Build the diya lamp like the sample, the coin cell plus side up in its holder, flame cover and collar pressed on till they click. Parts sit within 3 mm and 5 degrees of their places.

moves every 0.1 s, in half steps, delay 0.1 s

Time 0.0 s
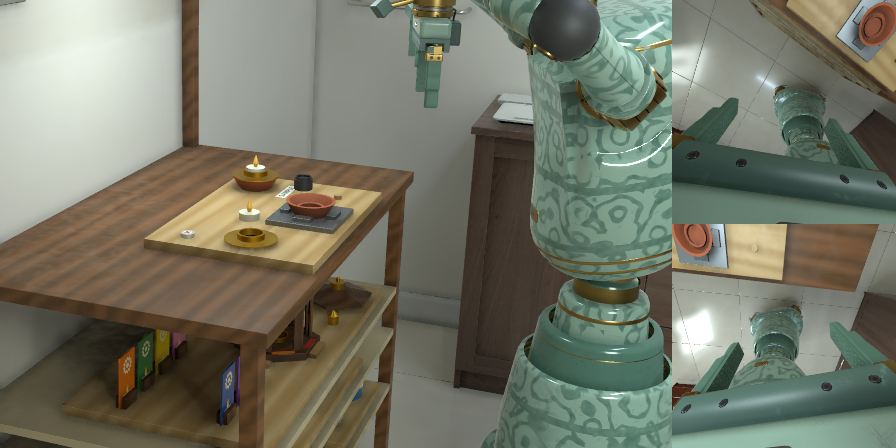C520 R547598744500600500497500600110e564553814 L543596650500600500496500600110e583556591

hold
L502500500 B500500496
B502500486
B503501472
R500498502 B505502459
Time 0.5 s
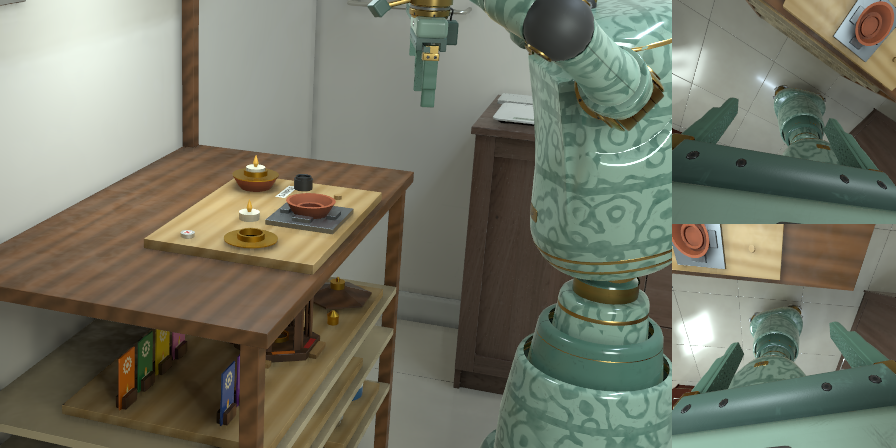C520 R547598746500600501499499600110e565553815 L542596652500600500499500600110e581556592

B506502447
B507502438
L500498502 B508502430
B509502426
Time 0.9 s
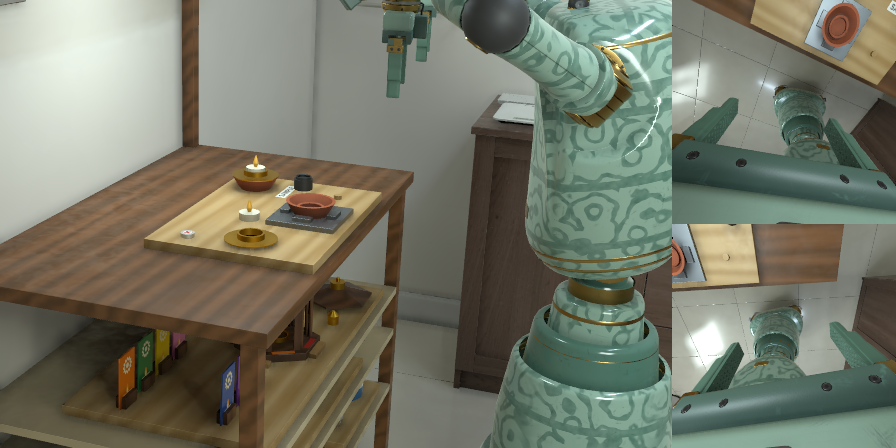C520 R552597761501600500516500599110e579553825 L531596669500600500515500599110e561556602

B509502424
B508502425
B508502428
B508502435
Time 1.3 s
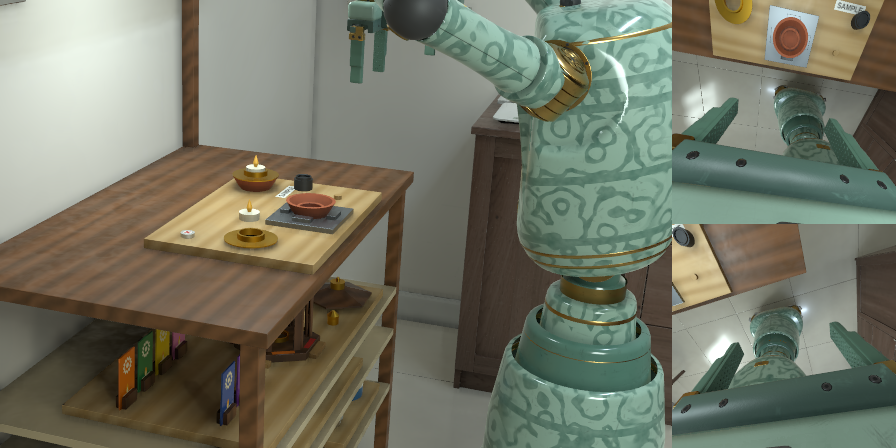C520 R561597780501600500537500593110e602553835 L520596694500600500537500593110e535556622

B507501443
B505501454
B503501466
B502501480
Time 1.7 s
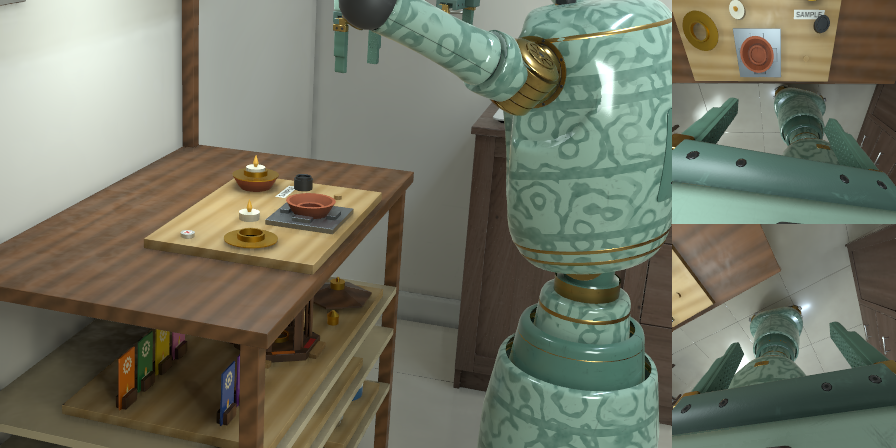C520 R571598792501600500551500586110e621553840 L517596714500600500551500586110e519556642

hold
hold
hold
R502500500
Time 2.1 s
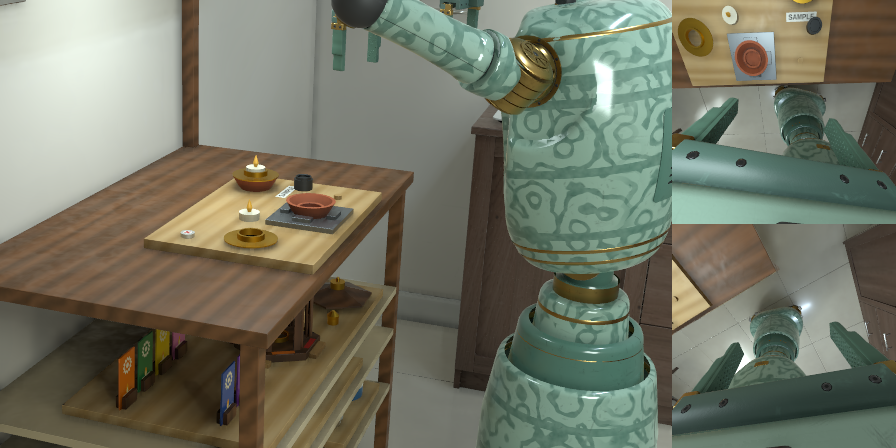C520 R572597793501600500553500585110e625553841 L516596716500600500553500585110e516556646

hold
hold
hold
L495512507500500500460
L489528516500500500460
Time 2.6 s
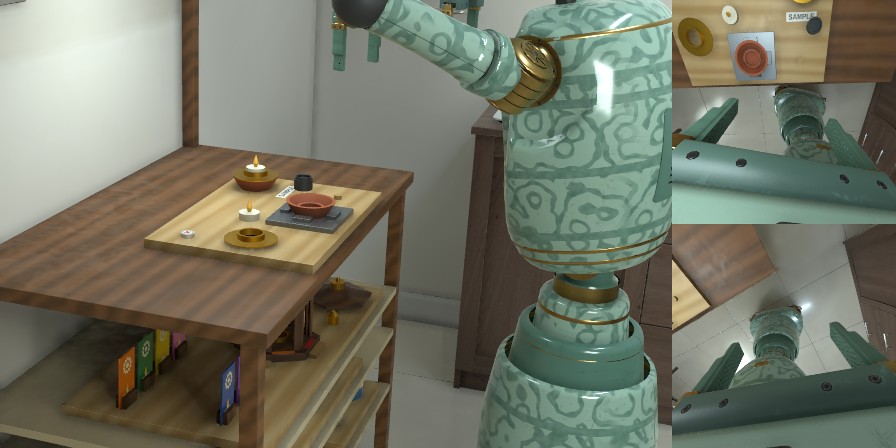C520 R572598793501600500553500585110e625553841 L516596716500600500553500585105e516556646

L479548529500500500468
L470562536
L468572543
L466578545
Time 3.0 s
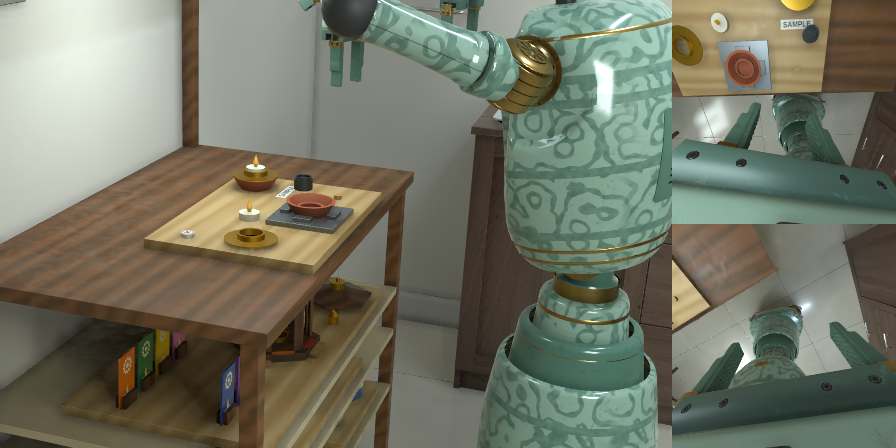C520 R572598793501600500553500585110e625553841 L511608723501600499553500585058e512561650

L464580548
L464582546
L466582545
L468582545
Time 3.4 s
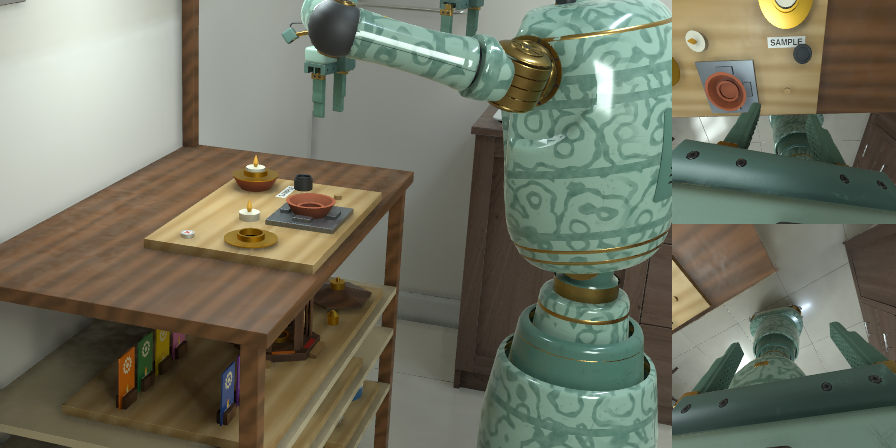C520 R572598793501600500553500585110e625553841 L504625732501600499553500585058e507570659

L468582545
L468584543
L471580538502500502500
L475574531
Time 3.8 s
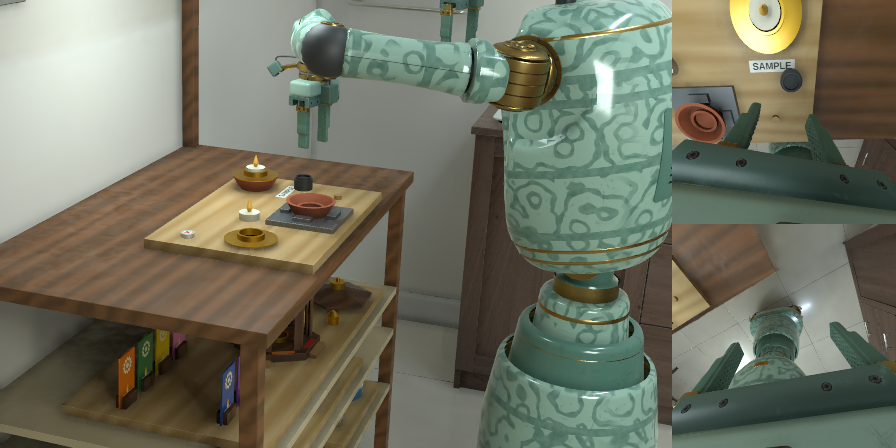C520 R572598793501600500553500585110e625553841 L497643741501600499553500585058e504581669

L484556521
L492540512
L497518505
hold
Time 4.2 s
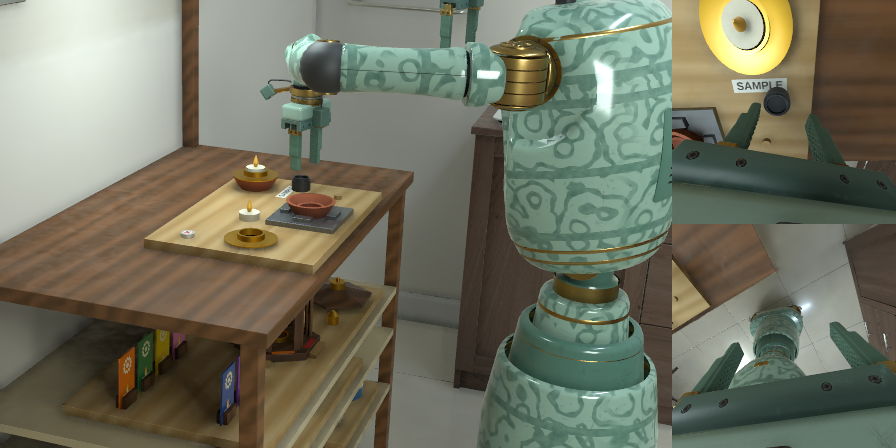C520 R572598793501600500553500585110e625553841 L494654745501600499553500585058e504589675

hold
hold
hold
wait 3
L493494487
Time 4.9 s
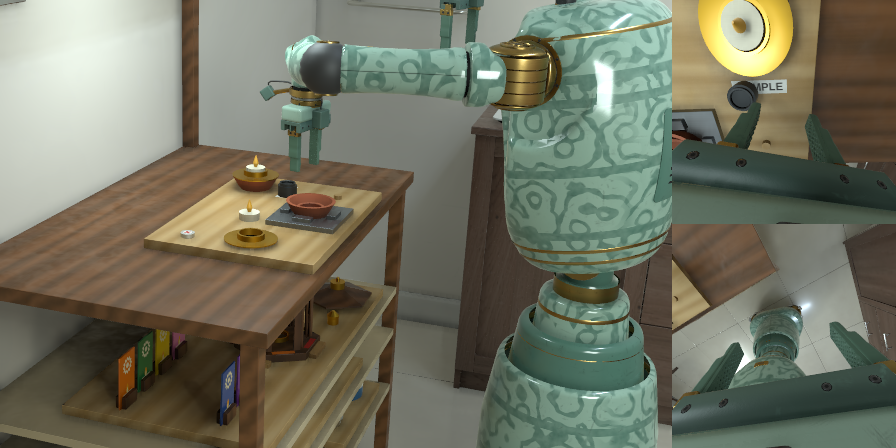C520 R572598793501600500553500585110e625553841 L494654745500600500553500585058e504589674

L484492470
L473500454
L467512447
L471526455
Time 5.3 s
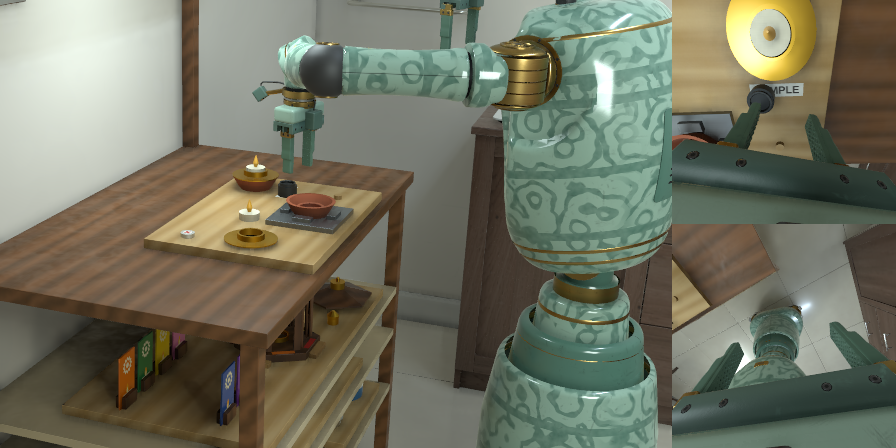C520 R572598793501600500553500585110e625553841 L490654738500600500553500585058e504589669

L480534469500500500492
L491534485
L497526494
L502516500
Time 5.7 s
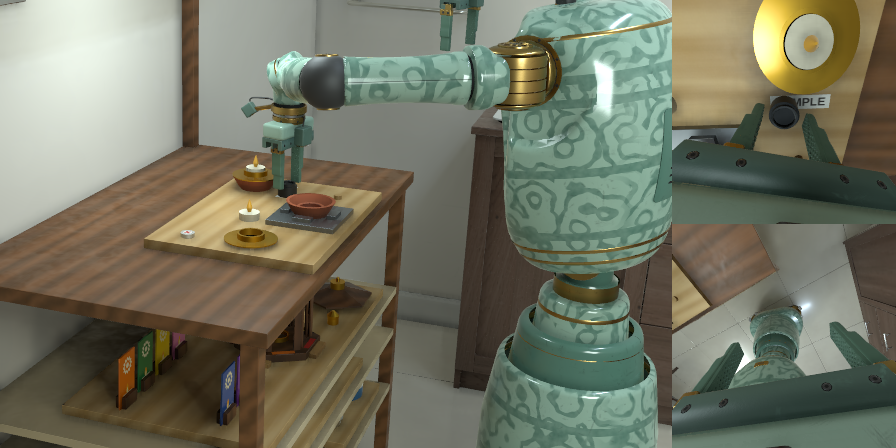C520 R572598793501600500553500585110e625553841 L486661732501600500553500585050e504593664

hold
hold
L500498500500500500483
hold
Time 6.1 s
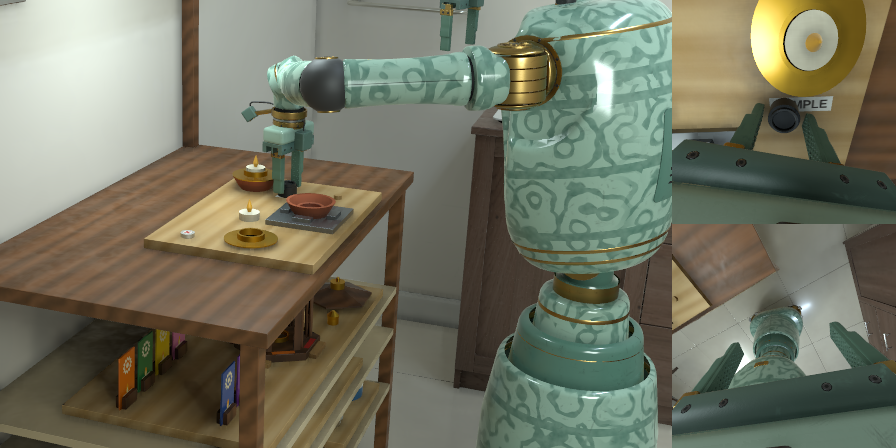C520 R572598793501600500553500585110e625553841 L486663732500600500553500585047e504594664

hold
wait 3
L503480495
L506462487
L515452460
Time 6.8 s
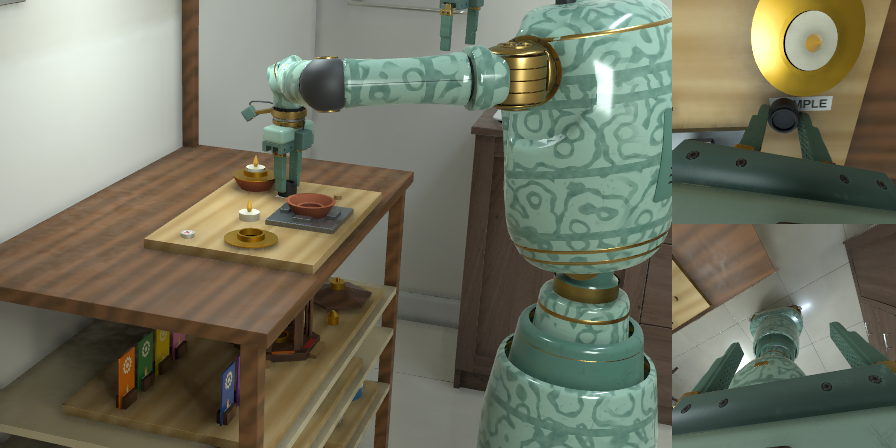C520 R572598793501600500553500585110e625553841 L486661732500600500553500585037e504593664

L525454430
L531462408500500500500
L535474397
L535486399
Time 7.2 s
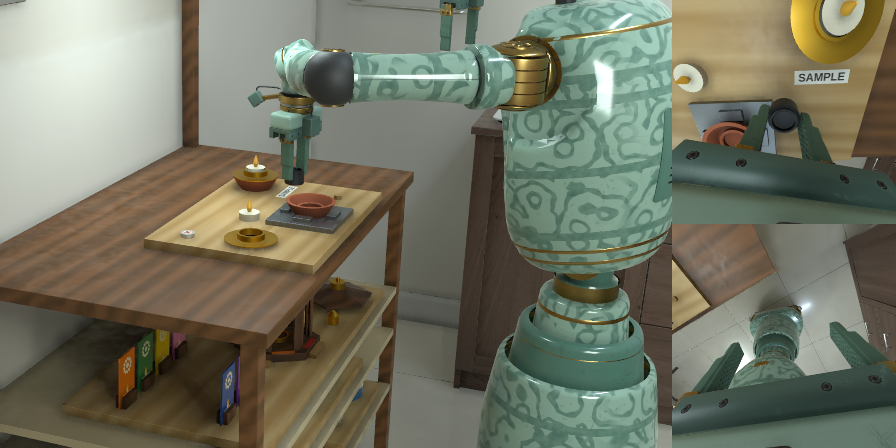C520 R572598793501600500553500585110e625553841 L490652720500600501553500585037e507588650

L535494406
L527504428
L518510454
L508508478
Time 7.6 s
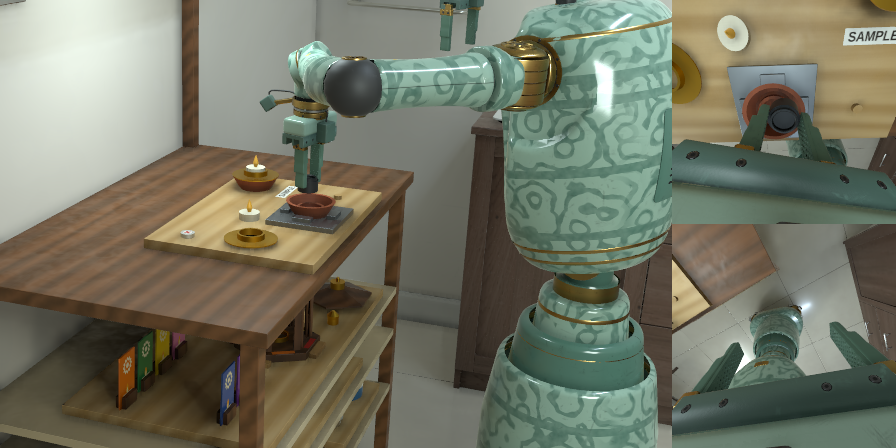C520 R572598793501600500553500585110e625553841 L497650701500600501553500585037e515588631

hold
L502500498
hold
hold
hold
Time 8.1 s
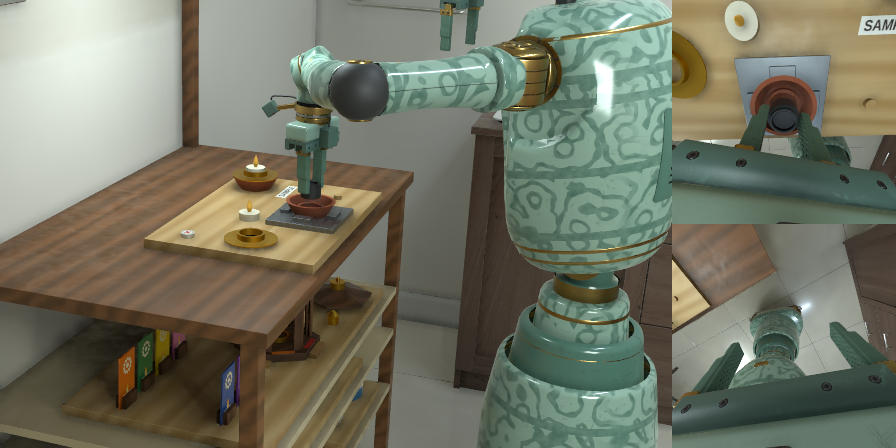C520 R572598793501600500553500585110e625553841 L498651698500600500553500585037e517589629

L502510500
L502520500
L502524498
L502520498
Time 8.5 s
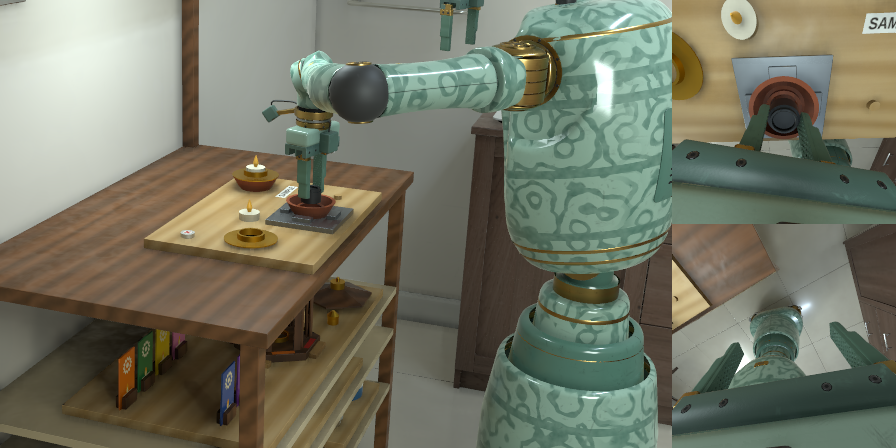C520 R572598793501600500553500585110e625553841 L499654698500600500553500585037e517589629

L502516500
L502514500
hold
L500502500
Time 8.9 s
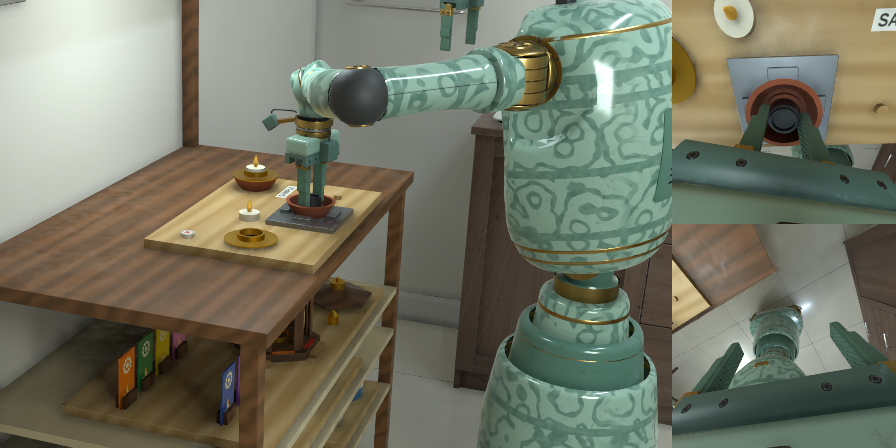C520 R572598793501600500553500585110e625553841 L499658698500600500553500585037e517591629

hold
hold
L500500500500500500510
L500500500500500500508
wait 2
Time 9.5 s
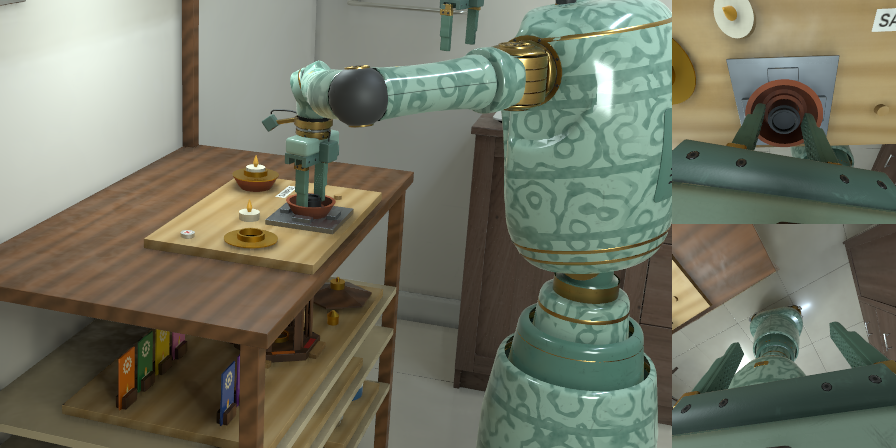C520 R572598793501600500553500585110e625553841 L499658698500600500553500585047e517591629

hold
hold
L502480500
L500458498
L493436495500500500497
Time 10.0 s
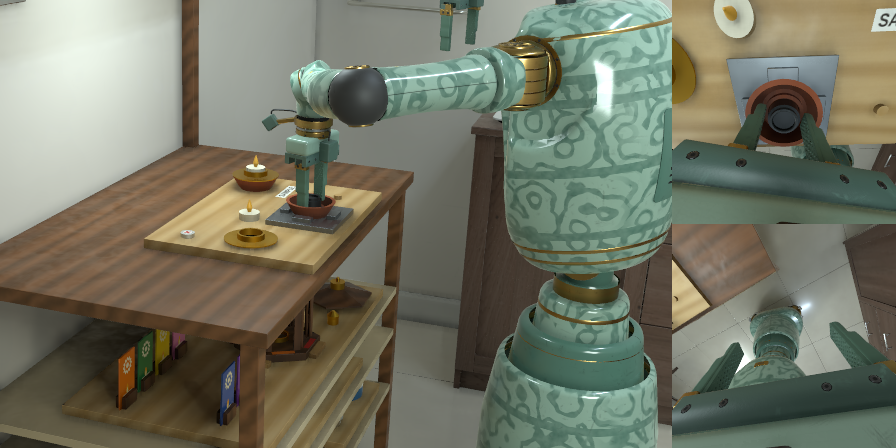C520 R572598793501600500553500585110e625553841 L499657698500600500553500585045e517591629

L481428487
L450452471
L420486454500500500500
L404510447
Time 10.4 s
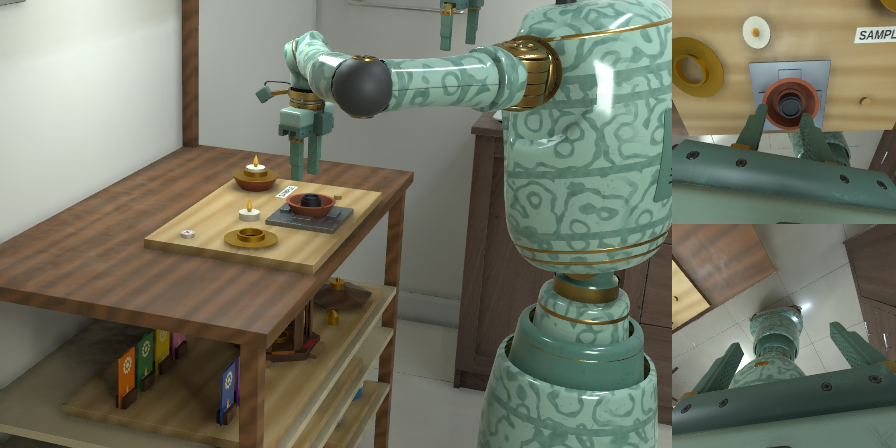C520 R572598793501600500553500585110e625553841 L493644695500600500553500585042e518587627

L402520448
L406526447
L406528447
L407530449
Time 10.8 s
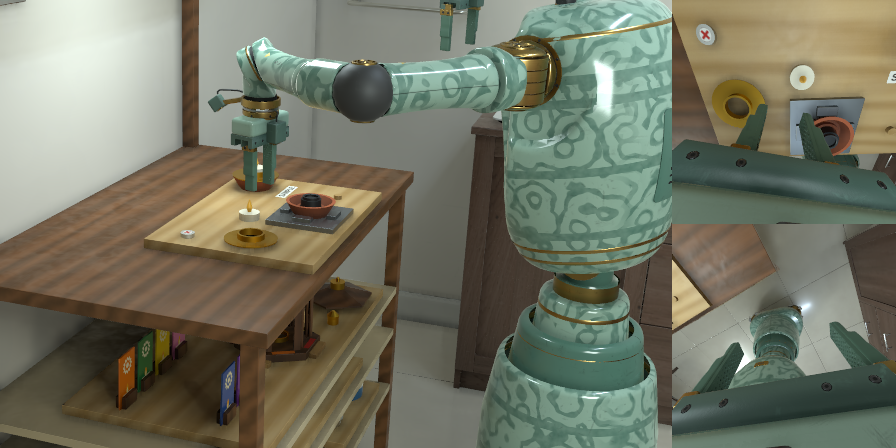C520 R572598793501600500553500585110e625553841 L473648683501600500553499585042e518589627

L407534449
L411538452
L420540456
L441536469
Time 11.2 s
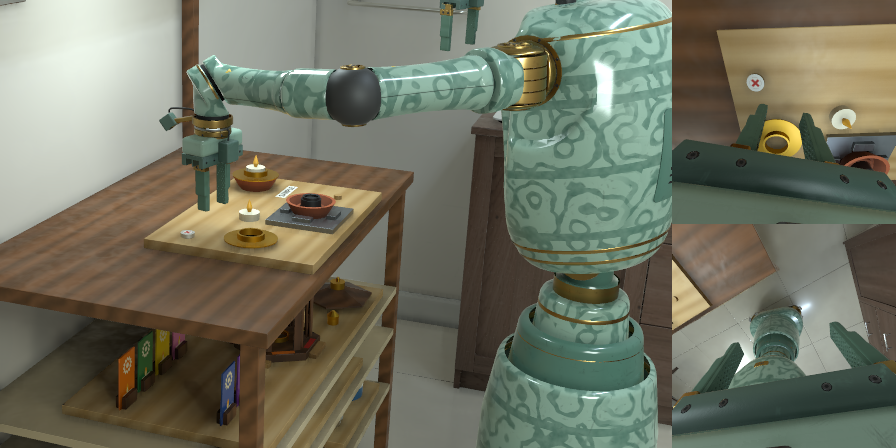C520 R572598793501600500553500585110e625553841 L454655672501600500553499585042e514592634

L464530481
L484516491e492500514
L495506497
L500500500500500502500
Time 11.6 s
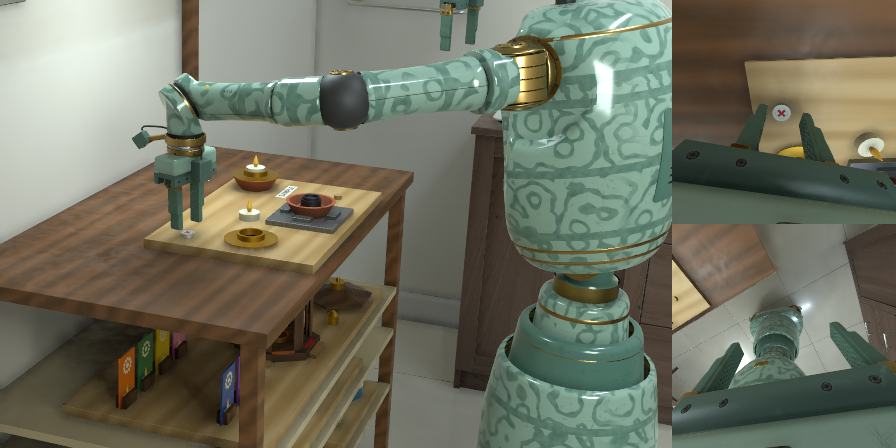C520 R572598793501600500553500585110e625553841 L446661667501600500553500585042e511595640

hold
hold
L503506495
L505512493500500500495
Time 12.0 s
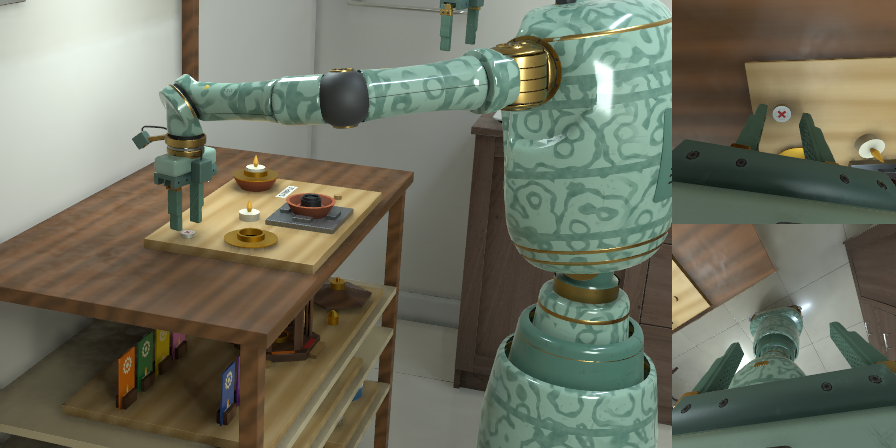C520 R572598793501600500553500585110e625553841 L446661667500600500553500585042e511594640

L505516493
L504516497
L502510500
hold
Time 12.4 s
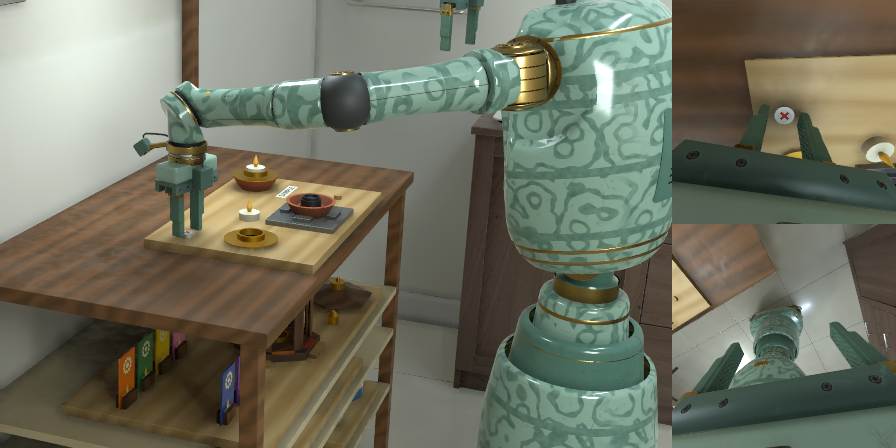C520 R572598793501600500553500585110e625553841 L446664666500600500553500585037e511595639

hold
L500498500500500500477
hold
hold
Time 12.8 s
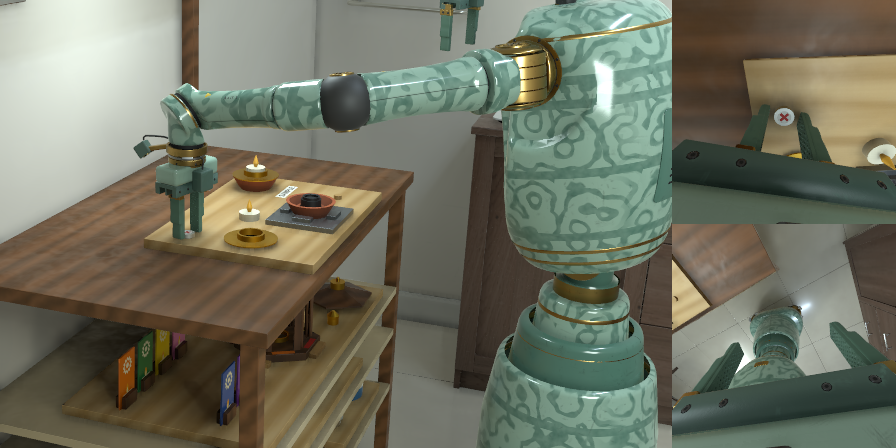C520 R572598793501600500553500585110e625553841 L446665666500600500553500585023e511596639

hold
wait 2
L504480499
L511460502
L536450519
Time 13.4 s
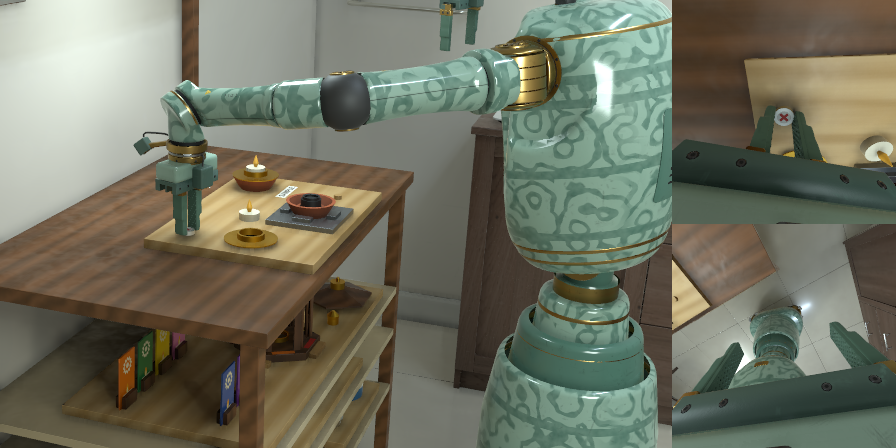C520 R572598793501600500553500585110e625553841 L446662667500600500553500585023e511595639

L566454538
L587462548
L596470553
L600476556
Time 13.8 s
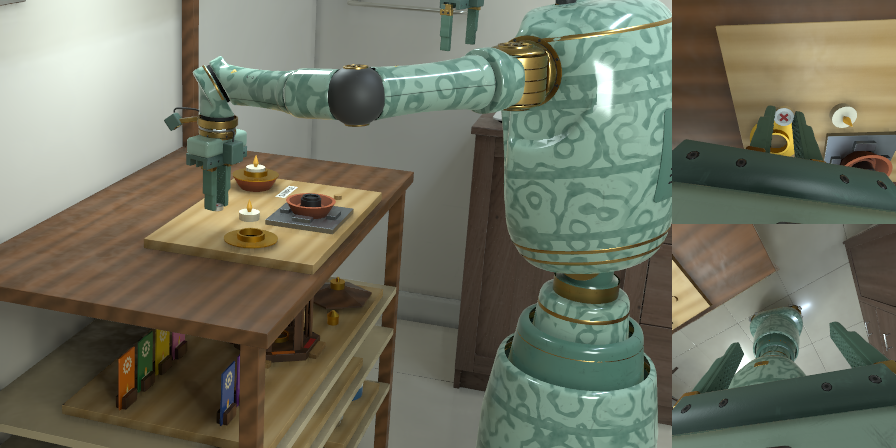C520 R572598793501600500553500585110e625553841 L460653675499600500553501585023e516591631

L602482556500500498500
L600486556
L599488556
L596494555
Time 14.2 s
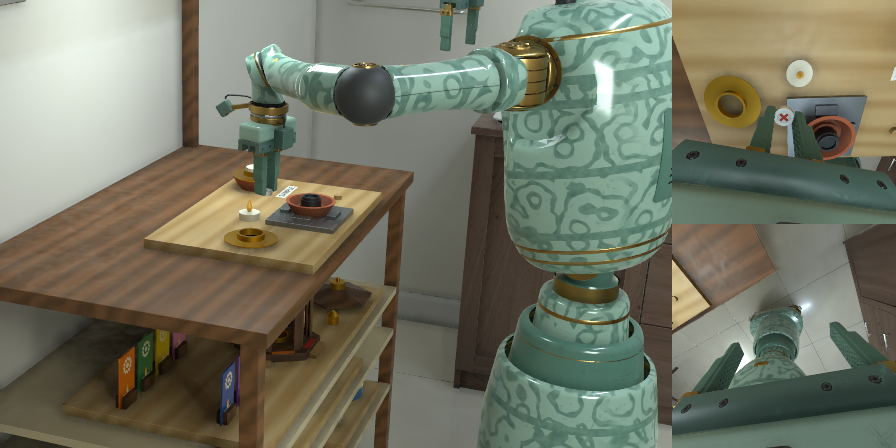C520 R572598793501600500553500585110e625553841 L481649687499600500553501585023e519589626

L591500552
L568506538
L544512526e492496512
L523510512
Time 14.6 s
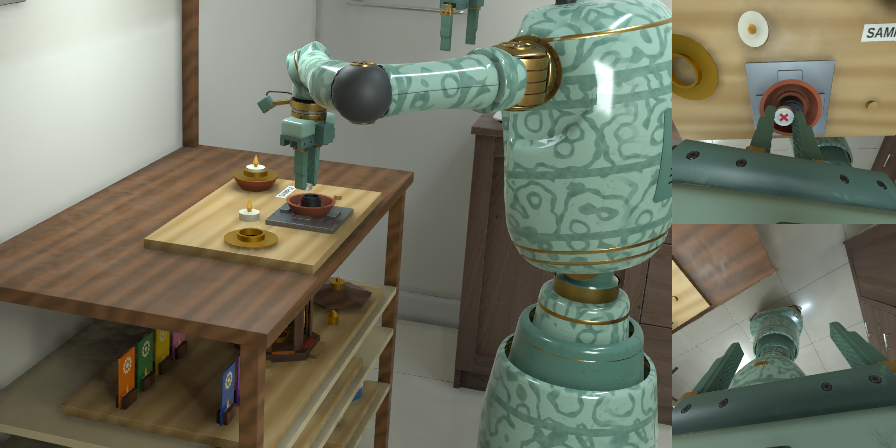C520 R572598793501600500553500585110e625553841 L497650697499600500553500585023e518589627

hold
L502500500
hold
hold
hold
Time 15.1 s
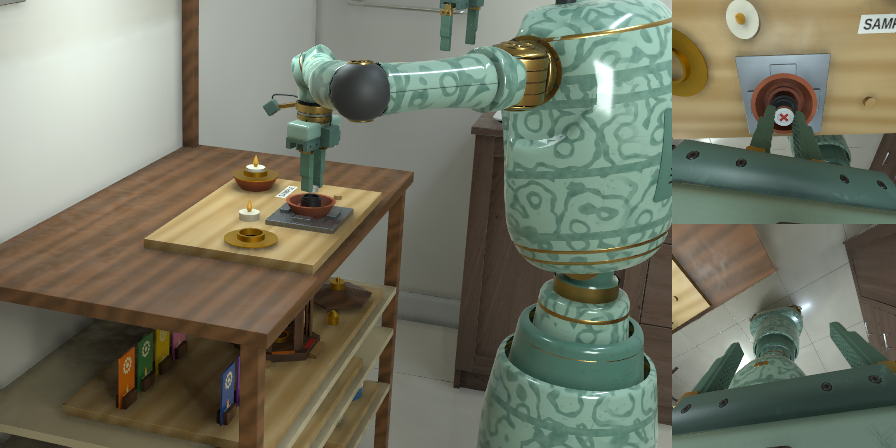C520 R572598793501600500553500585110e625553841 L499651698500600500553500585023e517589628

L500508500
L500516500
L500516500
L500512500
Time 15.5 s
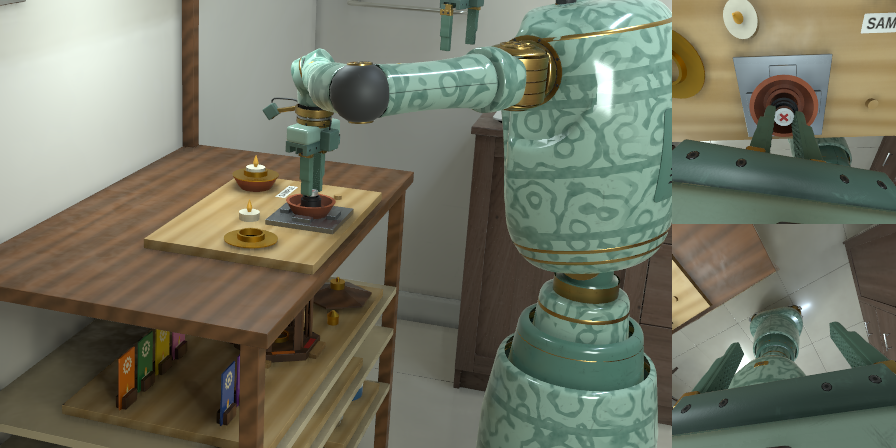C520 R572598793501600500553500585110e625553841 L499653698500600500553500585023e517589628

L500512500
L502514500
hold
hold
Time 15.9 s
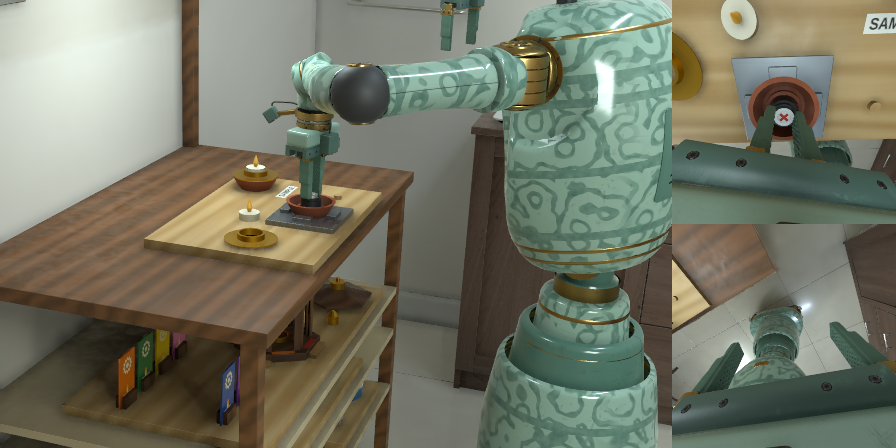C520 R572597793500600500553500585110e625553841 L499654698499600500553500585023e517590629

L500506500
L502500500500500498510
L502500500500500500507
hold
hold
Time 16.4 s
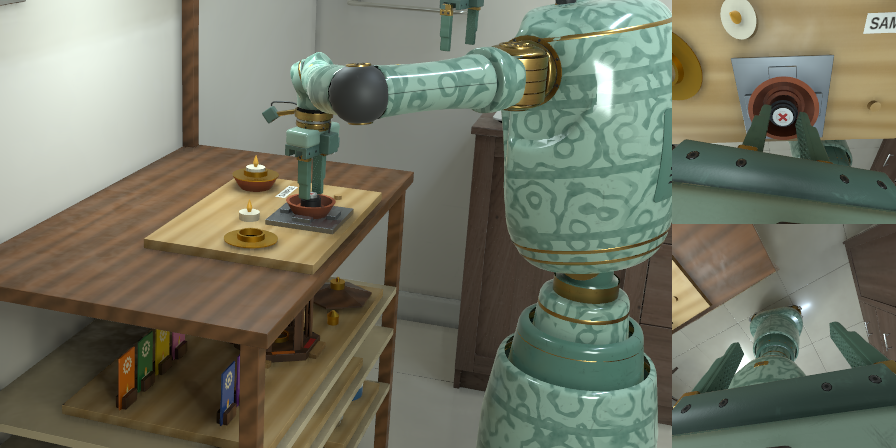C520 R572598793501600500553500585110e625553841 L499654698500600500553500585032e517590629

L500498498
L500494498
L500488500
L502488500
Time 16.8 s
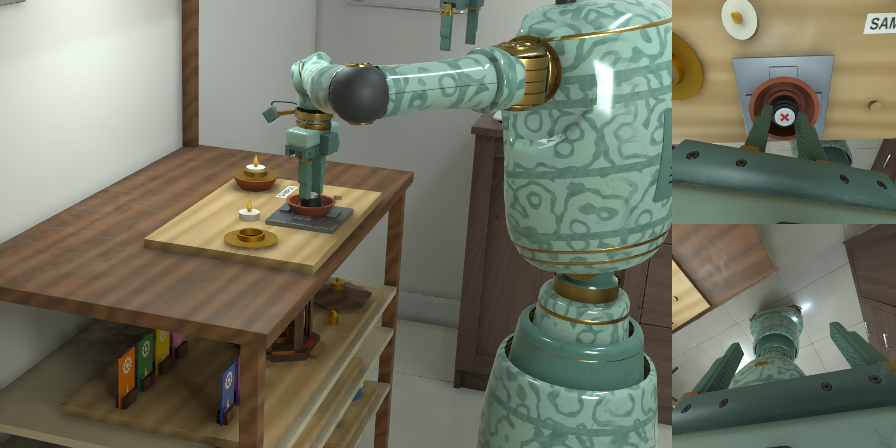C520 R572598793501600500553500585110e625553841 L498654698500600500553500585030e517590629

L502492500
L500496500
hold
L500498500500500500483
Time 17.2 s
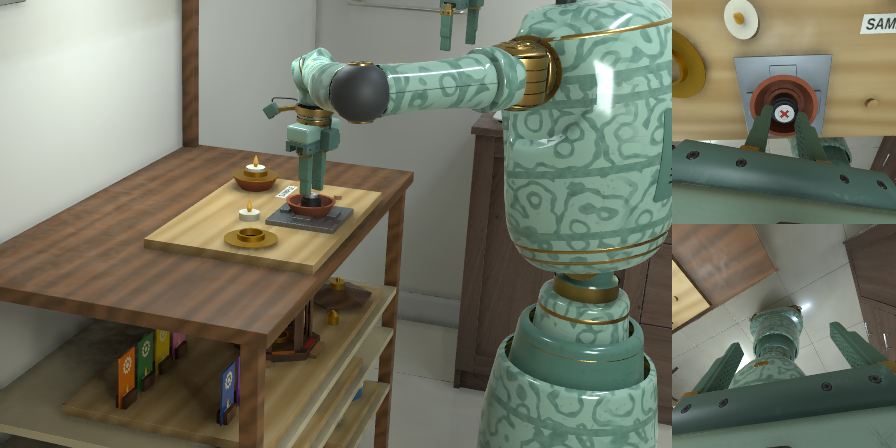C520 R572598793501600500553500585110e625553841 L499652698500600500553500585030e517589628

hold
hold
hold
L502500500
L502504500
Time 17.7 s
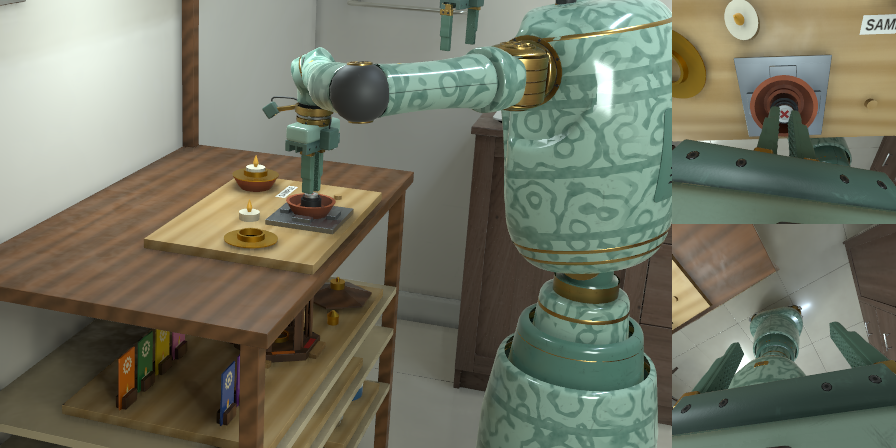C520 R572598793501600500553500585110e625553841 L499652698500600500553500585013e517589629

L502508500
L500514500
L500516500
hold
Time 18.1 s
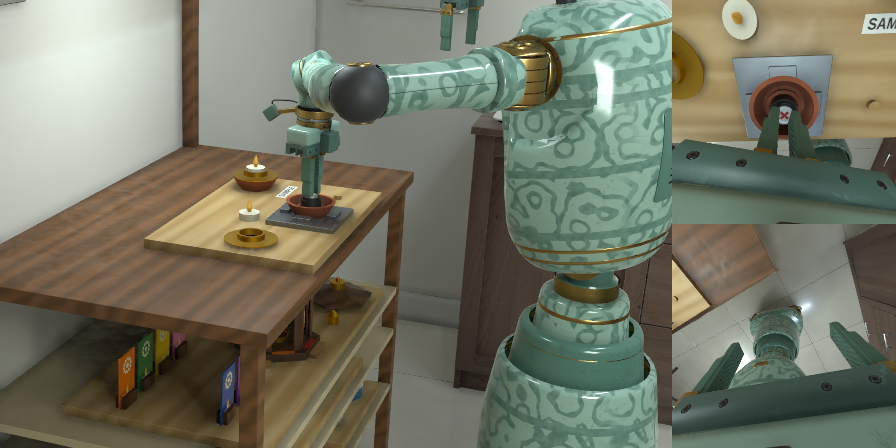C520 R572597793500600500553500585110e625553841 L499653698499600500553500585013e517590629

hold
hold
hold
L500496498
L498478498
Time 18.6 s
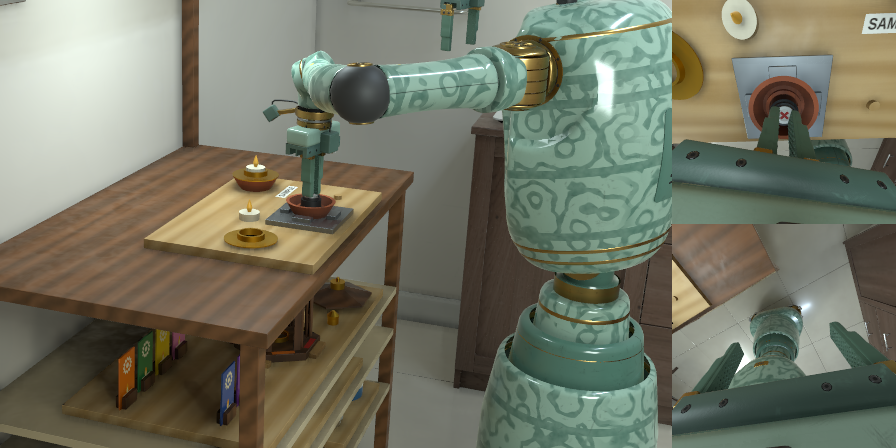C520 R572598793501600500553500585110e625553841 L499654698500600500553500585013e517590629

L477456498
L454448495500500500519
L429472493
L411500493
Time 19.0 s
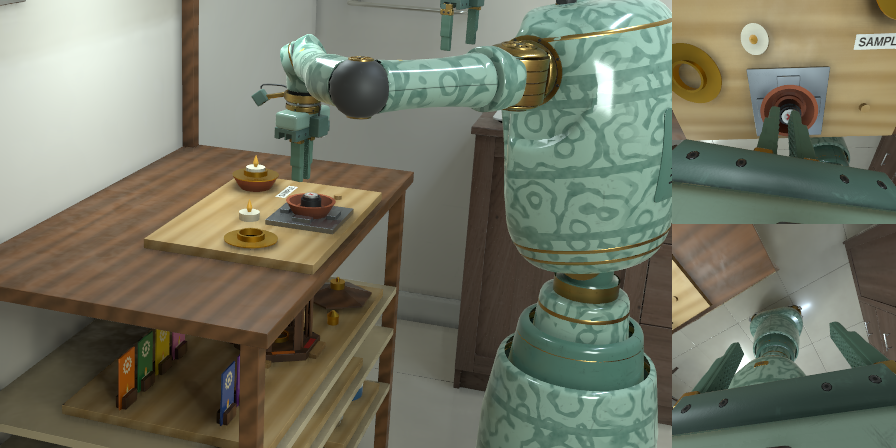C520 R572597793500600500553500585110e625553841 L492645697500600500553500585013e517588629

L409522491
L419530491
L442528493
L465522497
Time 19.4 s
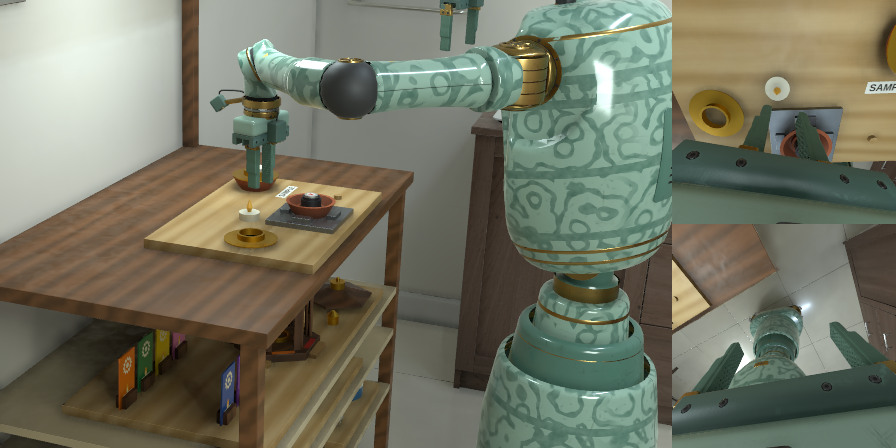C520 R572598793501600500553500585110e625553841 L474650695501600500553500585032e513589635

L484514499
hold
hold
hold
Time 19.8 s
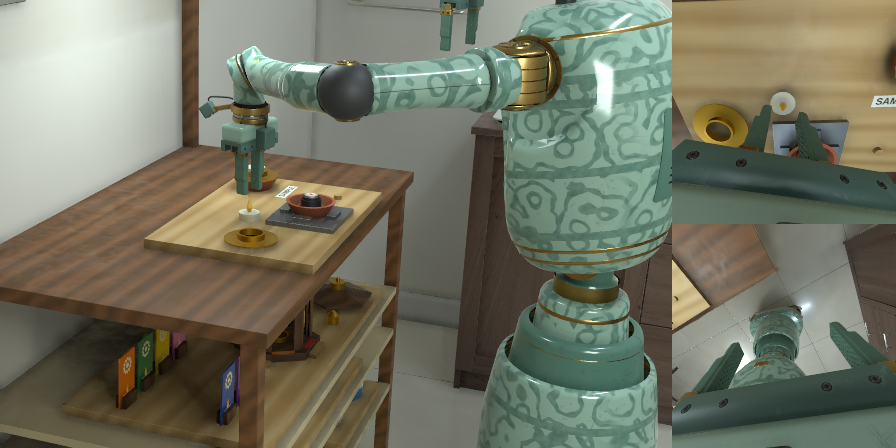C520 R572598793501600500553500585110e625553841 L470653695500600500553500585032e512591637

L502500500
hold
L502500500
L502500500
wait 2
L502510500
L502522498
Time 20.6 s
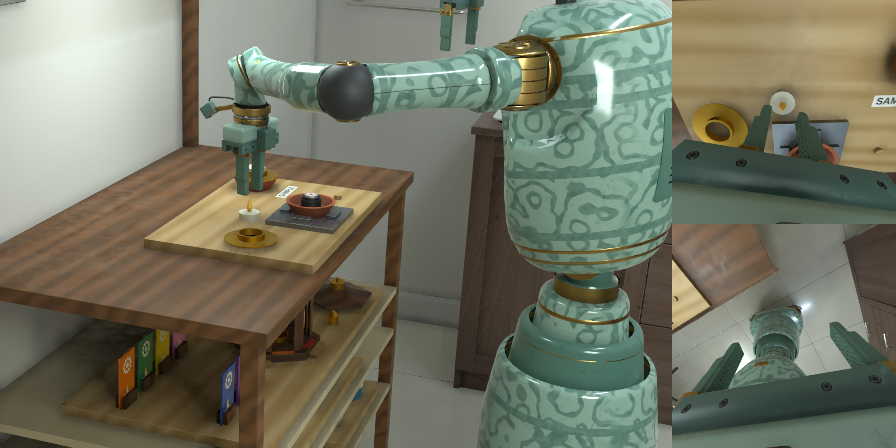C520 R572598793501600500553500585110e625553841 L471653695500600500553500585032e512591637

L500532498
L500536498500500500491
L502532498
L502522498
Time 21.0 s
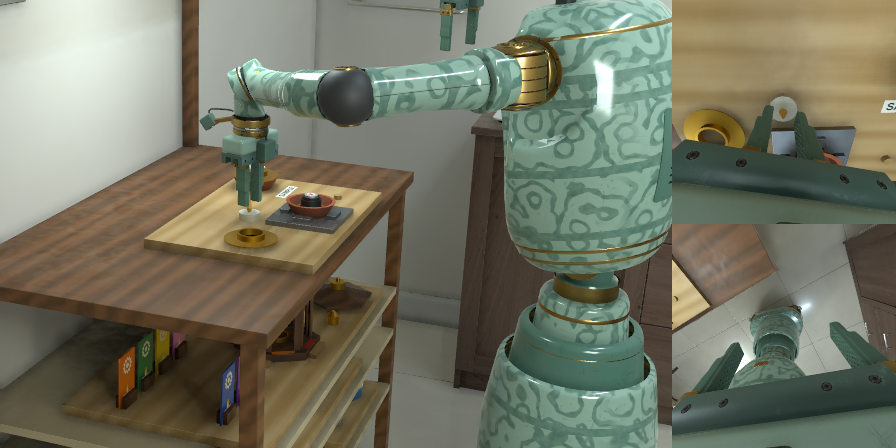C520 R572598793501600500553500585110e625553841 L471659694500600500553500585023e512593637

hold
L500502500
hold
L500500500500500500486
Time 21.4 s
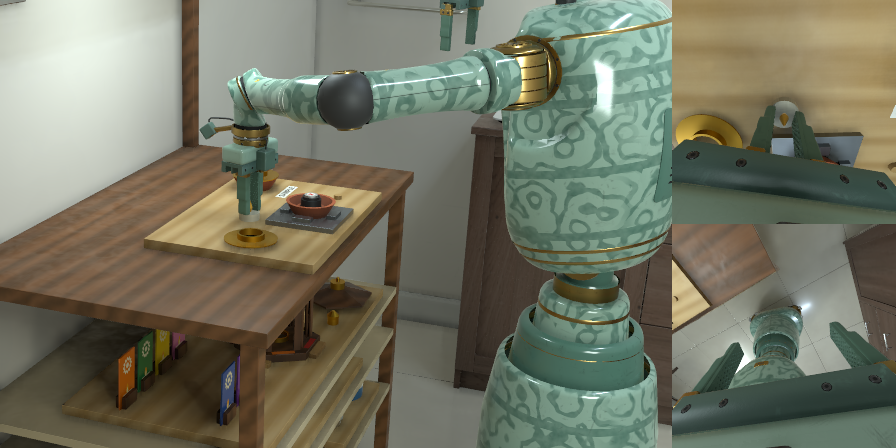C520 R572598793501600500553500585110e625553841 L471662694500600500553500585023e512594637

hold
L502500500
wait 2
L500500500500500500497
L500500500502500500506
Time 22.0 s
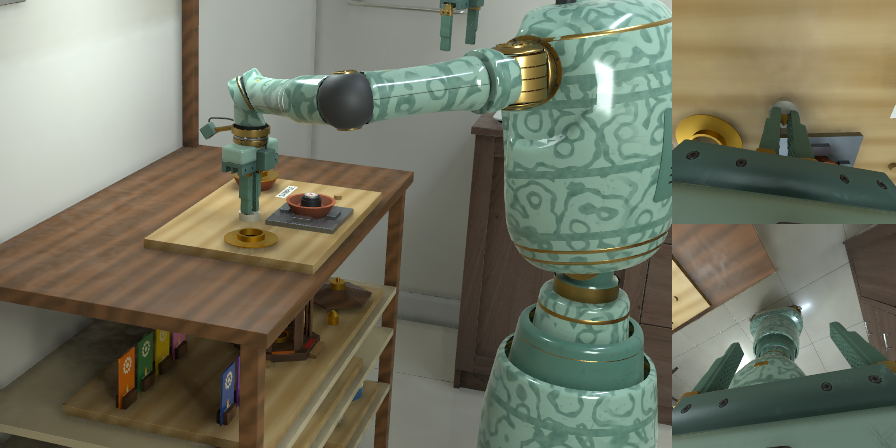C520 R572598793501600500553500585110e625553841 L471662694500600499553500585010e512594637

hold
hold
hold
hold
L502484500
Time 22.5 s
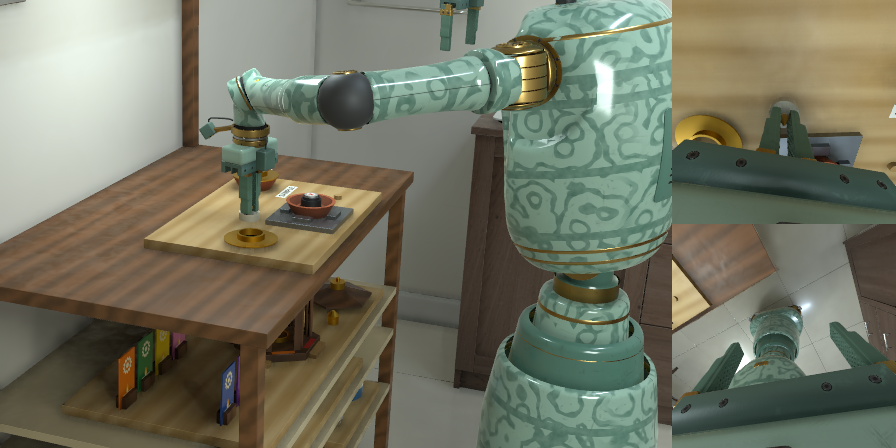C520 R572598793501600500553500585110e625553841 L471662694500600500553500585010e512594637

L506466499
L525450501
L548444505498500500500
L571450509
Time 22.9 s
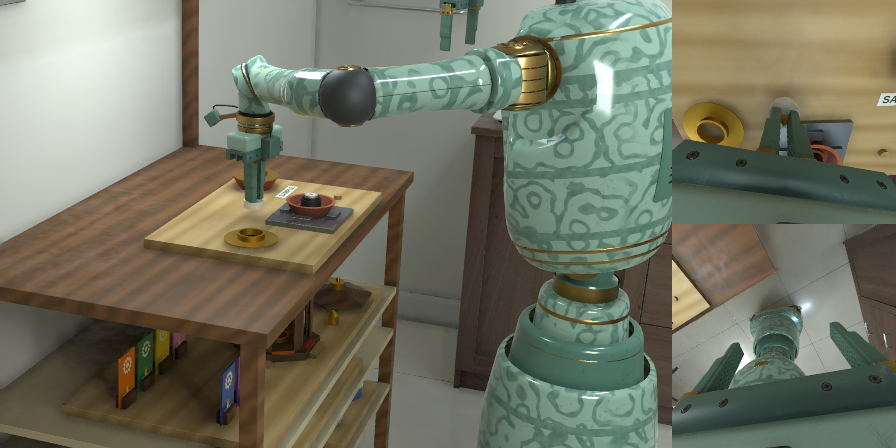C520 R572598793501600500553500585110e625553841 L474655695500600500553500585010e513592635

L587462510
L591476509e514482477
L585486508
L564496506
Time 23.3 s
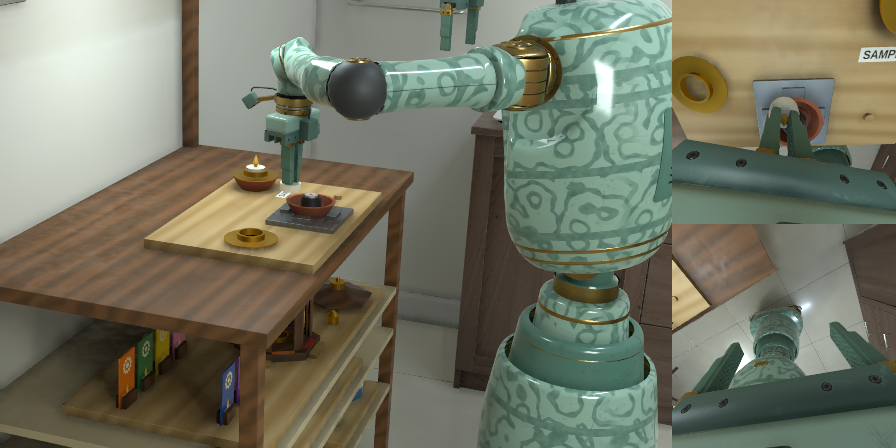C520 R572597793501600500553500585110e625553841 L491647697499600500553501585010e516588630

L542504506
L521504502
L508502500
hold
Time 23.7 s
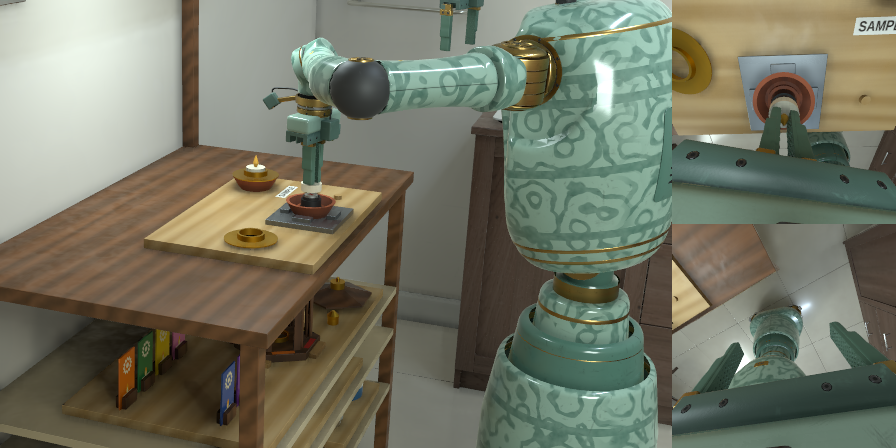C520 R572598793501600500553500585110e625553841 L499648698500600500553500585010e517588628

hold
L500508500
L500518500
L500518500
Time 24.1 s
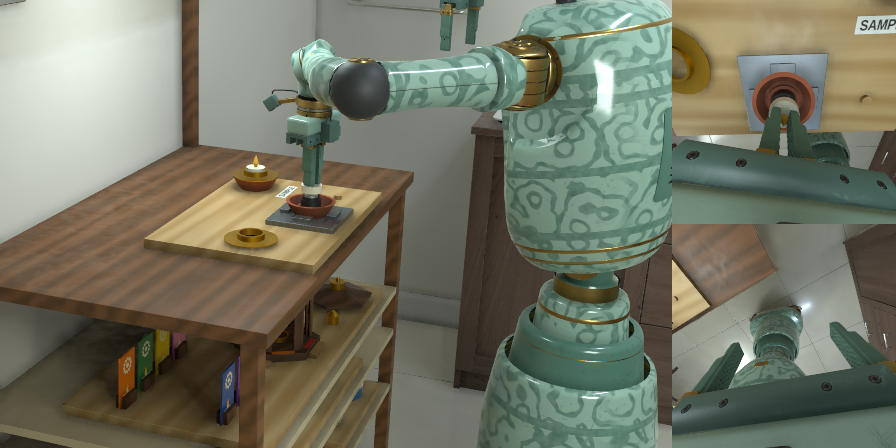C520 R572598793501600500553500585110e625553841 L499649698500600500553500585010e517588628

L502516500
L502514500
L502514500
L500518500
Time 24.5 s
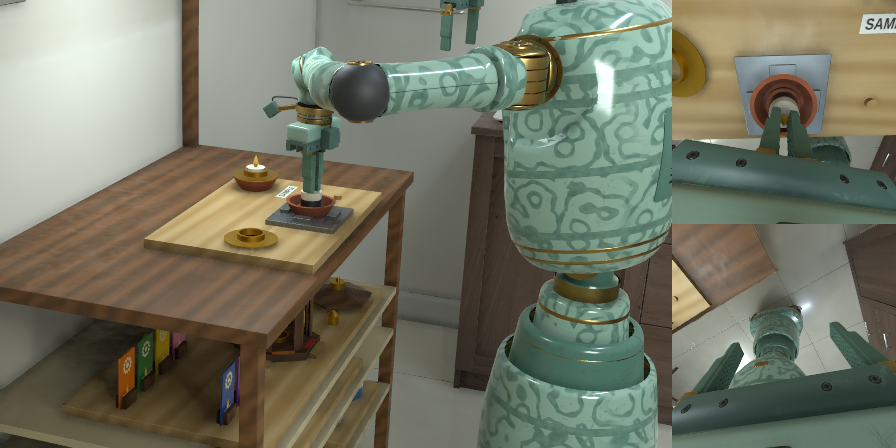C520 R572597793500600500553500585110e625552841 L499652698500600500553500585010e517589629

L500522500
hold
L502522500
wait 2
L502514498
L502506498
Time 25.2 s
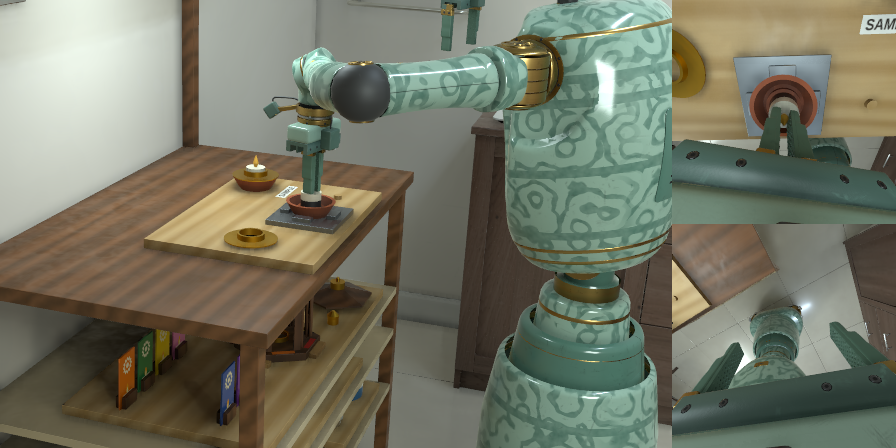C520 R573598793500600500553500585110e625553841 L499652698499600500553501585010e517589629

L502498500
L502490500
hold
hold
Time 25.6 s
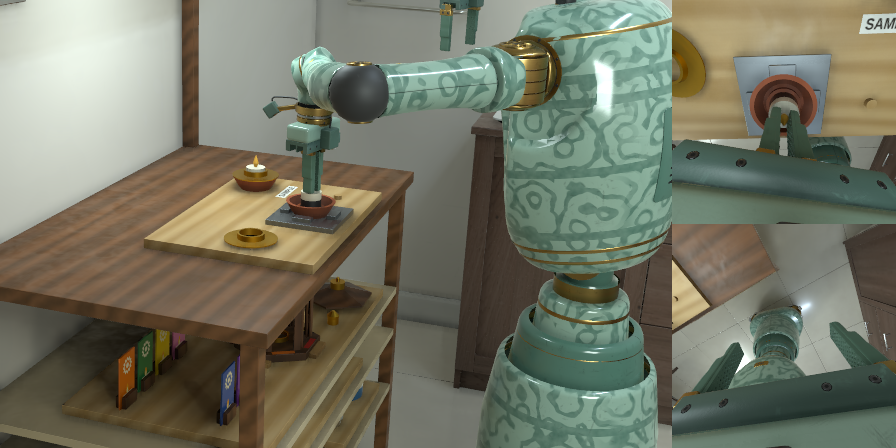C520 R572598793501600500553500585110e625553841 L499652698500600500553500585010e517589629

hold
L500498500
hold
hold
hold
L500498500
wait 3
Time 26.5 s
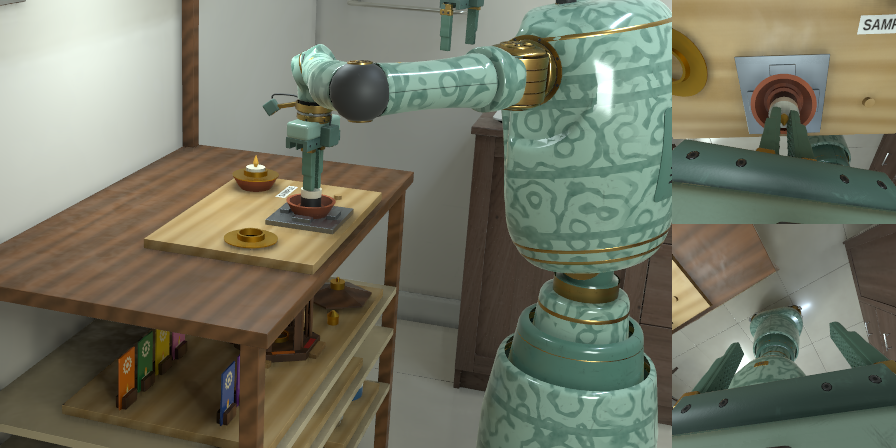C520 R572598793501600500553500585110e625553841 L499651698500600500553500585010e517589629

L500504498
L500508498
hold
L502502500500500500512
hold
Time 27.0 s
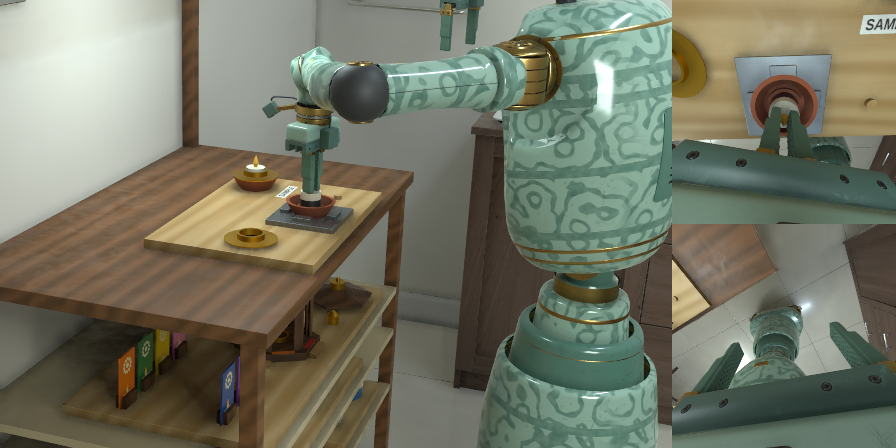C520 R572598793501600500553500585110e625553841 L499652698500600500553500585010e517589629

hold
hold
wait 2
L500480500
L497462494500500500540
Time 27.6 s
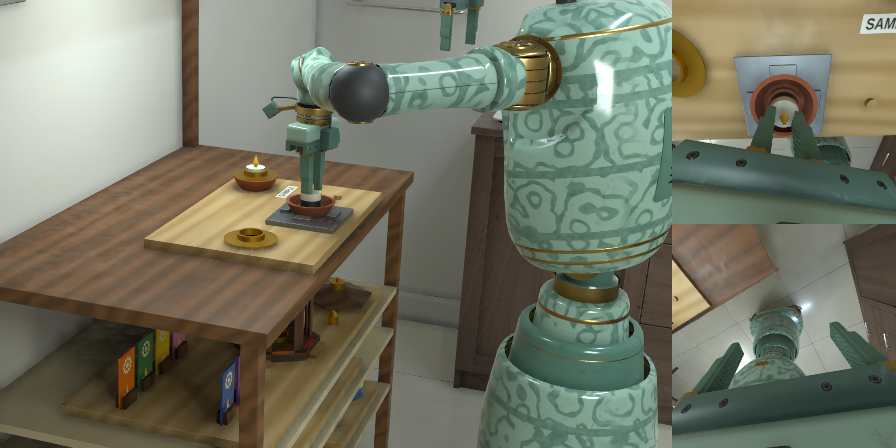C520 R572598793501600500553500585110e625553841 L499652698500600500553500585022e517589629

L481450475500500500540
L462454450500500500532
L448478431
L439508418
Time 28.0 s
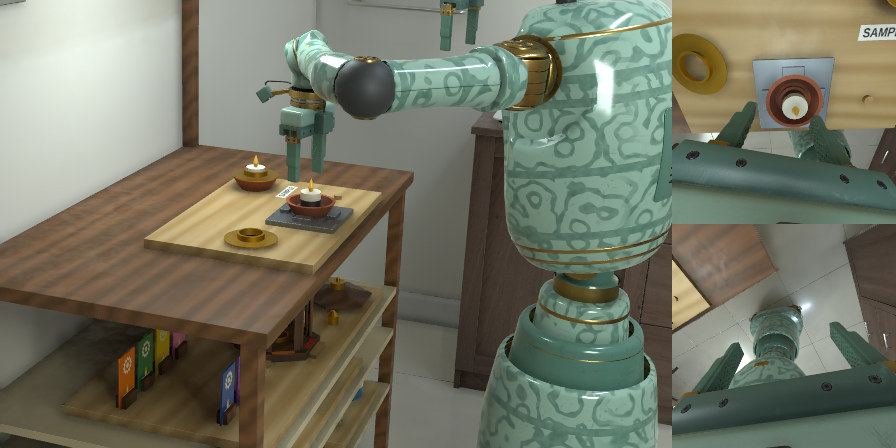C520 R572598793501600500553500585110e625553841 L495643693500600500553500585068e520587625

L435530417
L438540420
L443548426500500502500
L449552435
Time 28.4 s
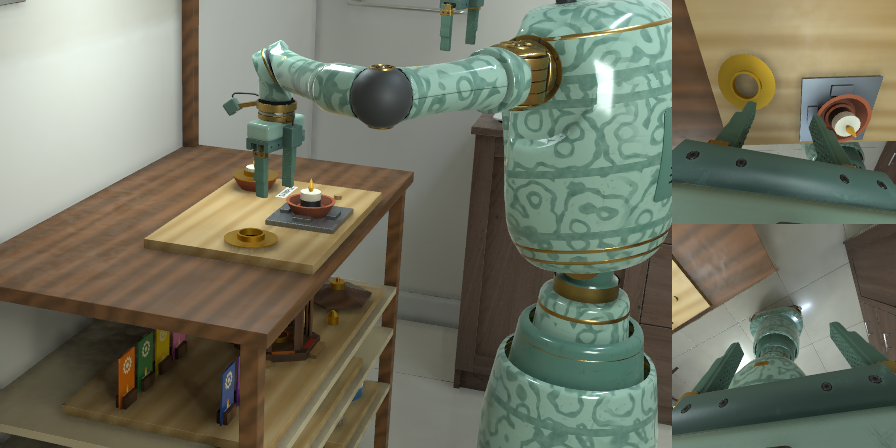C520 R572598793501600500553500585110e625553841 L482648675501600500553500585068e525589618

L465548456
L481538475
L492520491
hold
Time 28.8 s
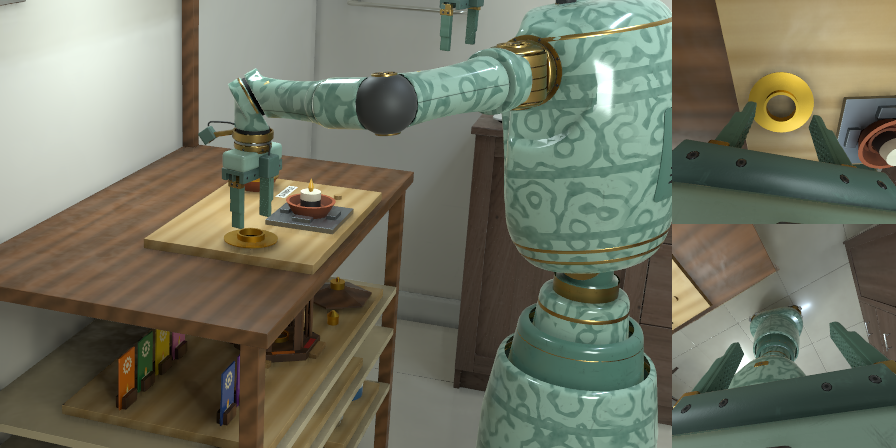C520 R572598793501600500553500585110e625553841 L474658665501600500553500585068e526591617

hold
hold
L502500500
L502502500
L502510500
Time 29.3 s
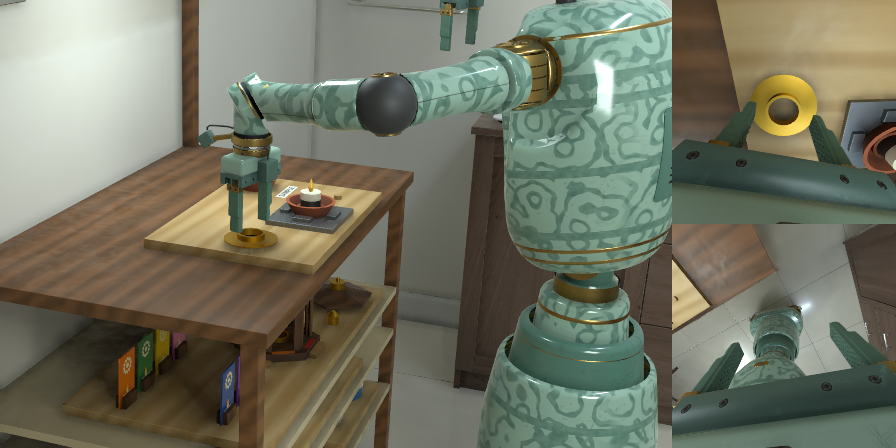C520 R572598793501600500553500585110e625553841 L474658665500600500553500585068e526591617

L502520500500500500492
L502526500
L502524498
hold
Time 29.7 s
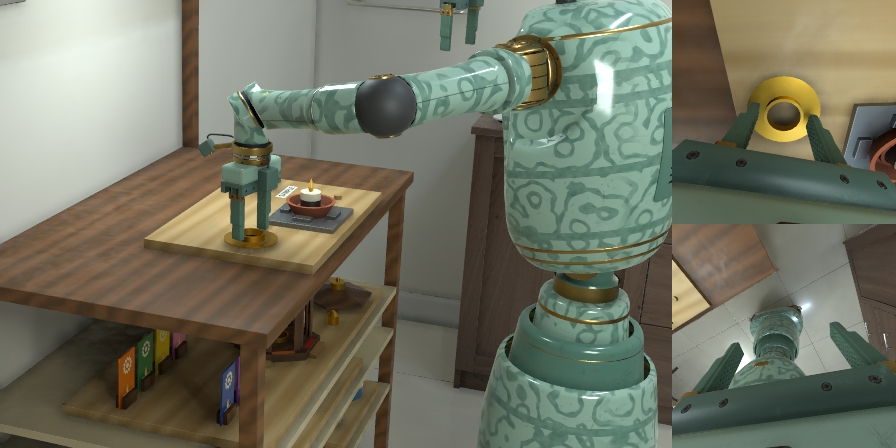C520 R572598793501600500553500585110e625553841 L474663664500600500553500585060e526592617

hold
L500500500500500500482
hold
L502500500
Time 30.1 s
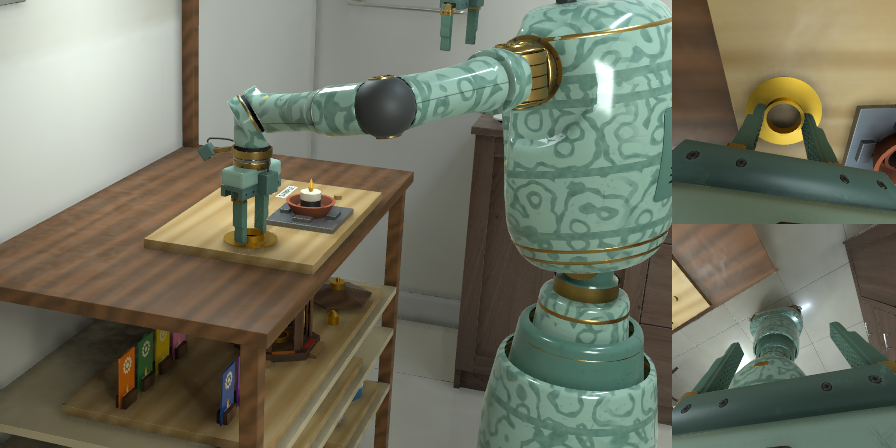C520 R572598793501600500553500585110e625553841 L474664664500600500553500585047e526592617

hold
L502500500500500500495
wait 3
L502482502
L505462505
L516438519
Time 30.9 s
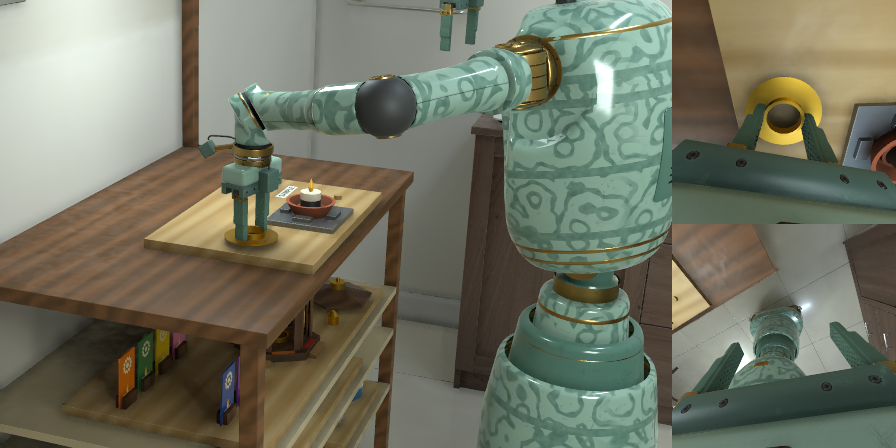C520 R572598793501600500553500585110e625553841 L474662665500600500553500585047e526592617

L529424535
L543426555
L554438569
L560454578e478482523
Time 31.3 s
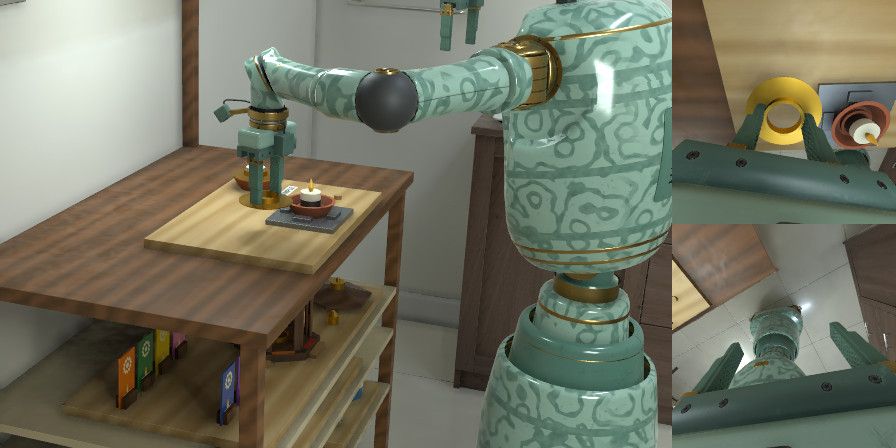C520 R572598793501600500553500585110e625552841 L481647674499600500553500585047e526589617

L563468582
L563480582
L560490576
L546502558
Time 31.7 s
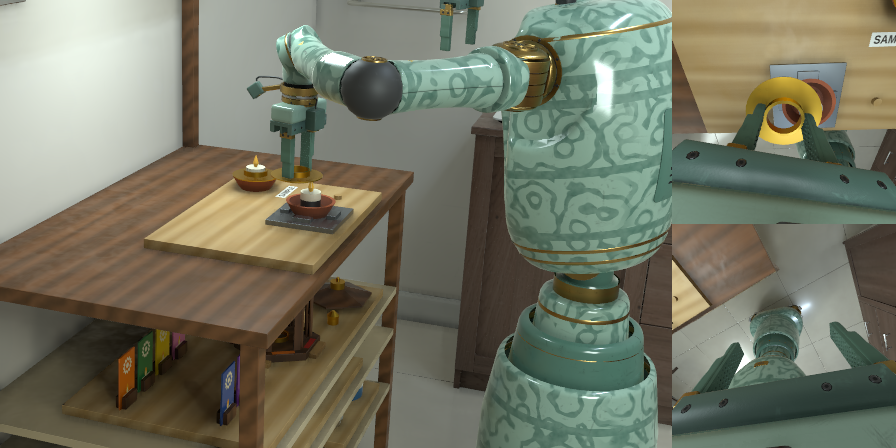C520 R572598793501600500553499585110e625553841 L493641691500600500553500585047e521586623

L530510537
L516508517
hold
hold
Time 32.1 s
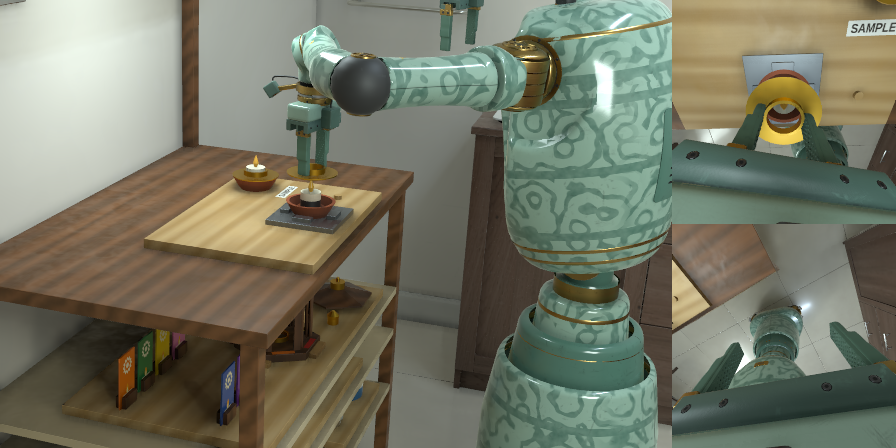C520 R572598793501600500553500585110e625553841 L499642698500600500553500585047e517586628

hold
L500512500
L498528500
L500540500
L500542500
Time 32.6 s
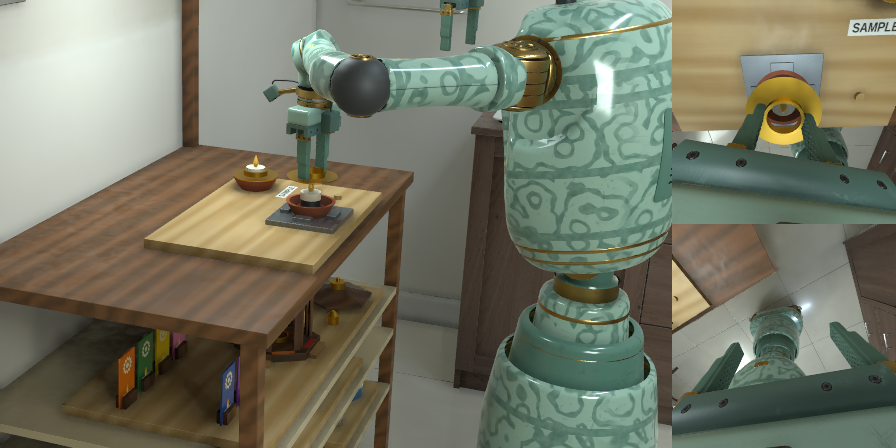C520 R572598793501600500553500585110e625553841 L499645698500600500553500585047e517587628

L502536498
L502526498
L500518500
L500516500
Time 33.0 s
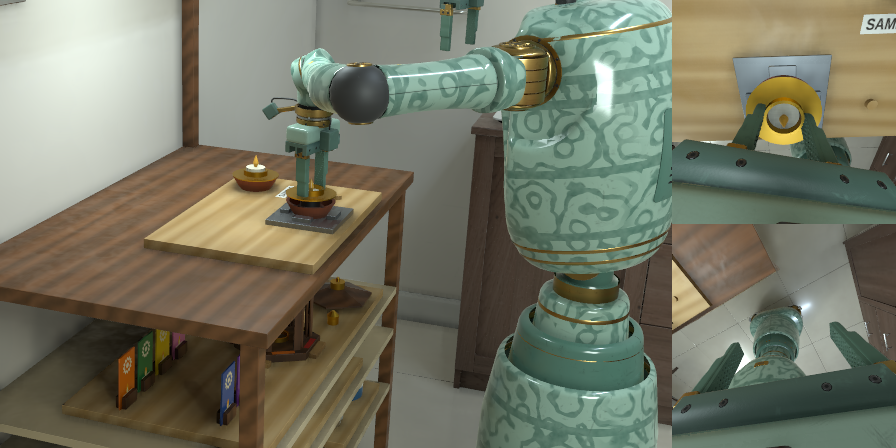C520 R572598793501600500553500585110e625553841 L499653698500600500553500585047e517590629

L502516500
L502514500
L502516500
L500522500
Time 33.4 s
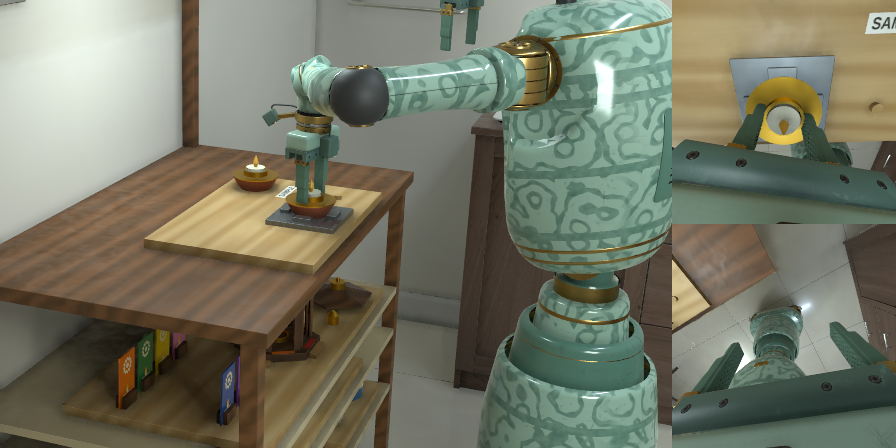C520 R572597793500600500553500585110e625553841 L499656698499600500553500585047e517591629

L500522500
hold
hold
L502512500
L502504500
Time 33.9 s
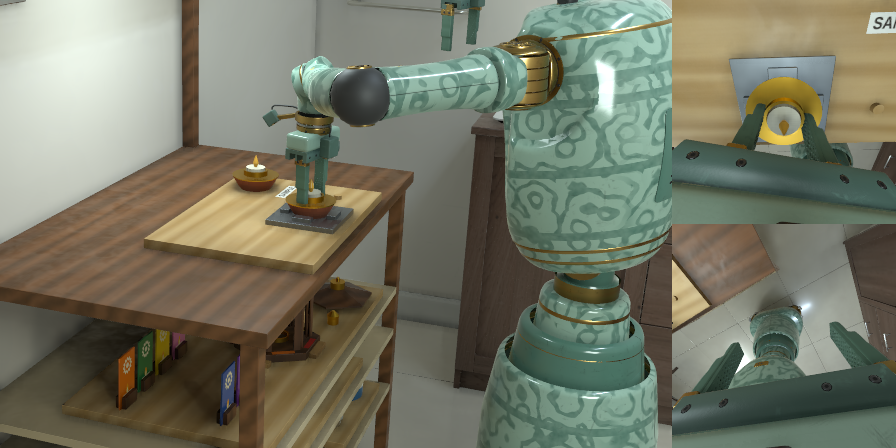C520 R573598793500600500553500585110e625553841 L499656698499600500553500585047e517591629

L502496500
L502490500
L500488500
hold
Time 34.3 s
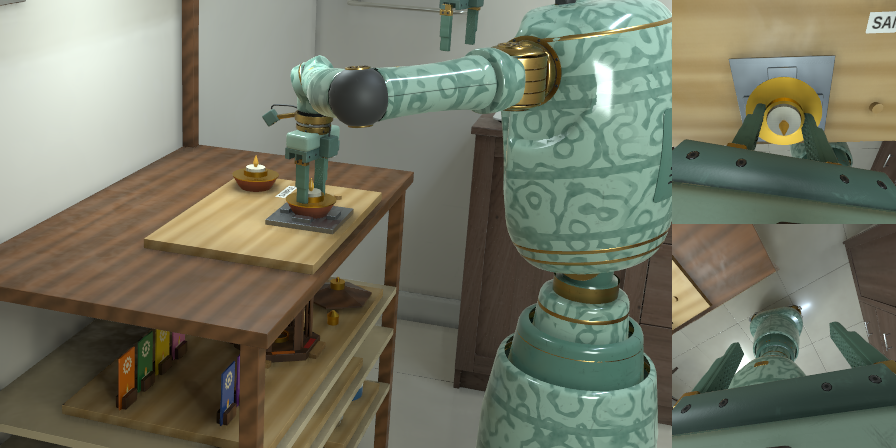C520 R572598793501600500553500585110e625553841 L499655698500600500553500585047e517591629

hold
hold
L502502500
L502506500
L502506500
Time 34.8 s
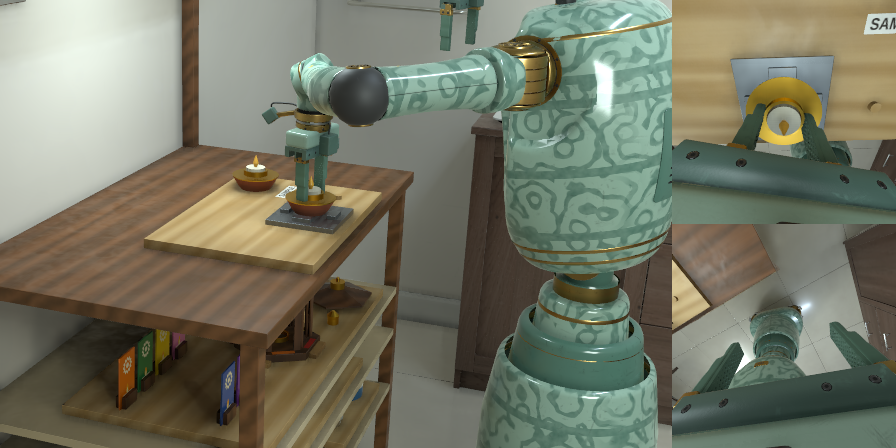C520 R572597793501600500553500585110e625553841 L498655698500600500553500585047e517591629

L500504500500500500515
hold
hold
hold
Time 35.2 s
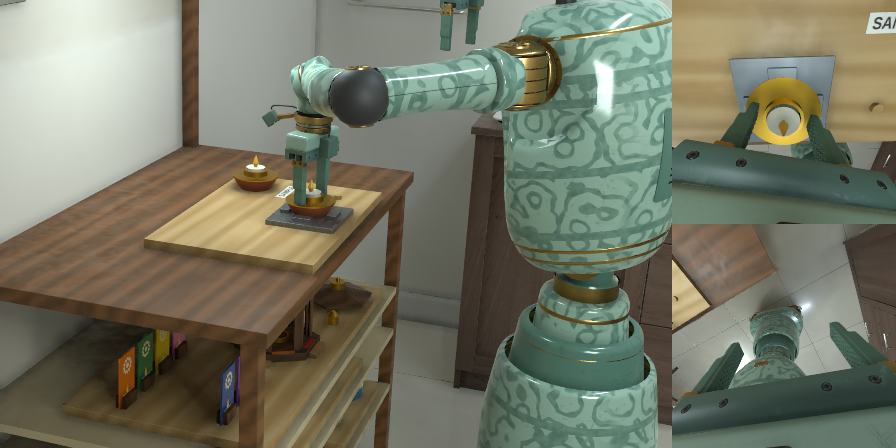C520 R572597793501600500553500585110e625553841 L498656698500600500553500585062e517591629

L502496500
L502482500
L502460500500500500518
L500432500
L500410498
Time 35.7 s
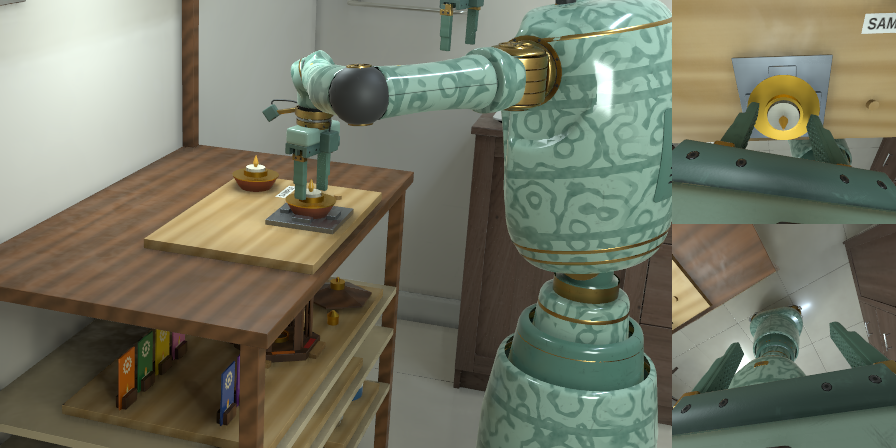C520 R572598793501600500553500585110e625553841 L499652698500600500553500585066e517590629

L502402498
L502406500
L502426500
L500450500
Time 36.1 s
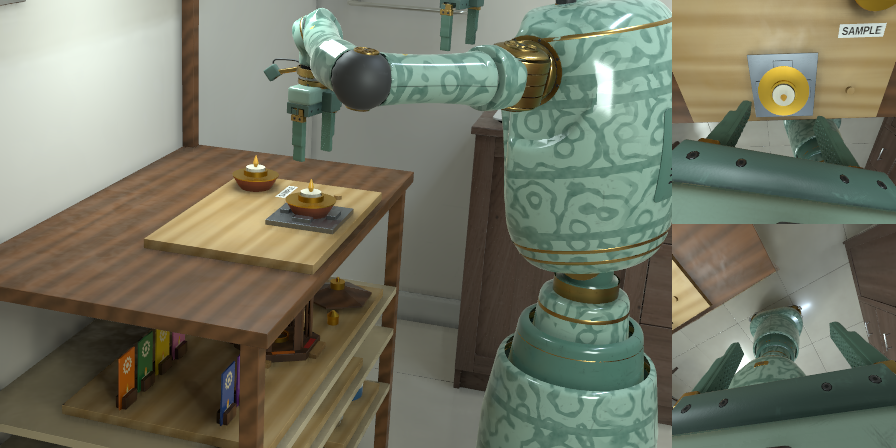C520 R572598793501600500553500585110e625553841 L499632698500600501553500585080e517583628

L500476500
hold
hold
hold
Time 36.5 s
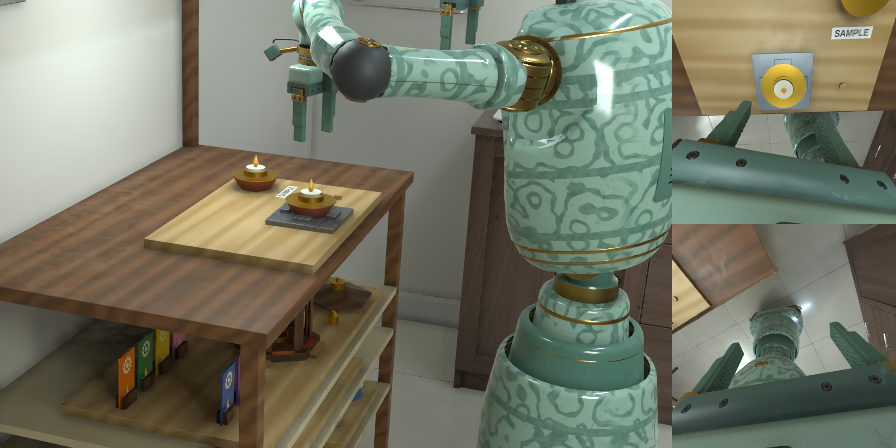C520 R572598793501600500553500585110e625553841 L498626698500600500553500585080e517581629

hold
hold
L502500500
hold
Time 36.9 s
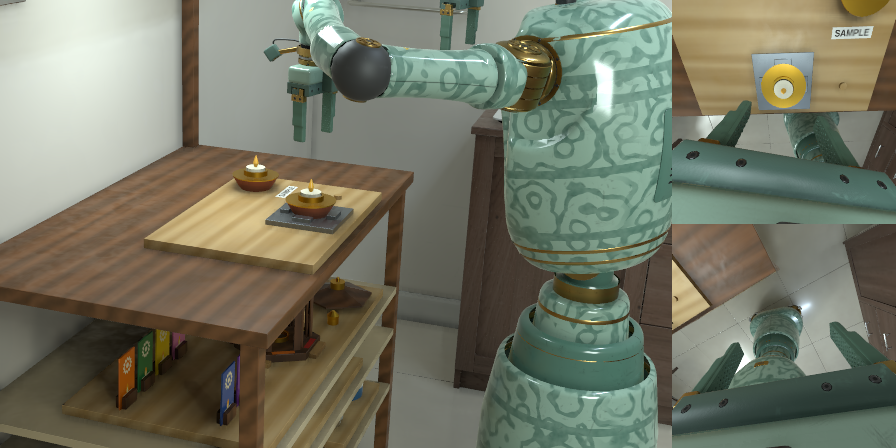C520 R572598793501600500553500585110e625553841 L498626698500600500553500585080e517581629

hold
hold
hold
hold
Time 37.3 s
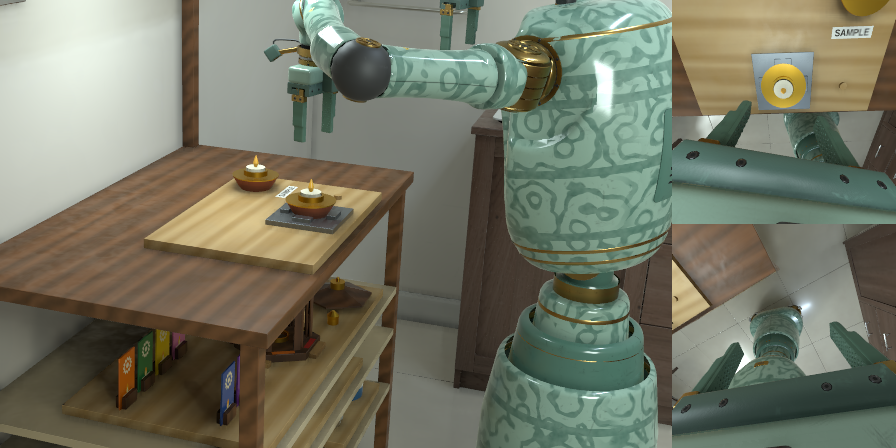C520 R572598793501600500553500585110e625553841 L499626698500600500553500585080e517581629

done
